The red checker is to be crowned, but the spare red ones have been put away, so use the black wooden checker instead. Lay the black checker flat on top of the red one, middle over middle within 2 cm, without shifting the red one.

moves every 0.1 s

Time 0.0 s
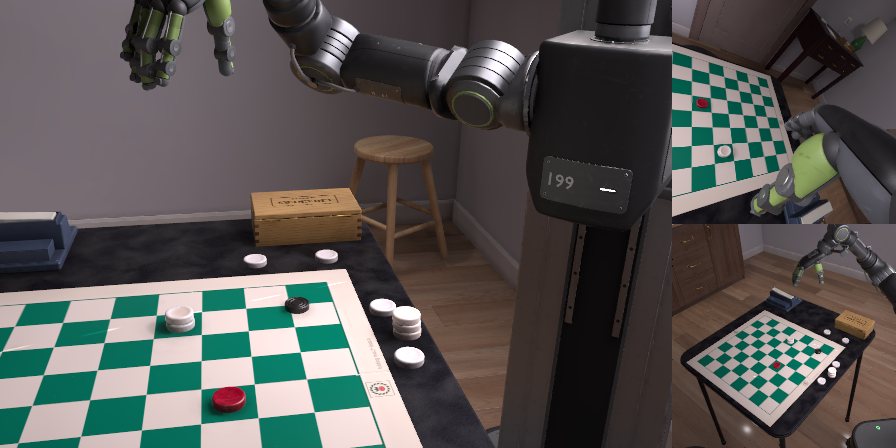C522 R465533442500600500443500418084t516498613i525600610m507602614r489602610l471598591e501540516

R501499500
Ri499500500m500499500
Ri497500500m499483499r499492502l500498501
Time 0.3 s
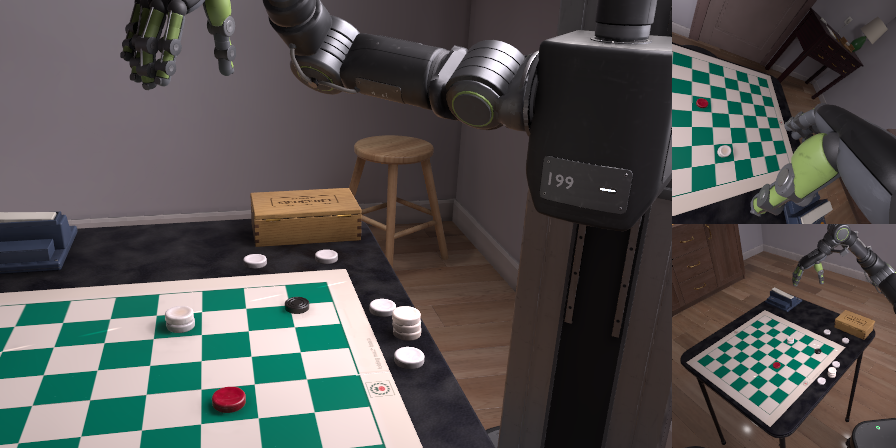C522 R465533442500600500443500418084t516498613i525600610m507601614r489602610l471597591e501540516

Ri494500500m499459487r498467499l501481506
Ri494500499m499451466r499446480l502457498
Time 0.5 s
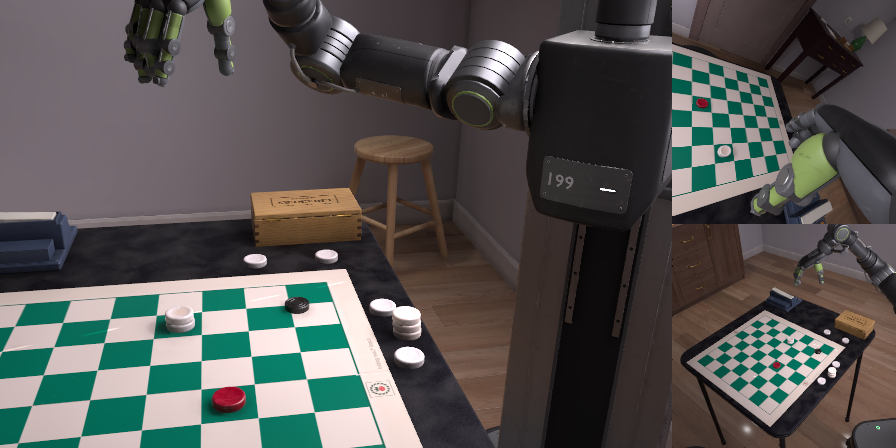C522 R465533442500600500443500418073t516498613i521600610m506574609r487582612l471587595e501540516

Ri495500499m500466462r500454457l503449477
Rr501476455l503464464
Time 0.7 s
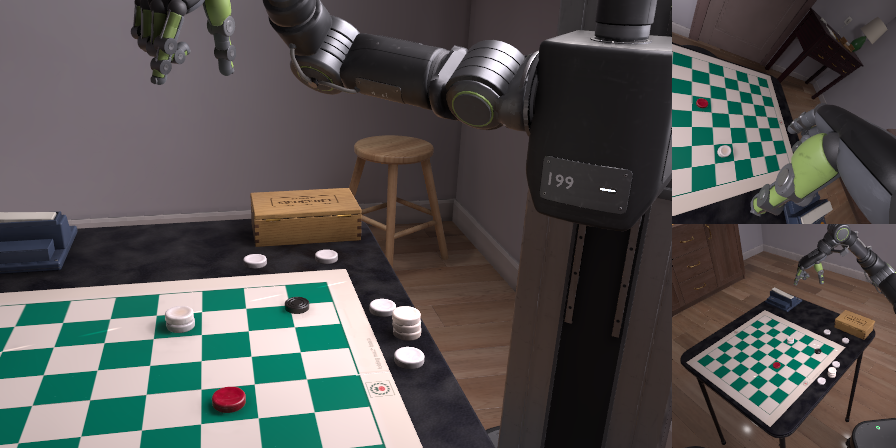C522 R465533442500600500443500418061t516498613i518600609m506551581r487546583l473549583e501540516

Rm501497487l501487468
Rm501498494l500499486
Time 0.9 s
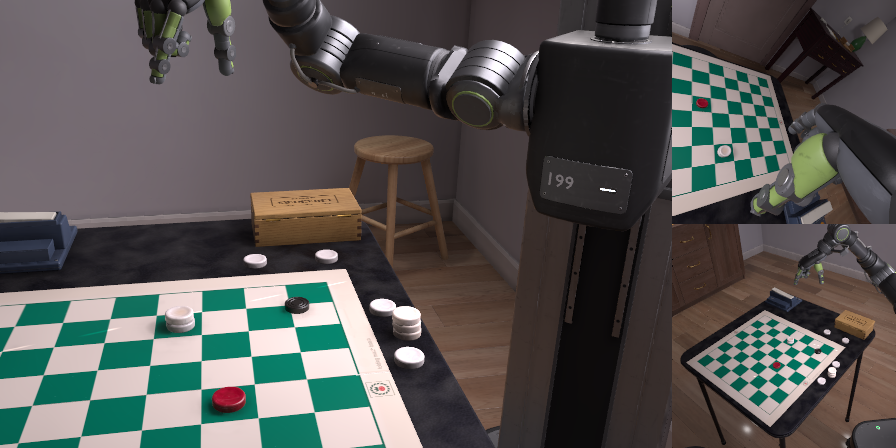C522 R465533442500600500443500418061t516498613i517600609m506550575r488546566l474543561e501540516

Rm500499495r500500497l501500496
Rm500500497l500500498
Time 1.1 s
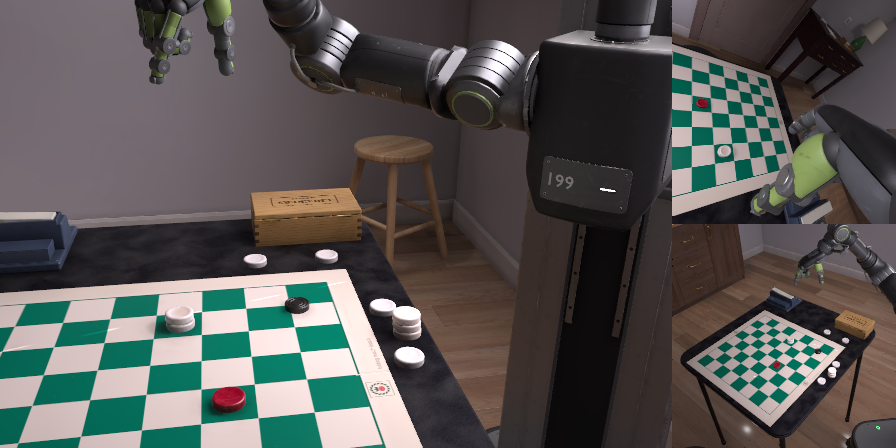C522 R465533442500600500443500418061t516498613i517600609m506549572r488546564l474543560e501540516

Rr500500499
hold
R502502498t500504500i499493500
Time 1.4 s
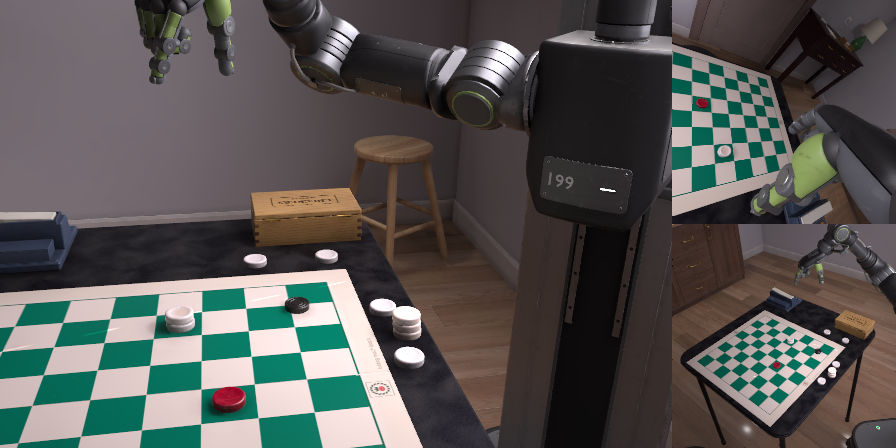C522 R465533442500600500443500418061t516498613i517600609m506550571r488546564l474544559e501540516

R506509497500498500500t500509499i501485493
R512519495500497500500t500512494i502483488
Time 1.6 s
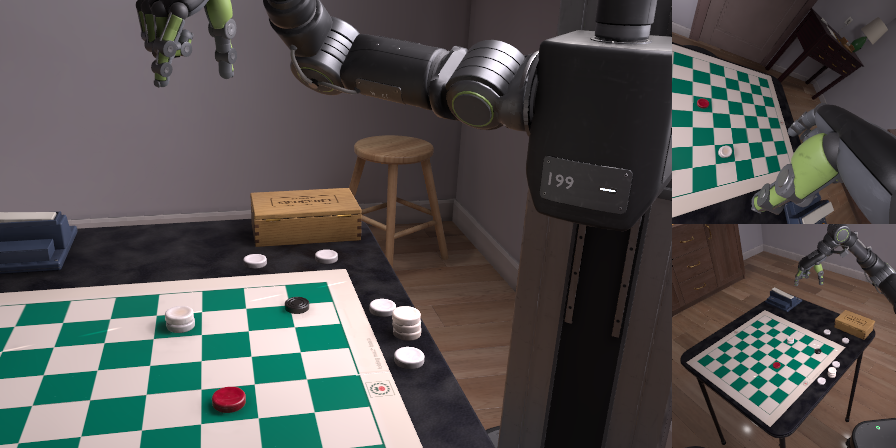C522 R466535441500600500444500417053t516502613i517592608m506550571r488546564l474544558e501541516

R519532493500496500500t501512490i502488489
R524540491500495500500t502513485
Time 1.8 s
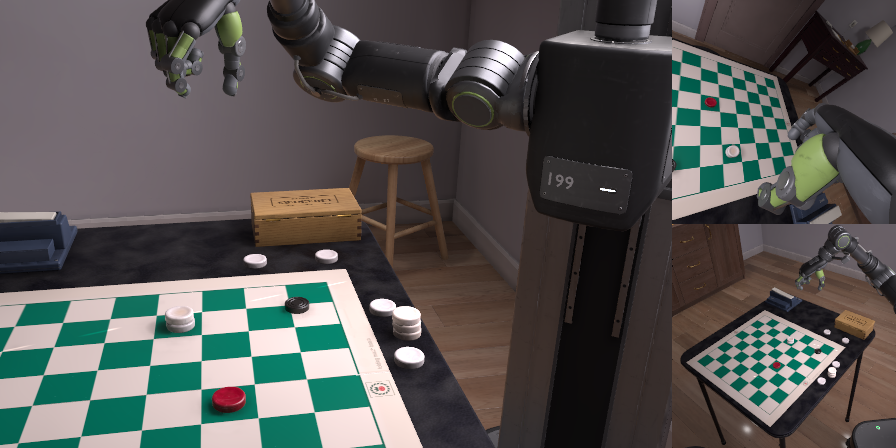C522 R469541440500600500446500416039t516511609i519582599m506550571r488546564l474544558e502545518

R526545490500495500500t502511488i500497498
R525544490500495500500t500502499
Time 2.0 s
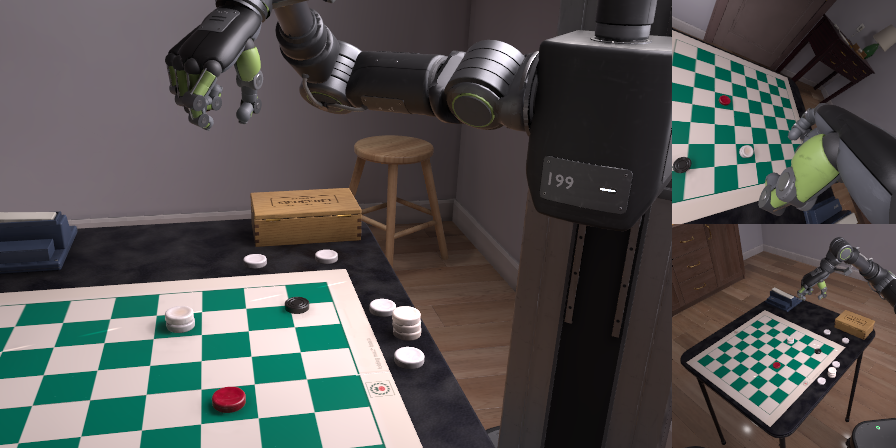C522 R475550438500600500449500414031t518518600i519580597m506550571r488546564l474544558e504550521

R524545490500495500500t500506501i501492499m500500498r500500498l501500498
R523545490500495500500t500502498i500499500m500500499r500501500l501500500
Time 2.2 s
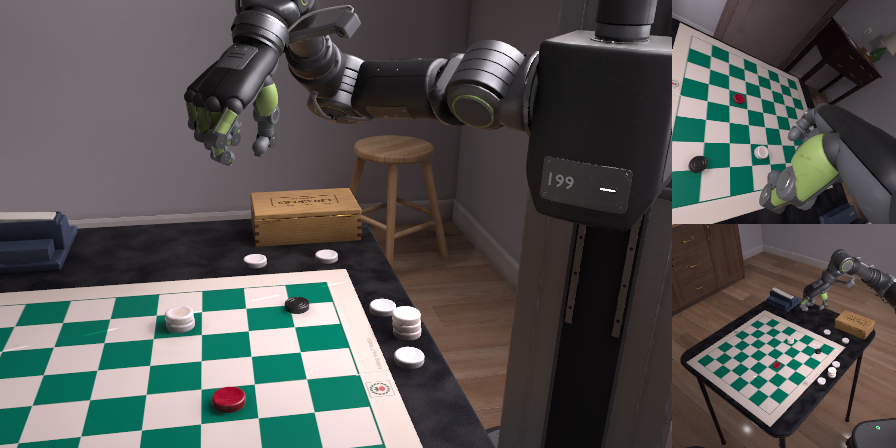C522 R479559436500600500452500412029t518519602i519578597m506550571r488546563l474544558e507555523

R523546491500495500500t501501496m500501500r500500501
R522547491500494500500m500500501r500500501
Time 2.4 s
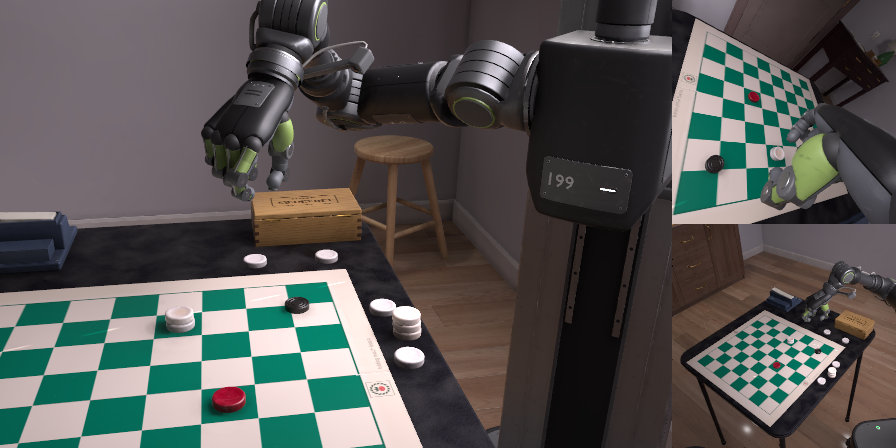C522 R484569434500600500455500411026t518522599i520577597m506550570r488547563l475544558e509559525

R520546492500494500500t500500498i500501500
R518546493500495500500t500502499
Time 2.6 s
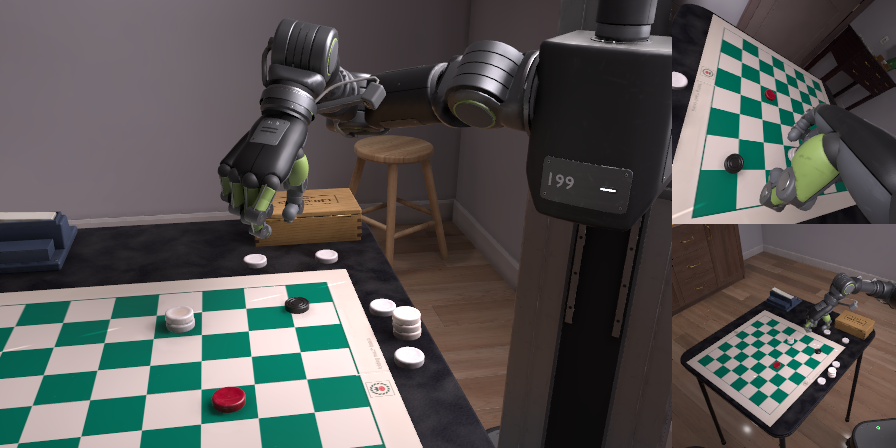C522 R488579433500600500459500409028t519520598i519578597m506550571r488546564l475544558e512561527

R515543494500495500500
R511537495500495500500t500501500
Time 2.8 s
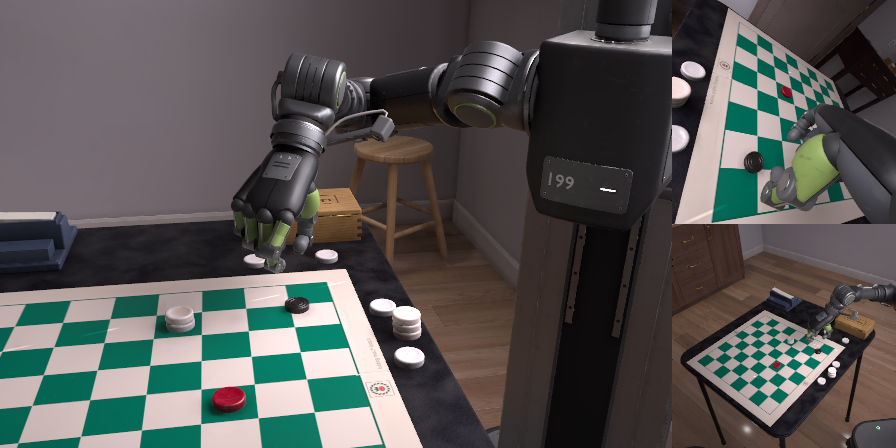C522 R491588432499600500462500407026t519522597i520578597m506550571r488546564l475544558e515563529

R506527497500496500500
R503517499
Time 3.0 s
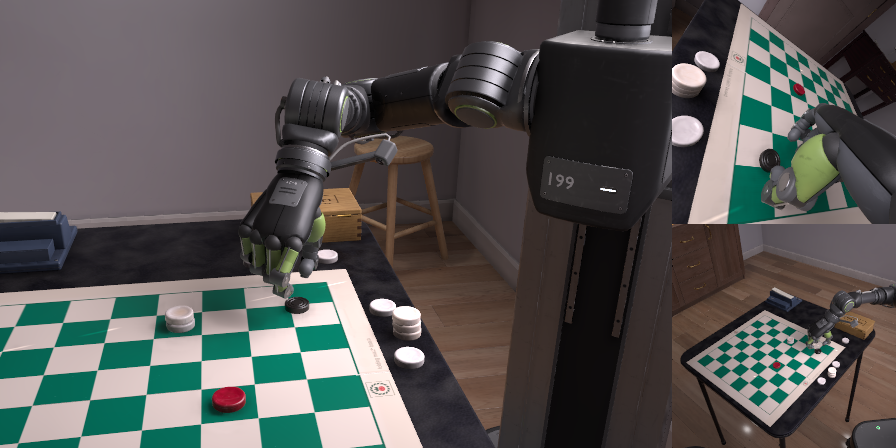C522 R493594431500600500465500406025t519522597i520578597m506550571r488546564l475544558e516563530

R501507500500499500500
hold
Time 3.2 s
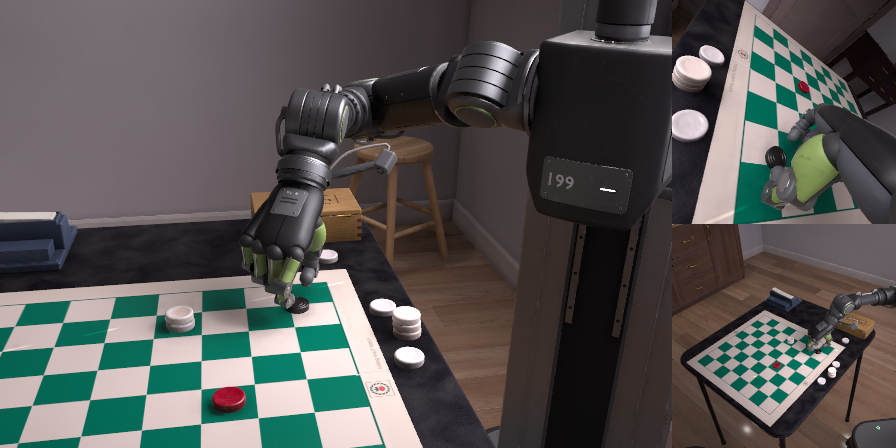C522 R493596431500600500466500406026t519522597i520578597m506550571r488546564l475544558e516563530

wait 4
R501499499
hold
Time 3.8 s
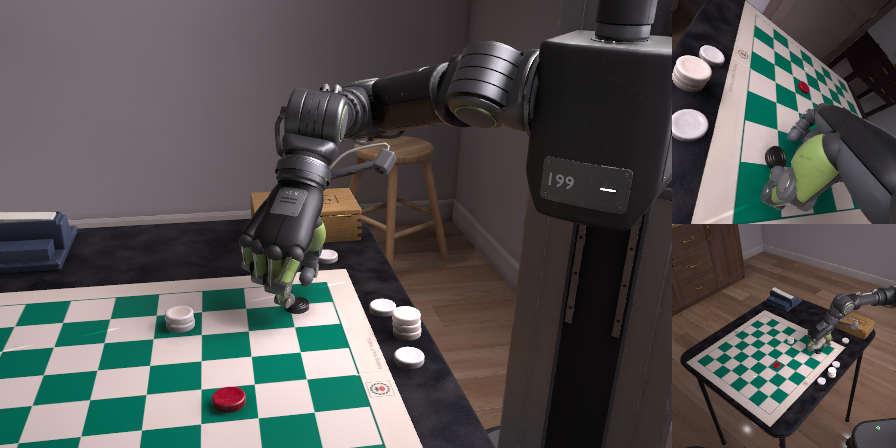C522 R493596431500600500466500406026t519522597i520578597m506550571r488546564l475544558e516563530

hold
R501503499
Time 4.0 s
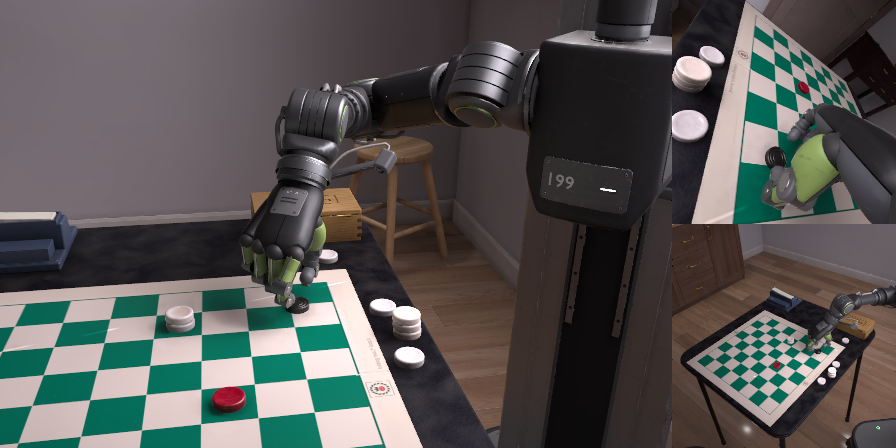C522 R493596431500600500466500406026t519522597i520578597m506550571r488546564l475544558e516563530

R501506499
R501508499
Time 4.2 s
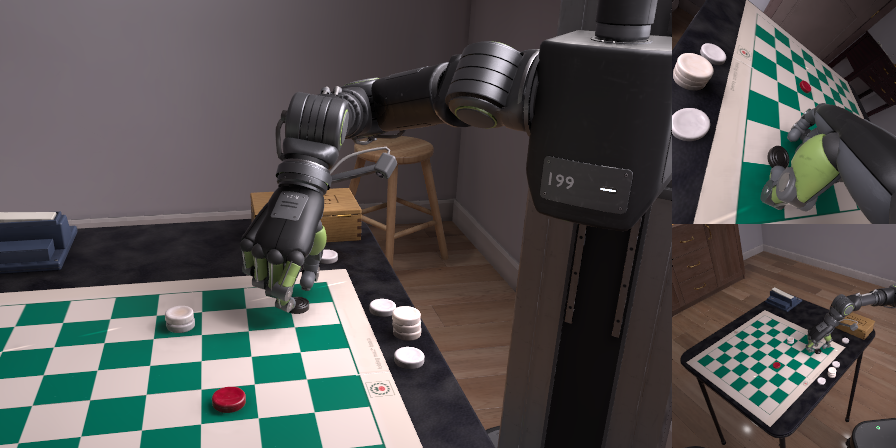C522 R493598431500600500466500406026t519522597i520578597m506550571r488546564l475544558e516563530

R501508499
R500507499
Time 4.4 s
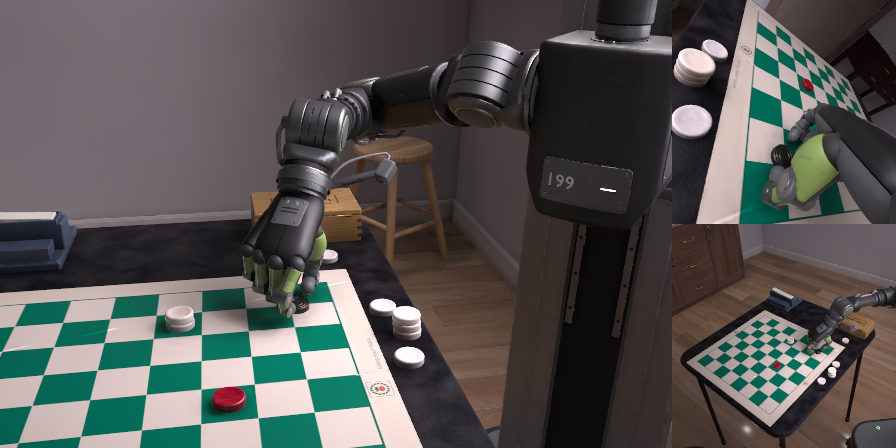C522 R493599431500600500466500406026t519522597i520578597m506550571r488546564l475544558e516563530

R500505499
hold
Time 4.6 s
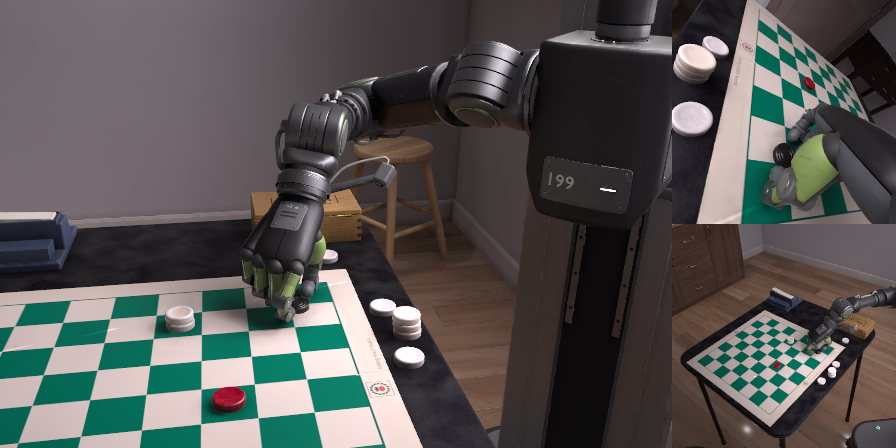C522 R493600431500600500466500406026t519522597i520578597m506550571r488546564l475544558e516563530

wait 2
Rt500505500i501496500
hold
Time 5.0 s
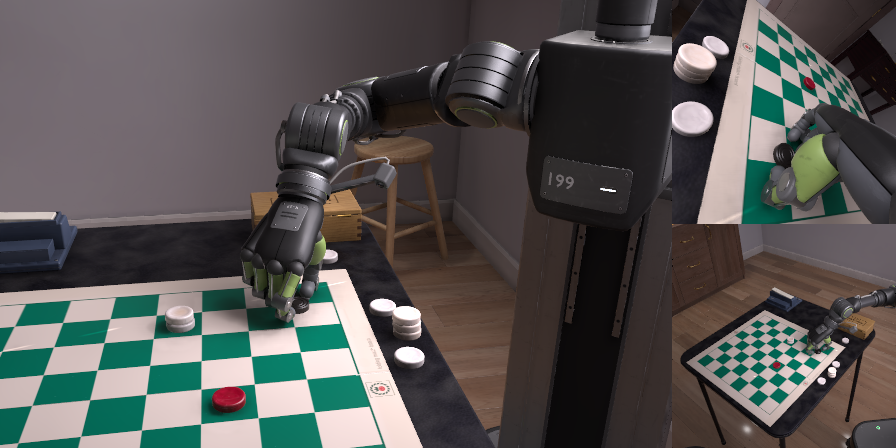C522 R493600431500600500466500406025t519523597i520577597m506550571r488546564l475544558e516563530

Ri500496500
Ri500496500
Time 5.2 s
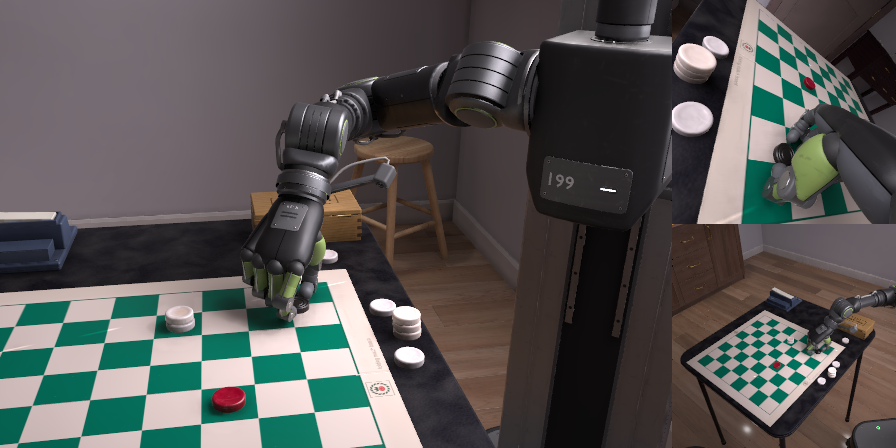C522 R493600431500600500466500406020t519526597i520574597m506550571r488546564l475544558e516563530

Rt500502500i500496500
Ri501496500
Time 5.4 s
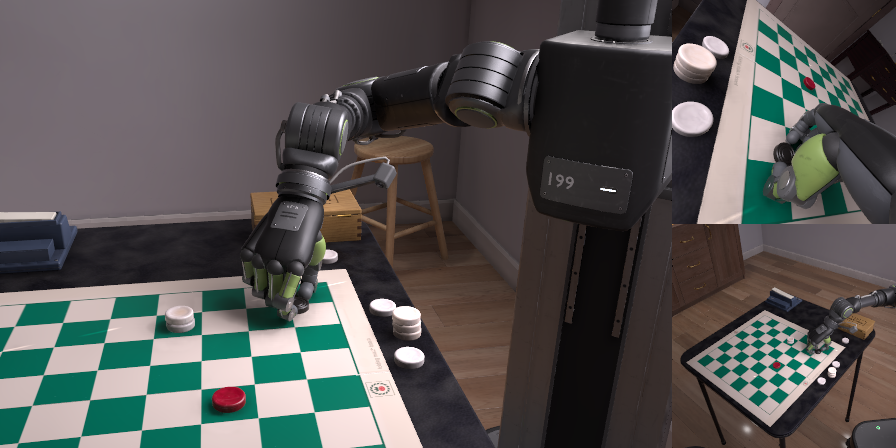C522 R493600431500600500466500406017t519528597i520572597m506550571r488546564l475544558e516563530

Rt500502500i501496500
Ri500500501
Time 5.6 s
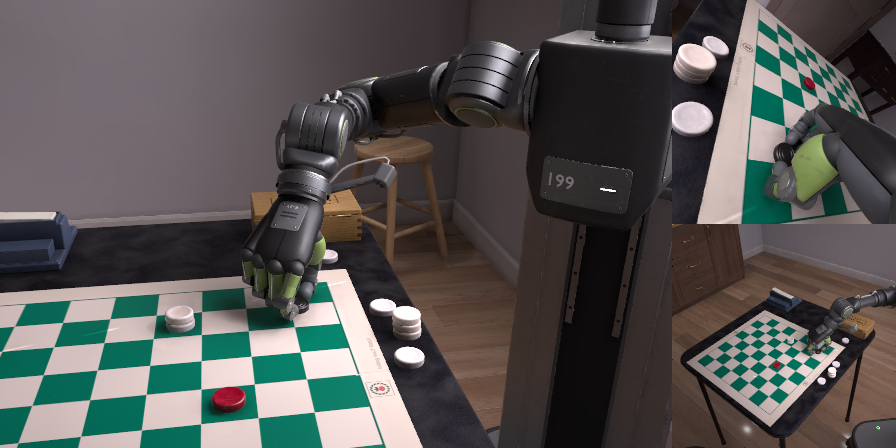C522 R493600431500600500466500406016t519528597i521570597m506550571r488546564l475544558e516563530

Rt500501499i500499500l500500499
Rt500503498i500497498m500500498r500500498l500500498
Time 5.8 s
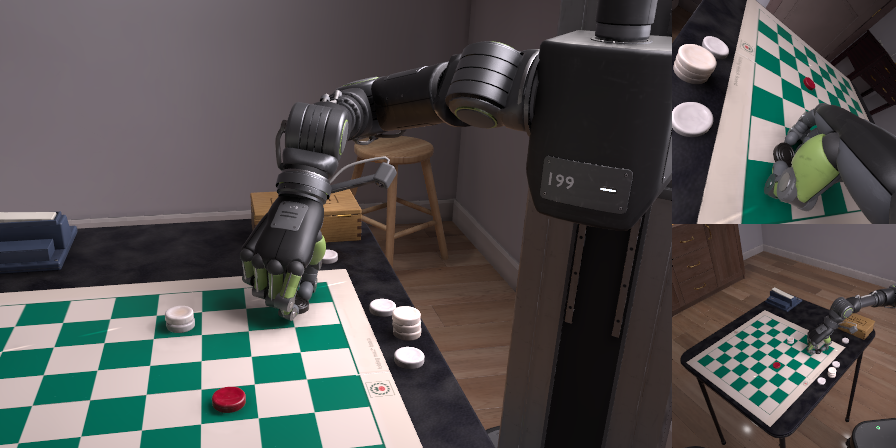C522 R493600431500600500466500406016t519529597i521571598m506550571r488546564l475544558e516563530

Rt501505498i501494498m500500497
Rr500500498l500500498
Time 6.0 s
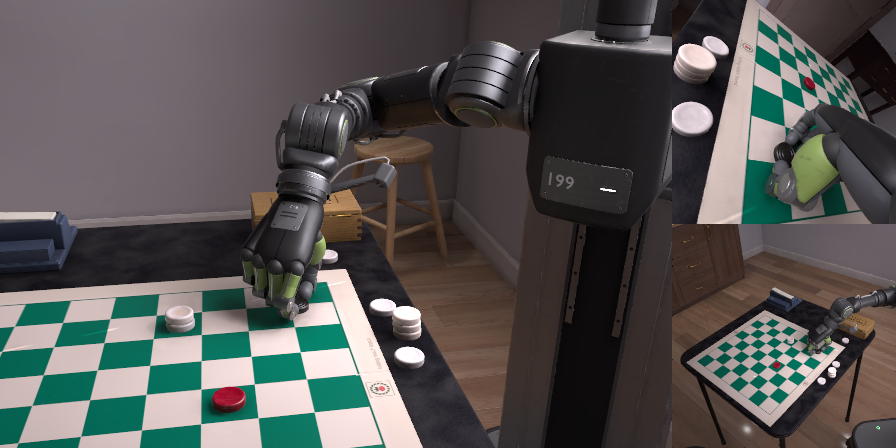C522 R493600431500600500466500406015t519529597i521570597m506550569r488546562l475544557e516563530

Rt501506498i501494499m500500497r500500498l501500498
R501500500i501493498r500500498
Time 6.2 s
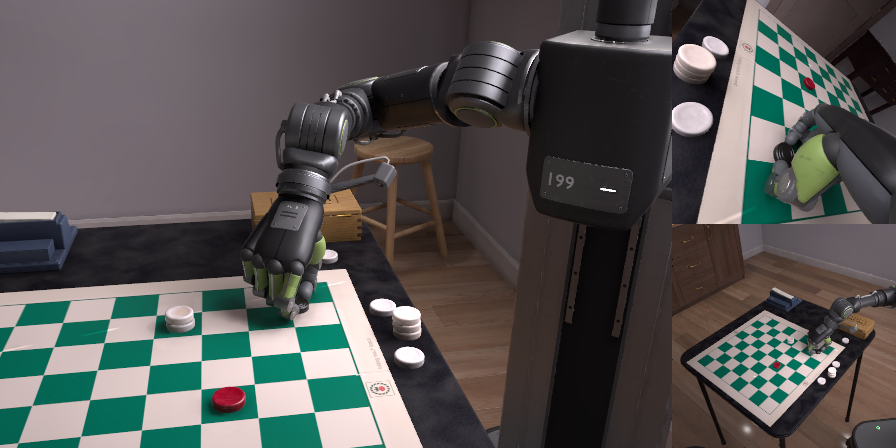C522 R493600431500600500466500406015t519529597i521570597m506550568r488546562l475544556e516563530

Rm500500497r500500498l500500498
Rr500500498l500500498
Ri500494498m500500498r500500498
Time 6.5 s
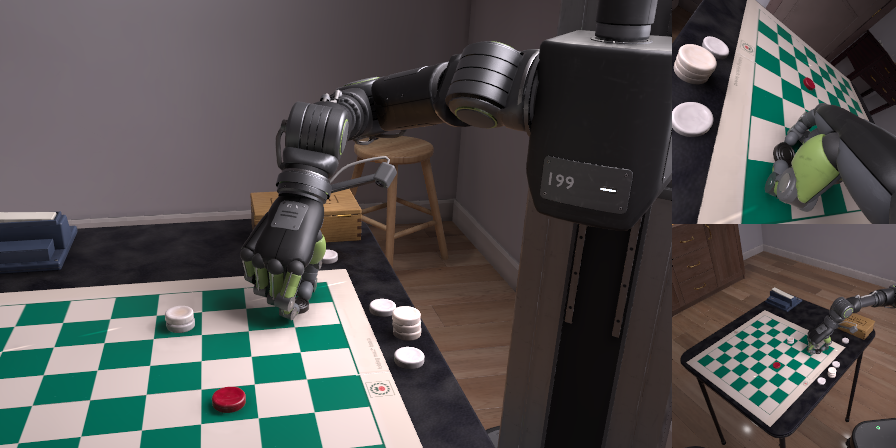C522 R493600431500600500466500406014t519530598i521570598m506550565r488546560l475544554e517563530

R501499499m500500498r500500498l500500498
R500494498m500500498r500500498
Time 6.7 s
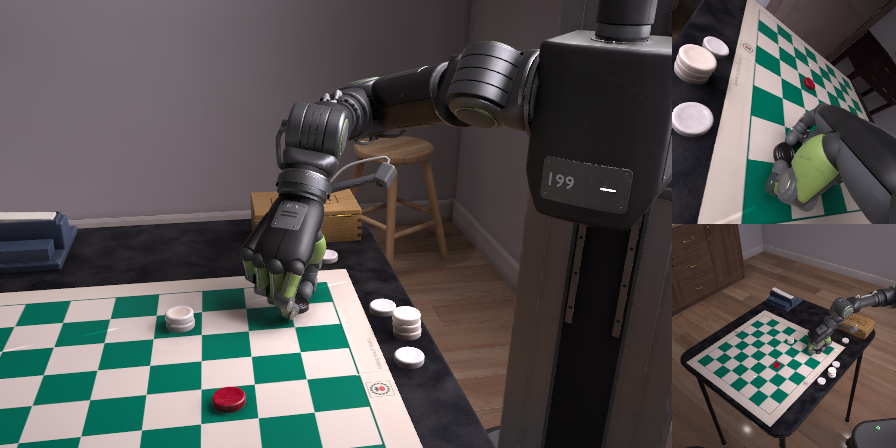C522 R493600431500600500466500406014t519530598i520570598m506550564r488546559l475544553e516563530

R499488496t500505498i501494498m500500498r500500498e496501496
R497480489t500503498i501496498m500500498r500500498l500501499
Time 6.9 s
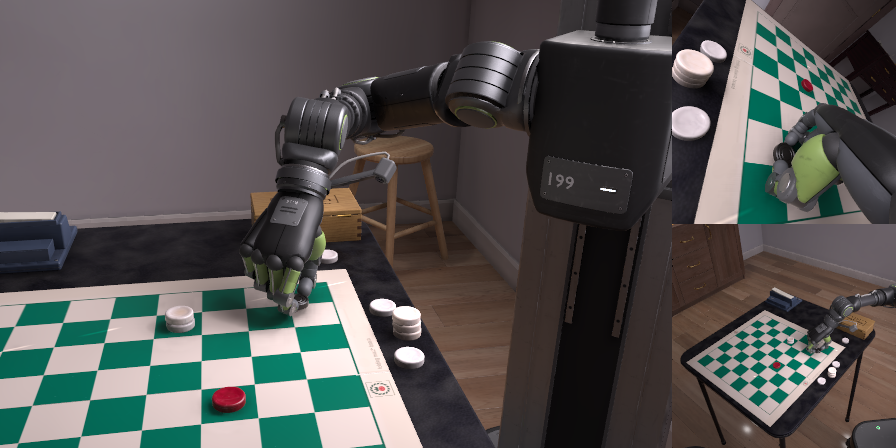C522 R493598430500600500466500406014t519530598i520570598m506550563r488546557l475544552e516563530

R495476479t500502499i500497499m500500499r500501499l500501500
R491477467t500502498m500500501r500501500
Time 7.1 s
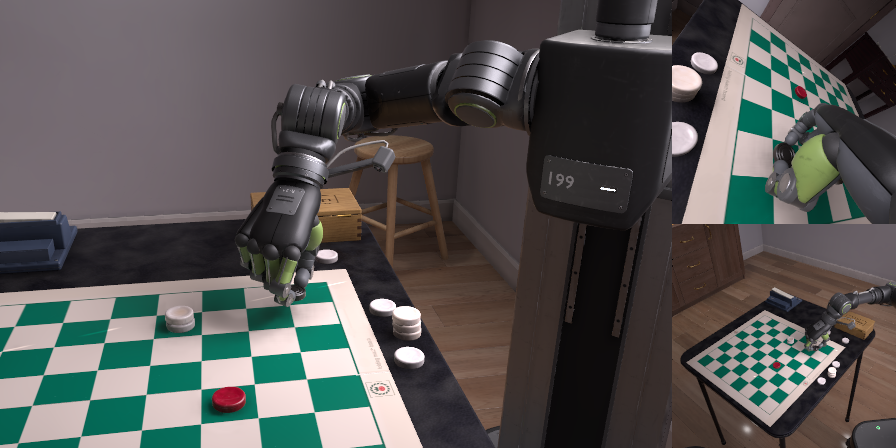C522 R492593427500600500466500406014t519530598i521570597m506550562r488546557l475544552e511560526

R488482457m500500502
R487488452i501496499r500500501l500500501
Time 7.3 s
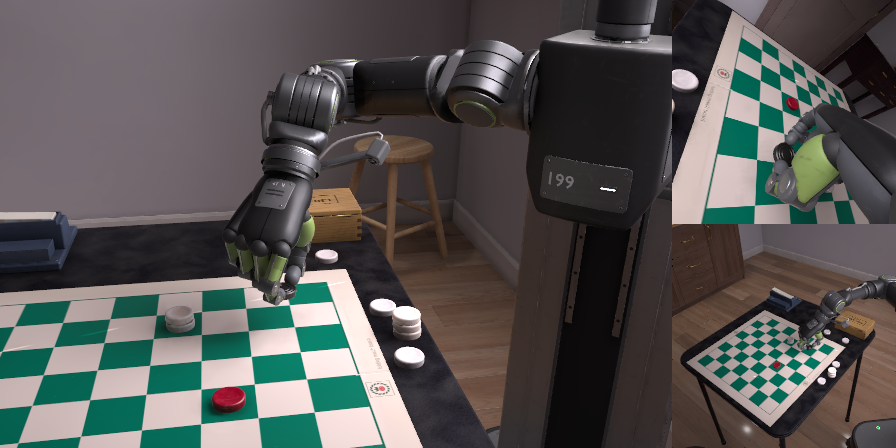C522 R489589418500600501466500406014t519530598i520570598m506550563r488547557l475545552e503551520

R486493450t501503498
R486499450t501504498i501495498m500500499r500500499
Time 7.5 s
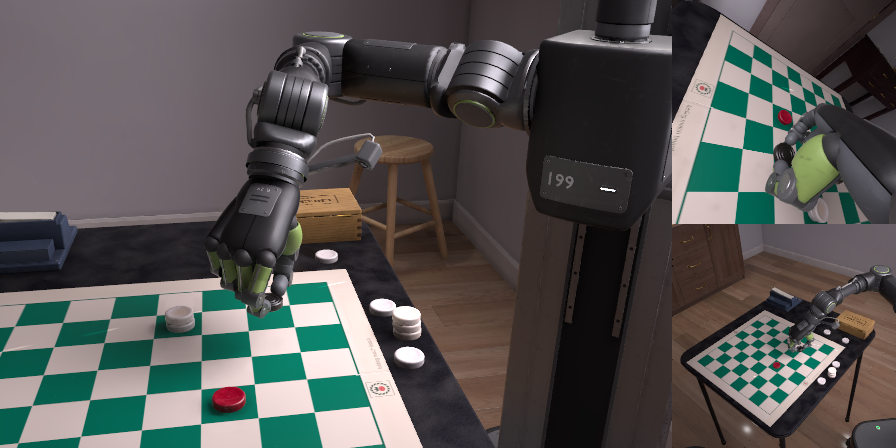C522 R486588408500600501466501406014t519530598i521570598m506550564r488547558l475545553e498540510

R486503451i501494498l500501499
R488508455t501505498m500500498
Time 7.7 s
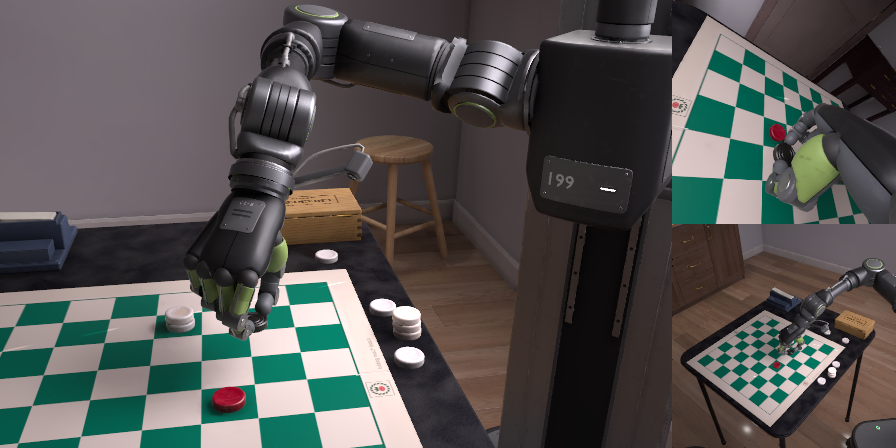C522 R483588398500600501466501406014t519530598i521570598m506550563r488547557l474545553e495532499

R490511461t501506497i501493498r500501499
R493513474r500501499l500500499
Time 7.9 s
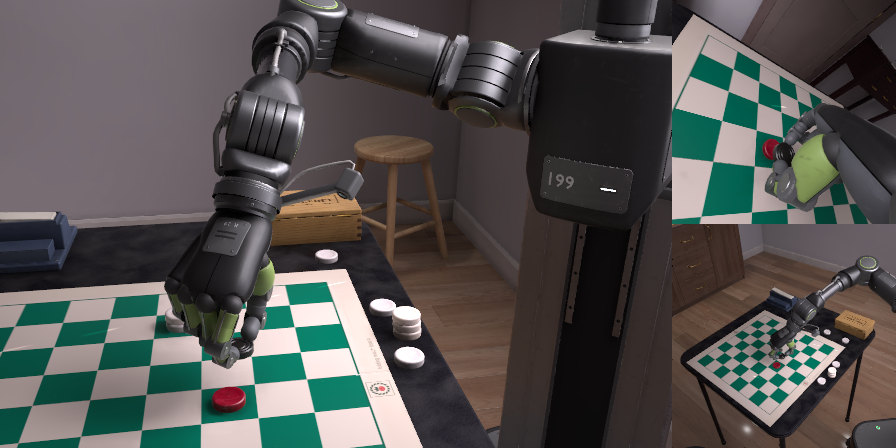C522 R481591390500600501466501406014t519530598i521570598m506550562r488547556l474545552e495528490

R497512486m500500499e498504485
R499508495r500500499e499504495
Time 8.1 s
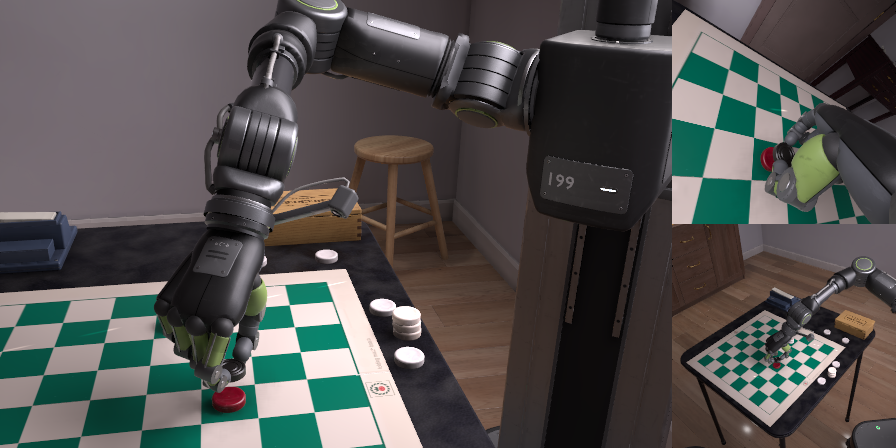C522 R480593386500600501466501406014t519530598i521570598m506550562r488548556l474545551e495528486

Rt500504497i500495498e499504499
Rt500502499i500497499m500500501
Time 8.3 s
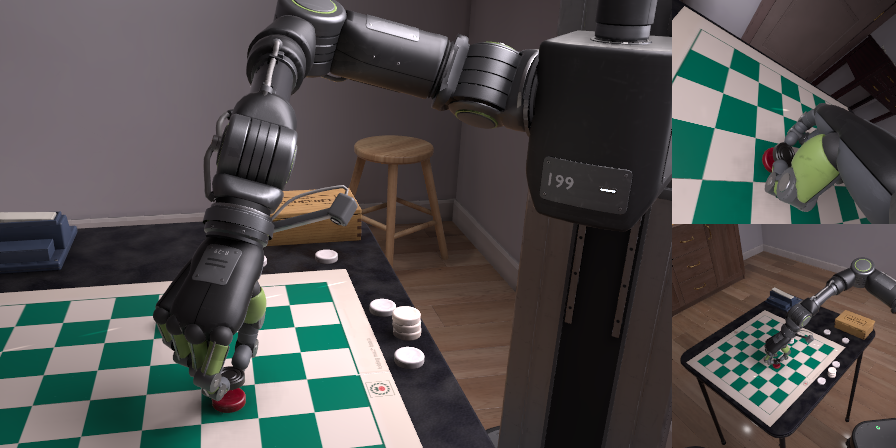C522 R480594386500600500466500406014t519530598i521570598m506550561r488548555l474545551e494529485

Rm500500502r500499501l500500501
Rr500499502l500500502
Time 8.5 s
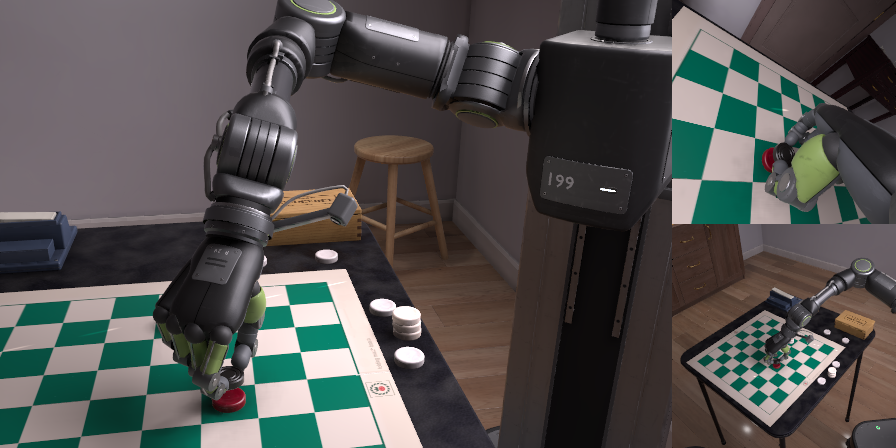C522 R480594386500600500466500406014t519529598i520570598m506550562r488548555l474545551e494529486

Rt500502498m500500502
hold
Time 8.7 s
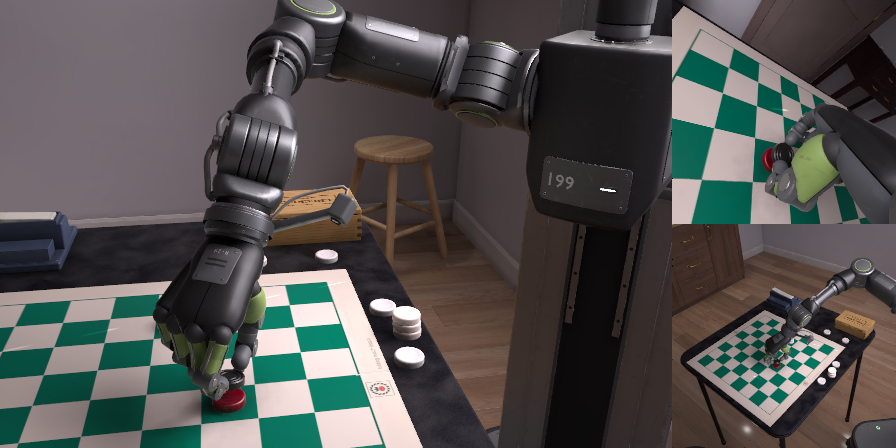C522 R480594386500600500466500406014t519529598i520570598m506550563r488547557l474545552e494529486

R501499501
hold
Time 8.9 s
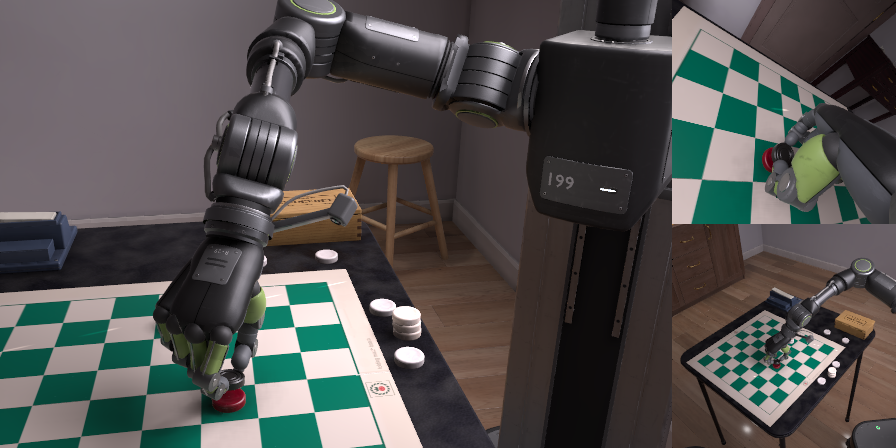C522 R480594386500600500466500406014t519530598i520570598m506550564r488547557l474545553e494529486

hold
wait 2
R501501500
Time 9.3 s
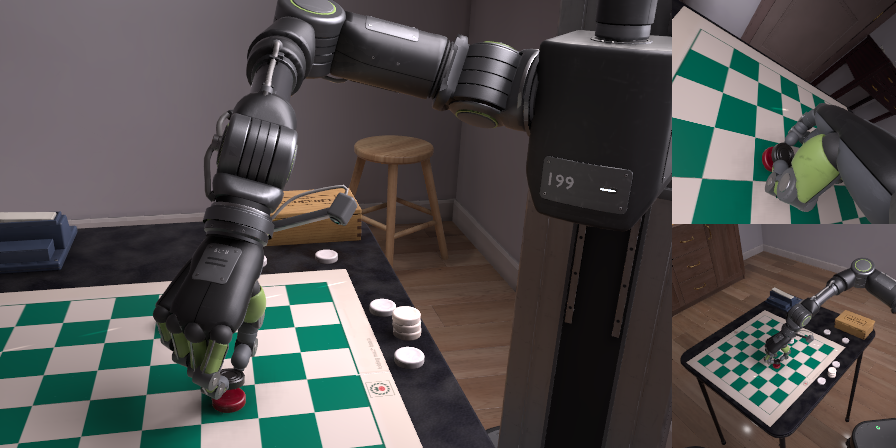C522 R480594386500600500466500406014t519530598i520570598m506550564r488547557l474545553e494529486

R501502499
R500503499
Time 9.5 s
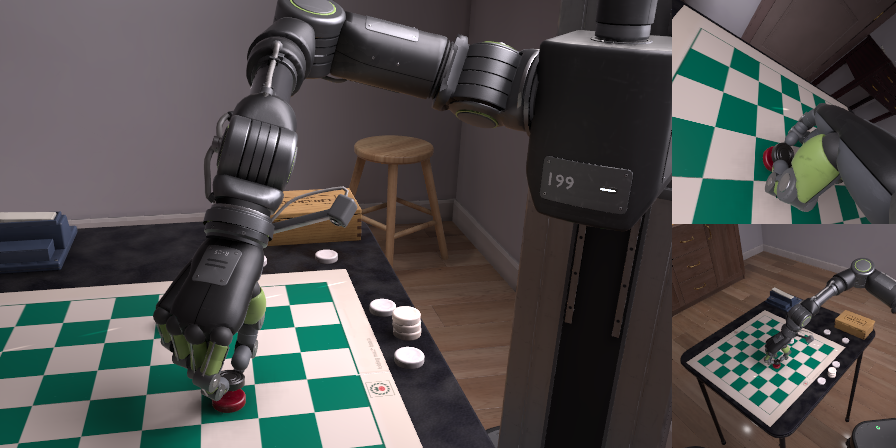C522 R480595386500600500466500406014t519530598i520570598m506550564r488547557l474545553e494529486

R500503499
R500504500
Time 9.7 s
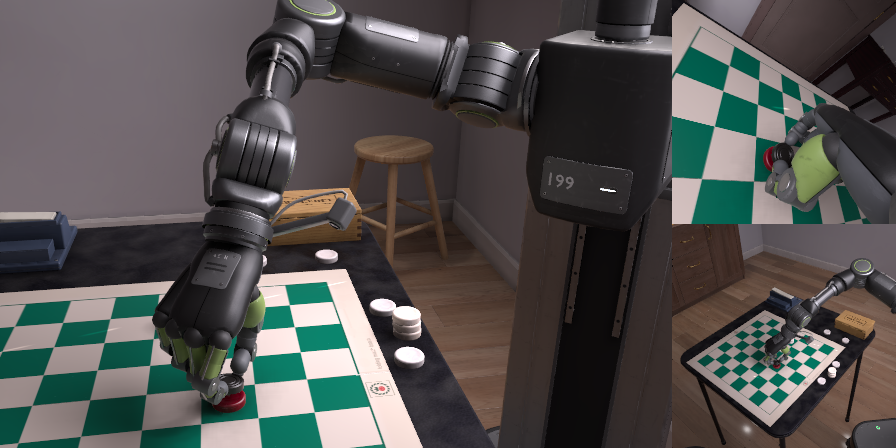C522 R480595386500600500466500406014t519530598i520570598m506550564r488547557l474545553e494529485

R501503500
R501503500
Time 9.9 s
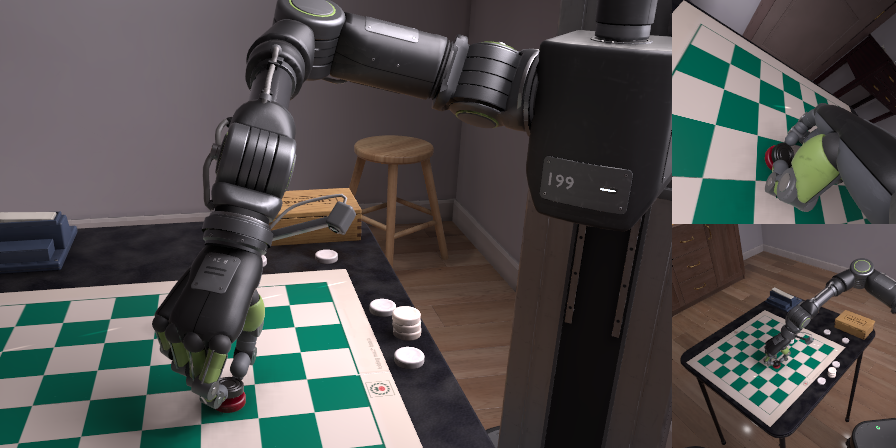C522 R480596386500600500466500406014t519530598i520570598m506550564r488547557l474545553e494529485

R501502500
R501502500
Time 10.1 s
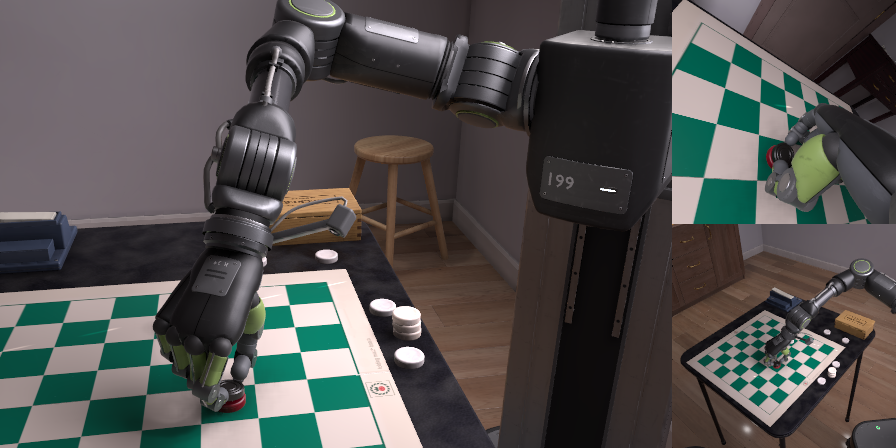C522 R480597386500600500466500406014t519530598i520570598m506550564r488547557l474545553e494529485

R501502500
R501502500
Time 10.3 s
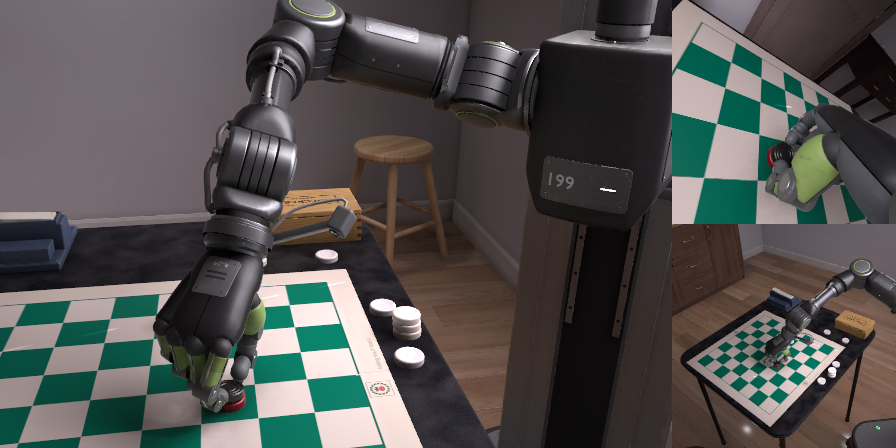C522 R480597386500600500466500406014t519530597i520570598m506550564r488547557l474545553e494530485

R501499500r500500501
Rt500502499i501495498
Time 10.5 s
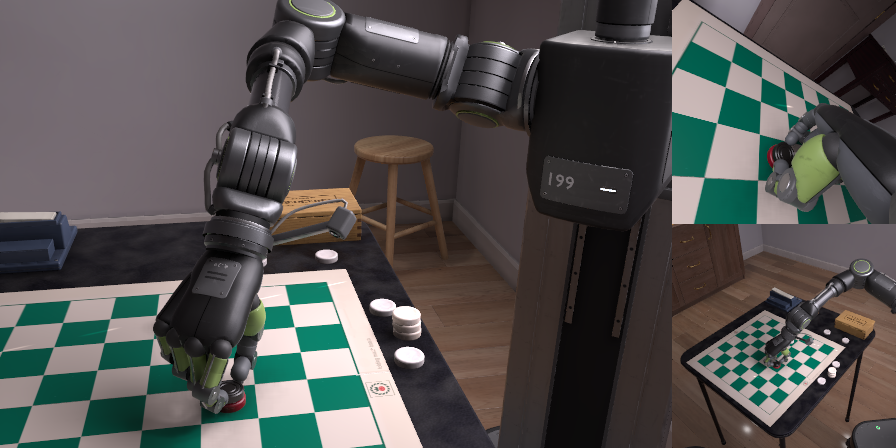C522 R480597386500600500466500406014t519530597i520570598m506550564r488547557l474545553e494530485

hold
Rr500500499
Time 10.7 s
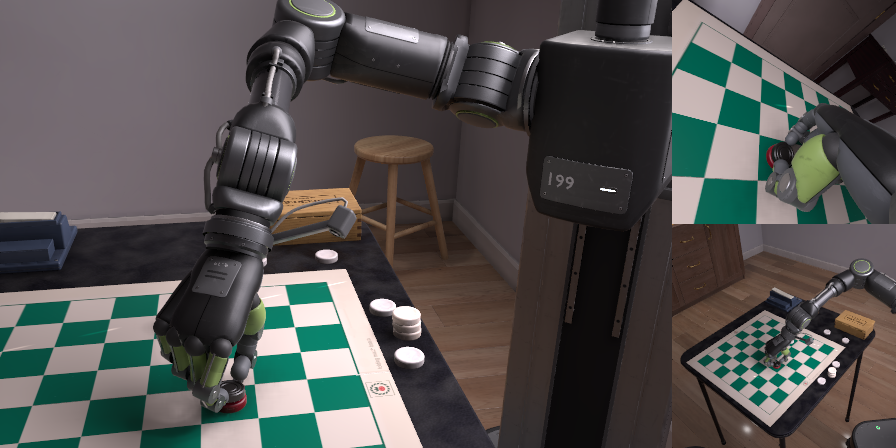C522 R480597386500600500466500406014t519530597i520570598m506550564r488547558l474545553e494529485

hold
hold
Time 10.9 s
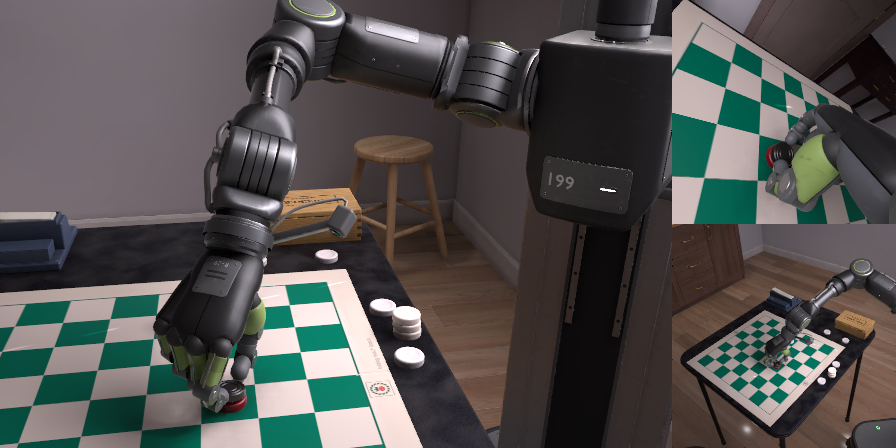C522 R480597386500600500466500406014t519530597i521570598m506550564r488547557l474545553e494529485

Rm500500499
Rt500501499i500498499
Rt500499500i500501500m500500501
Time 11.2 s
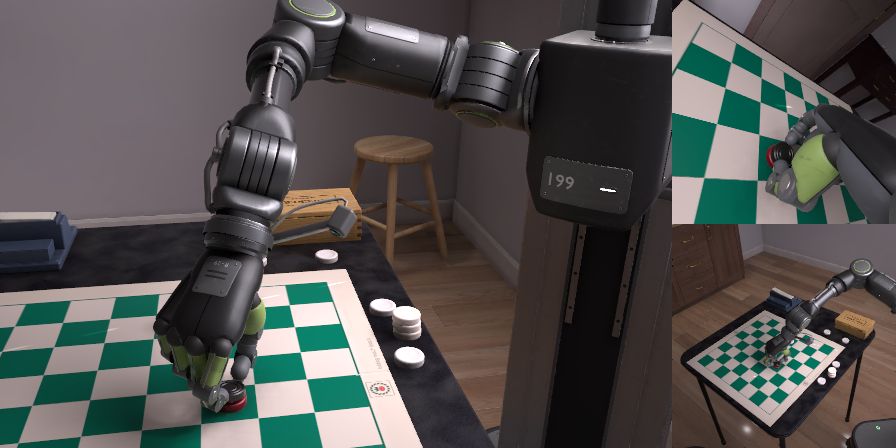C522 R480597386500600500466500406014t519530597i520570598m506550563r488547557l474545553e494529485

Rm500500501
Rt500498500i500502500
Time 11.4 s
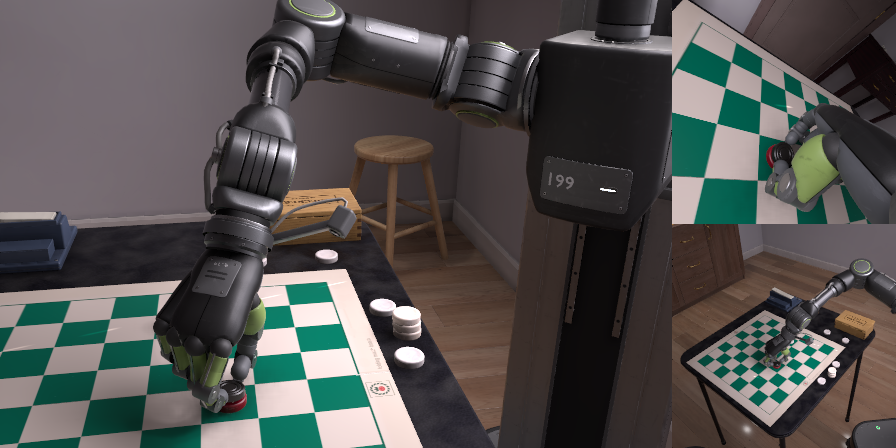C522 R480597386500600500466500406015t519529597i520571598m506550564r488547557l474545553e494529485

Rt500497501i500502500
Rt500496500i499504500
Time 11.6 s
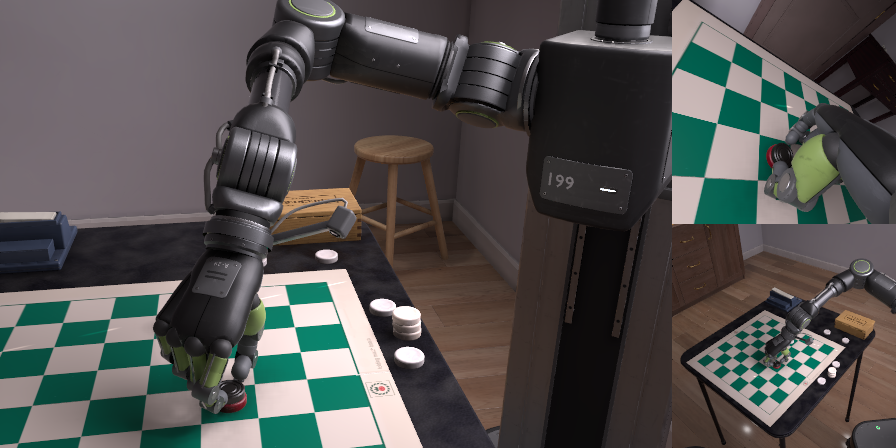C522 R480597386500600500466500406018t519528598i520572598m506550564r488547557l474545553e494529485

Rt500496501i499505500m500500502r500499502l500499502
Rt500497500m500500504r500498503l500499503
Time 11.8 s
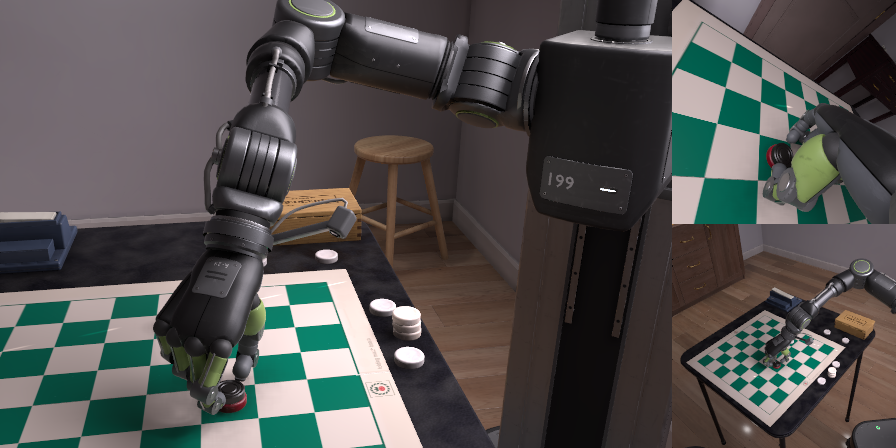C522 R480597386500600500466500406022t519525598i520575598m506550565r488546558l474545554e494529485

Rm500500505r500500505l500500503
Rm500500504r500500504
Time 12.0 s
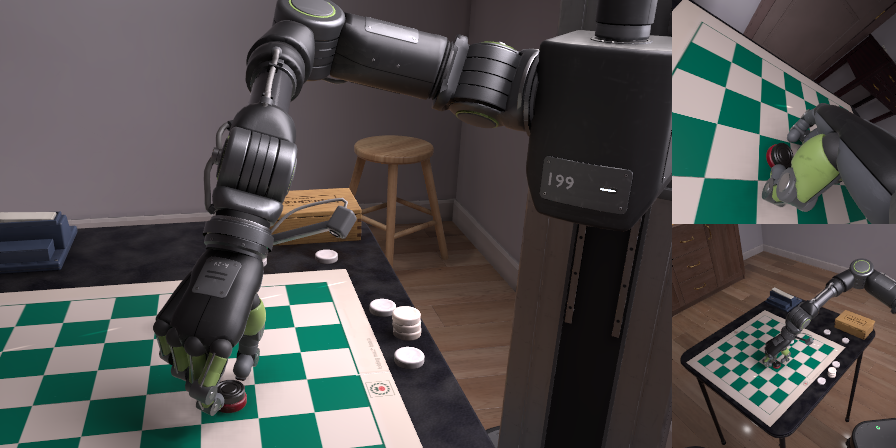C522 R480597386500600500466500406023t518524598i520577598m506550569r488546561l474545556e494529485

R501495500t500495501i500505500r500501503l500500502
R501487501t499491503i498508503r500500502l500499502
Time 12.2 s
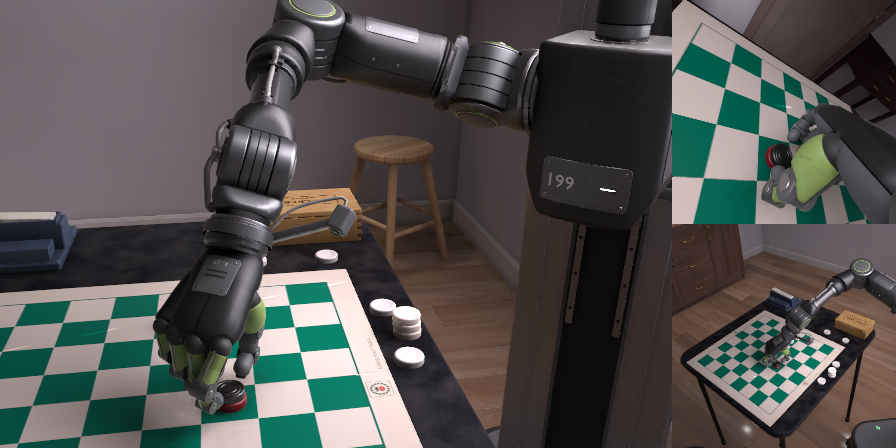C522 R480596386500600500466500406026t518522598i519579598m506550570r488546562l474545557e494529485

R501474502t499492503m500500501
R502462505
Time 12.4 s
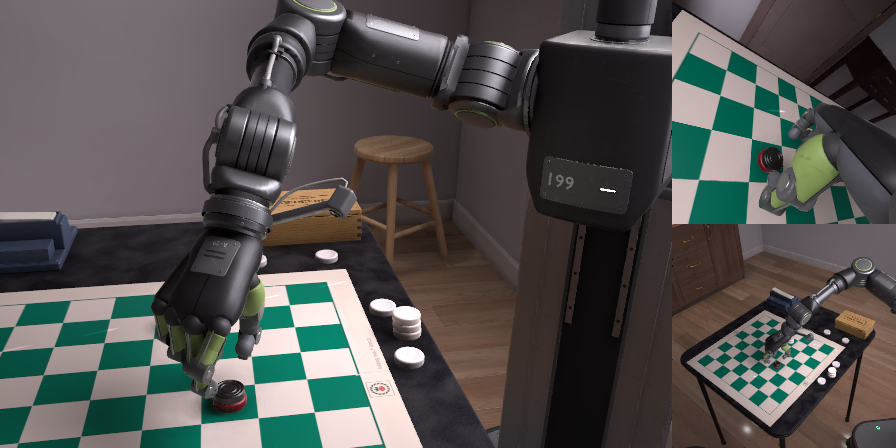C522 R480590386500600500466500406035t518516600i518584600m506550570r488546563l474544558e495528486

R504456508t500498501
R506456511
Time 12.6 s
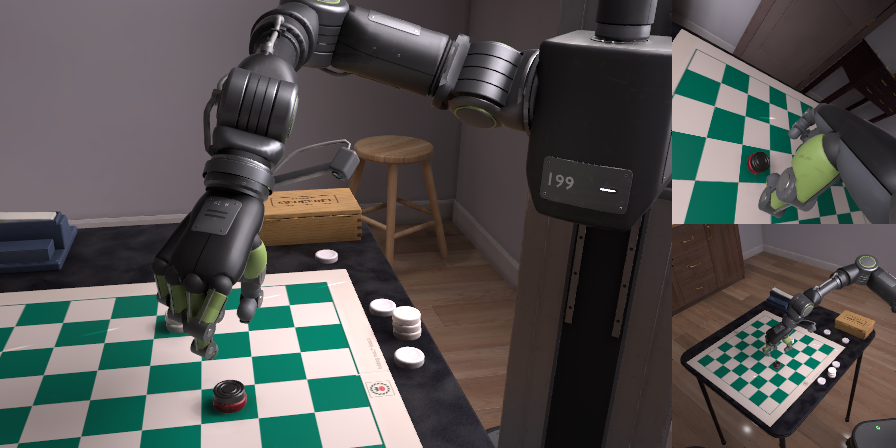C522 R481581388500600500466500406036t518515601i518585601m506550571r488546563l474544558e495526489

R506464512
R505475510
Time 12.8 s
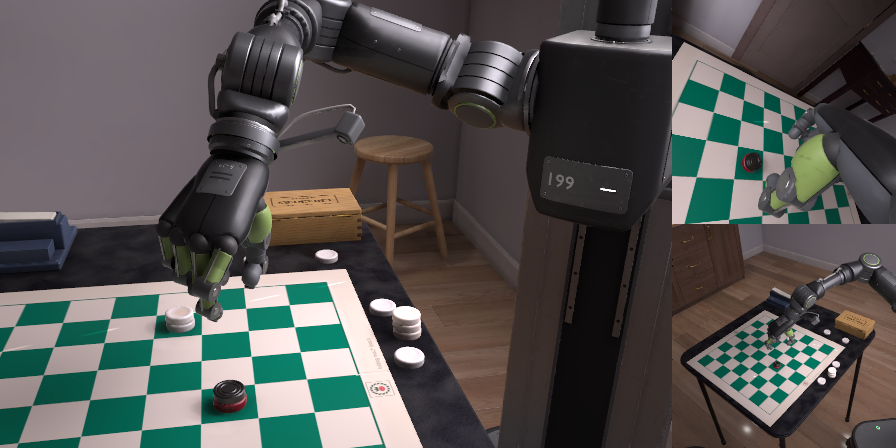C522 R482574391499600500466500406036t518515601i518585601m506550571r488546563l474544558e496525492

R503487506
R502494502
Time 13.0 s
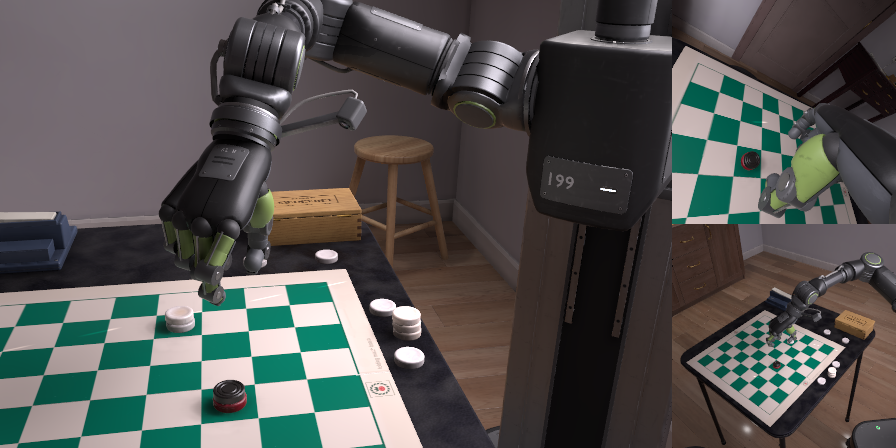C522 R482572392500600500466500406036t518515601i518585601m506550571r488546563l474544558e496525494

hold
hold
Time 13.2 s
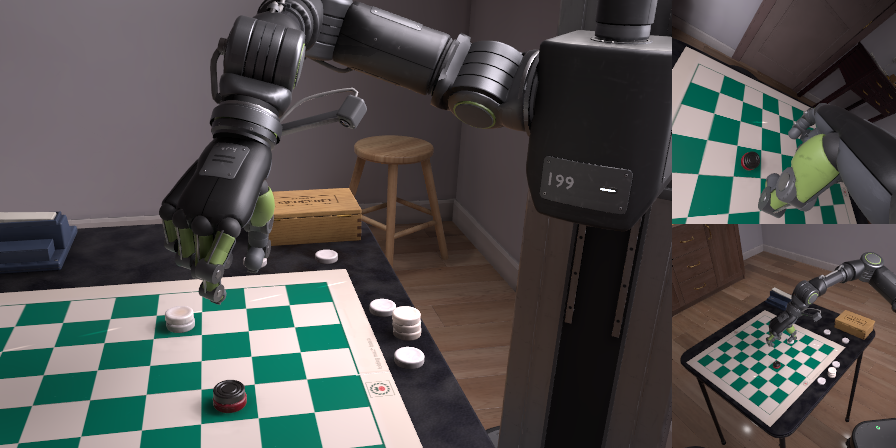C522 R482572392500600500466500406036t518515601i518585601m506550571r488546563l474544558e496525494

hold
R501500500
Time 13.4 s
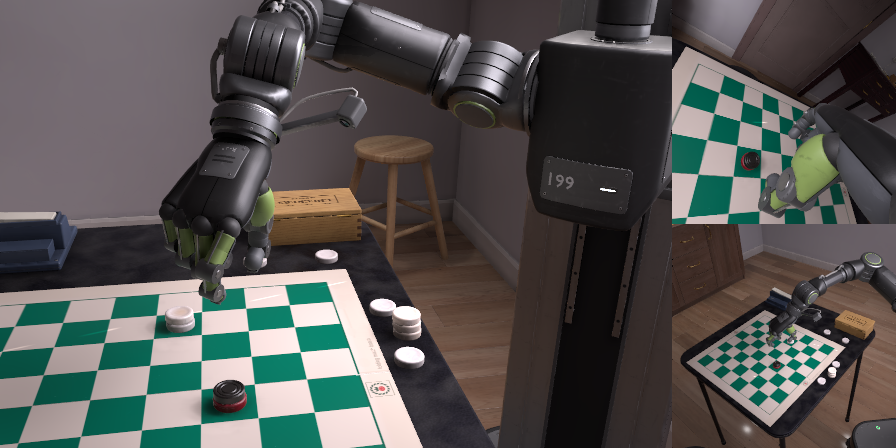C522 R482572392500600500466500406036t518515601i518585601m506550571r488546563l474544558e496525494

hold
hold
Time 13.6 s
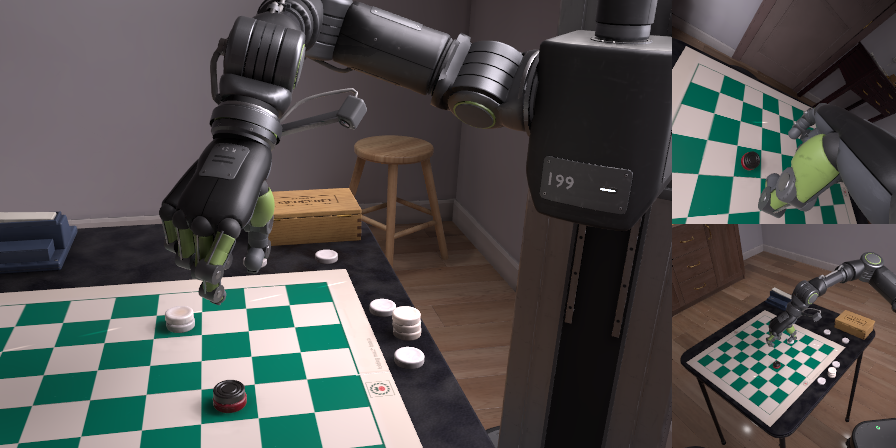C522 R482572392500600500466500406036t518515601i518585601m506550571r488546563l474544558e496525494

hold
hold
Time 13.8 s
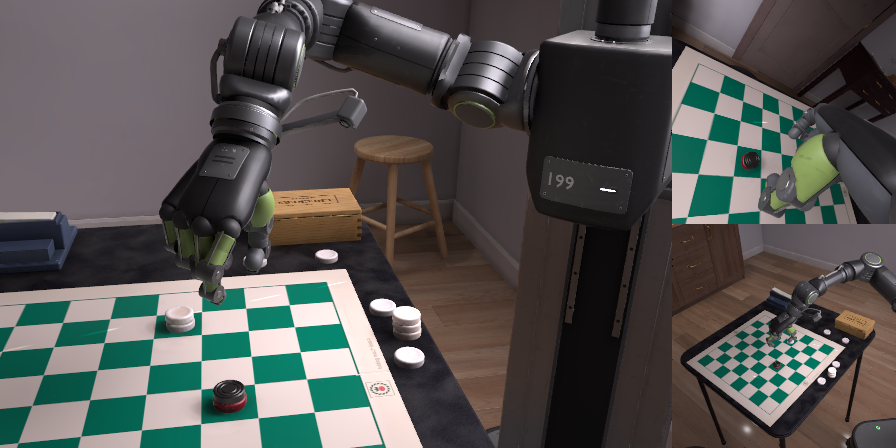C522 R482572392500600500466500406036t518515601i518585601m506550571r488546563l474544558e496525494

done
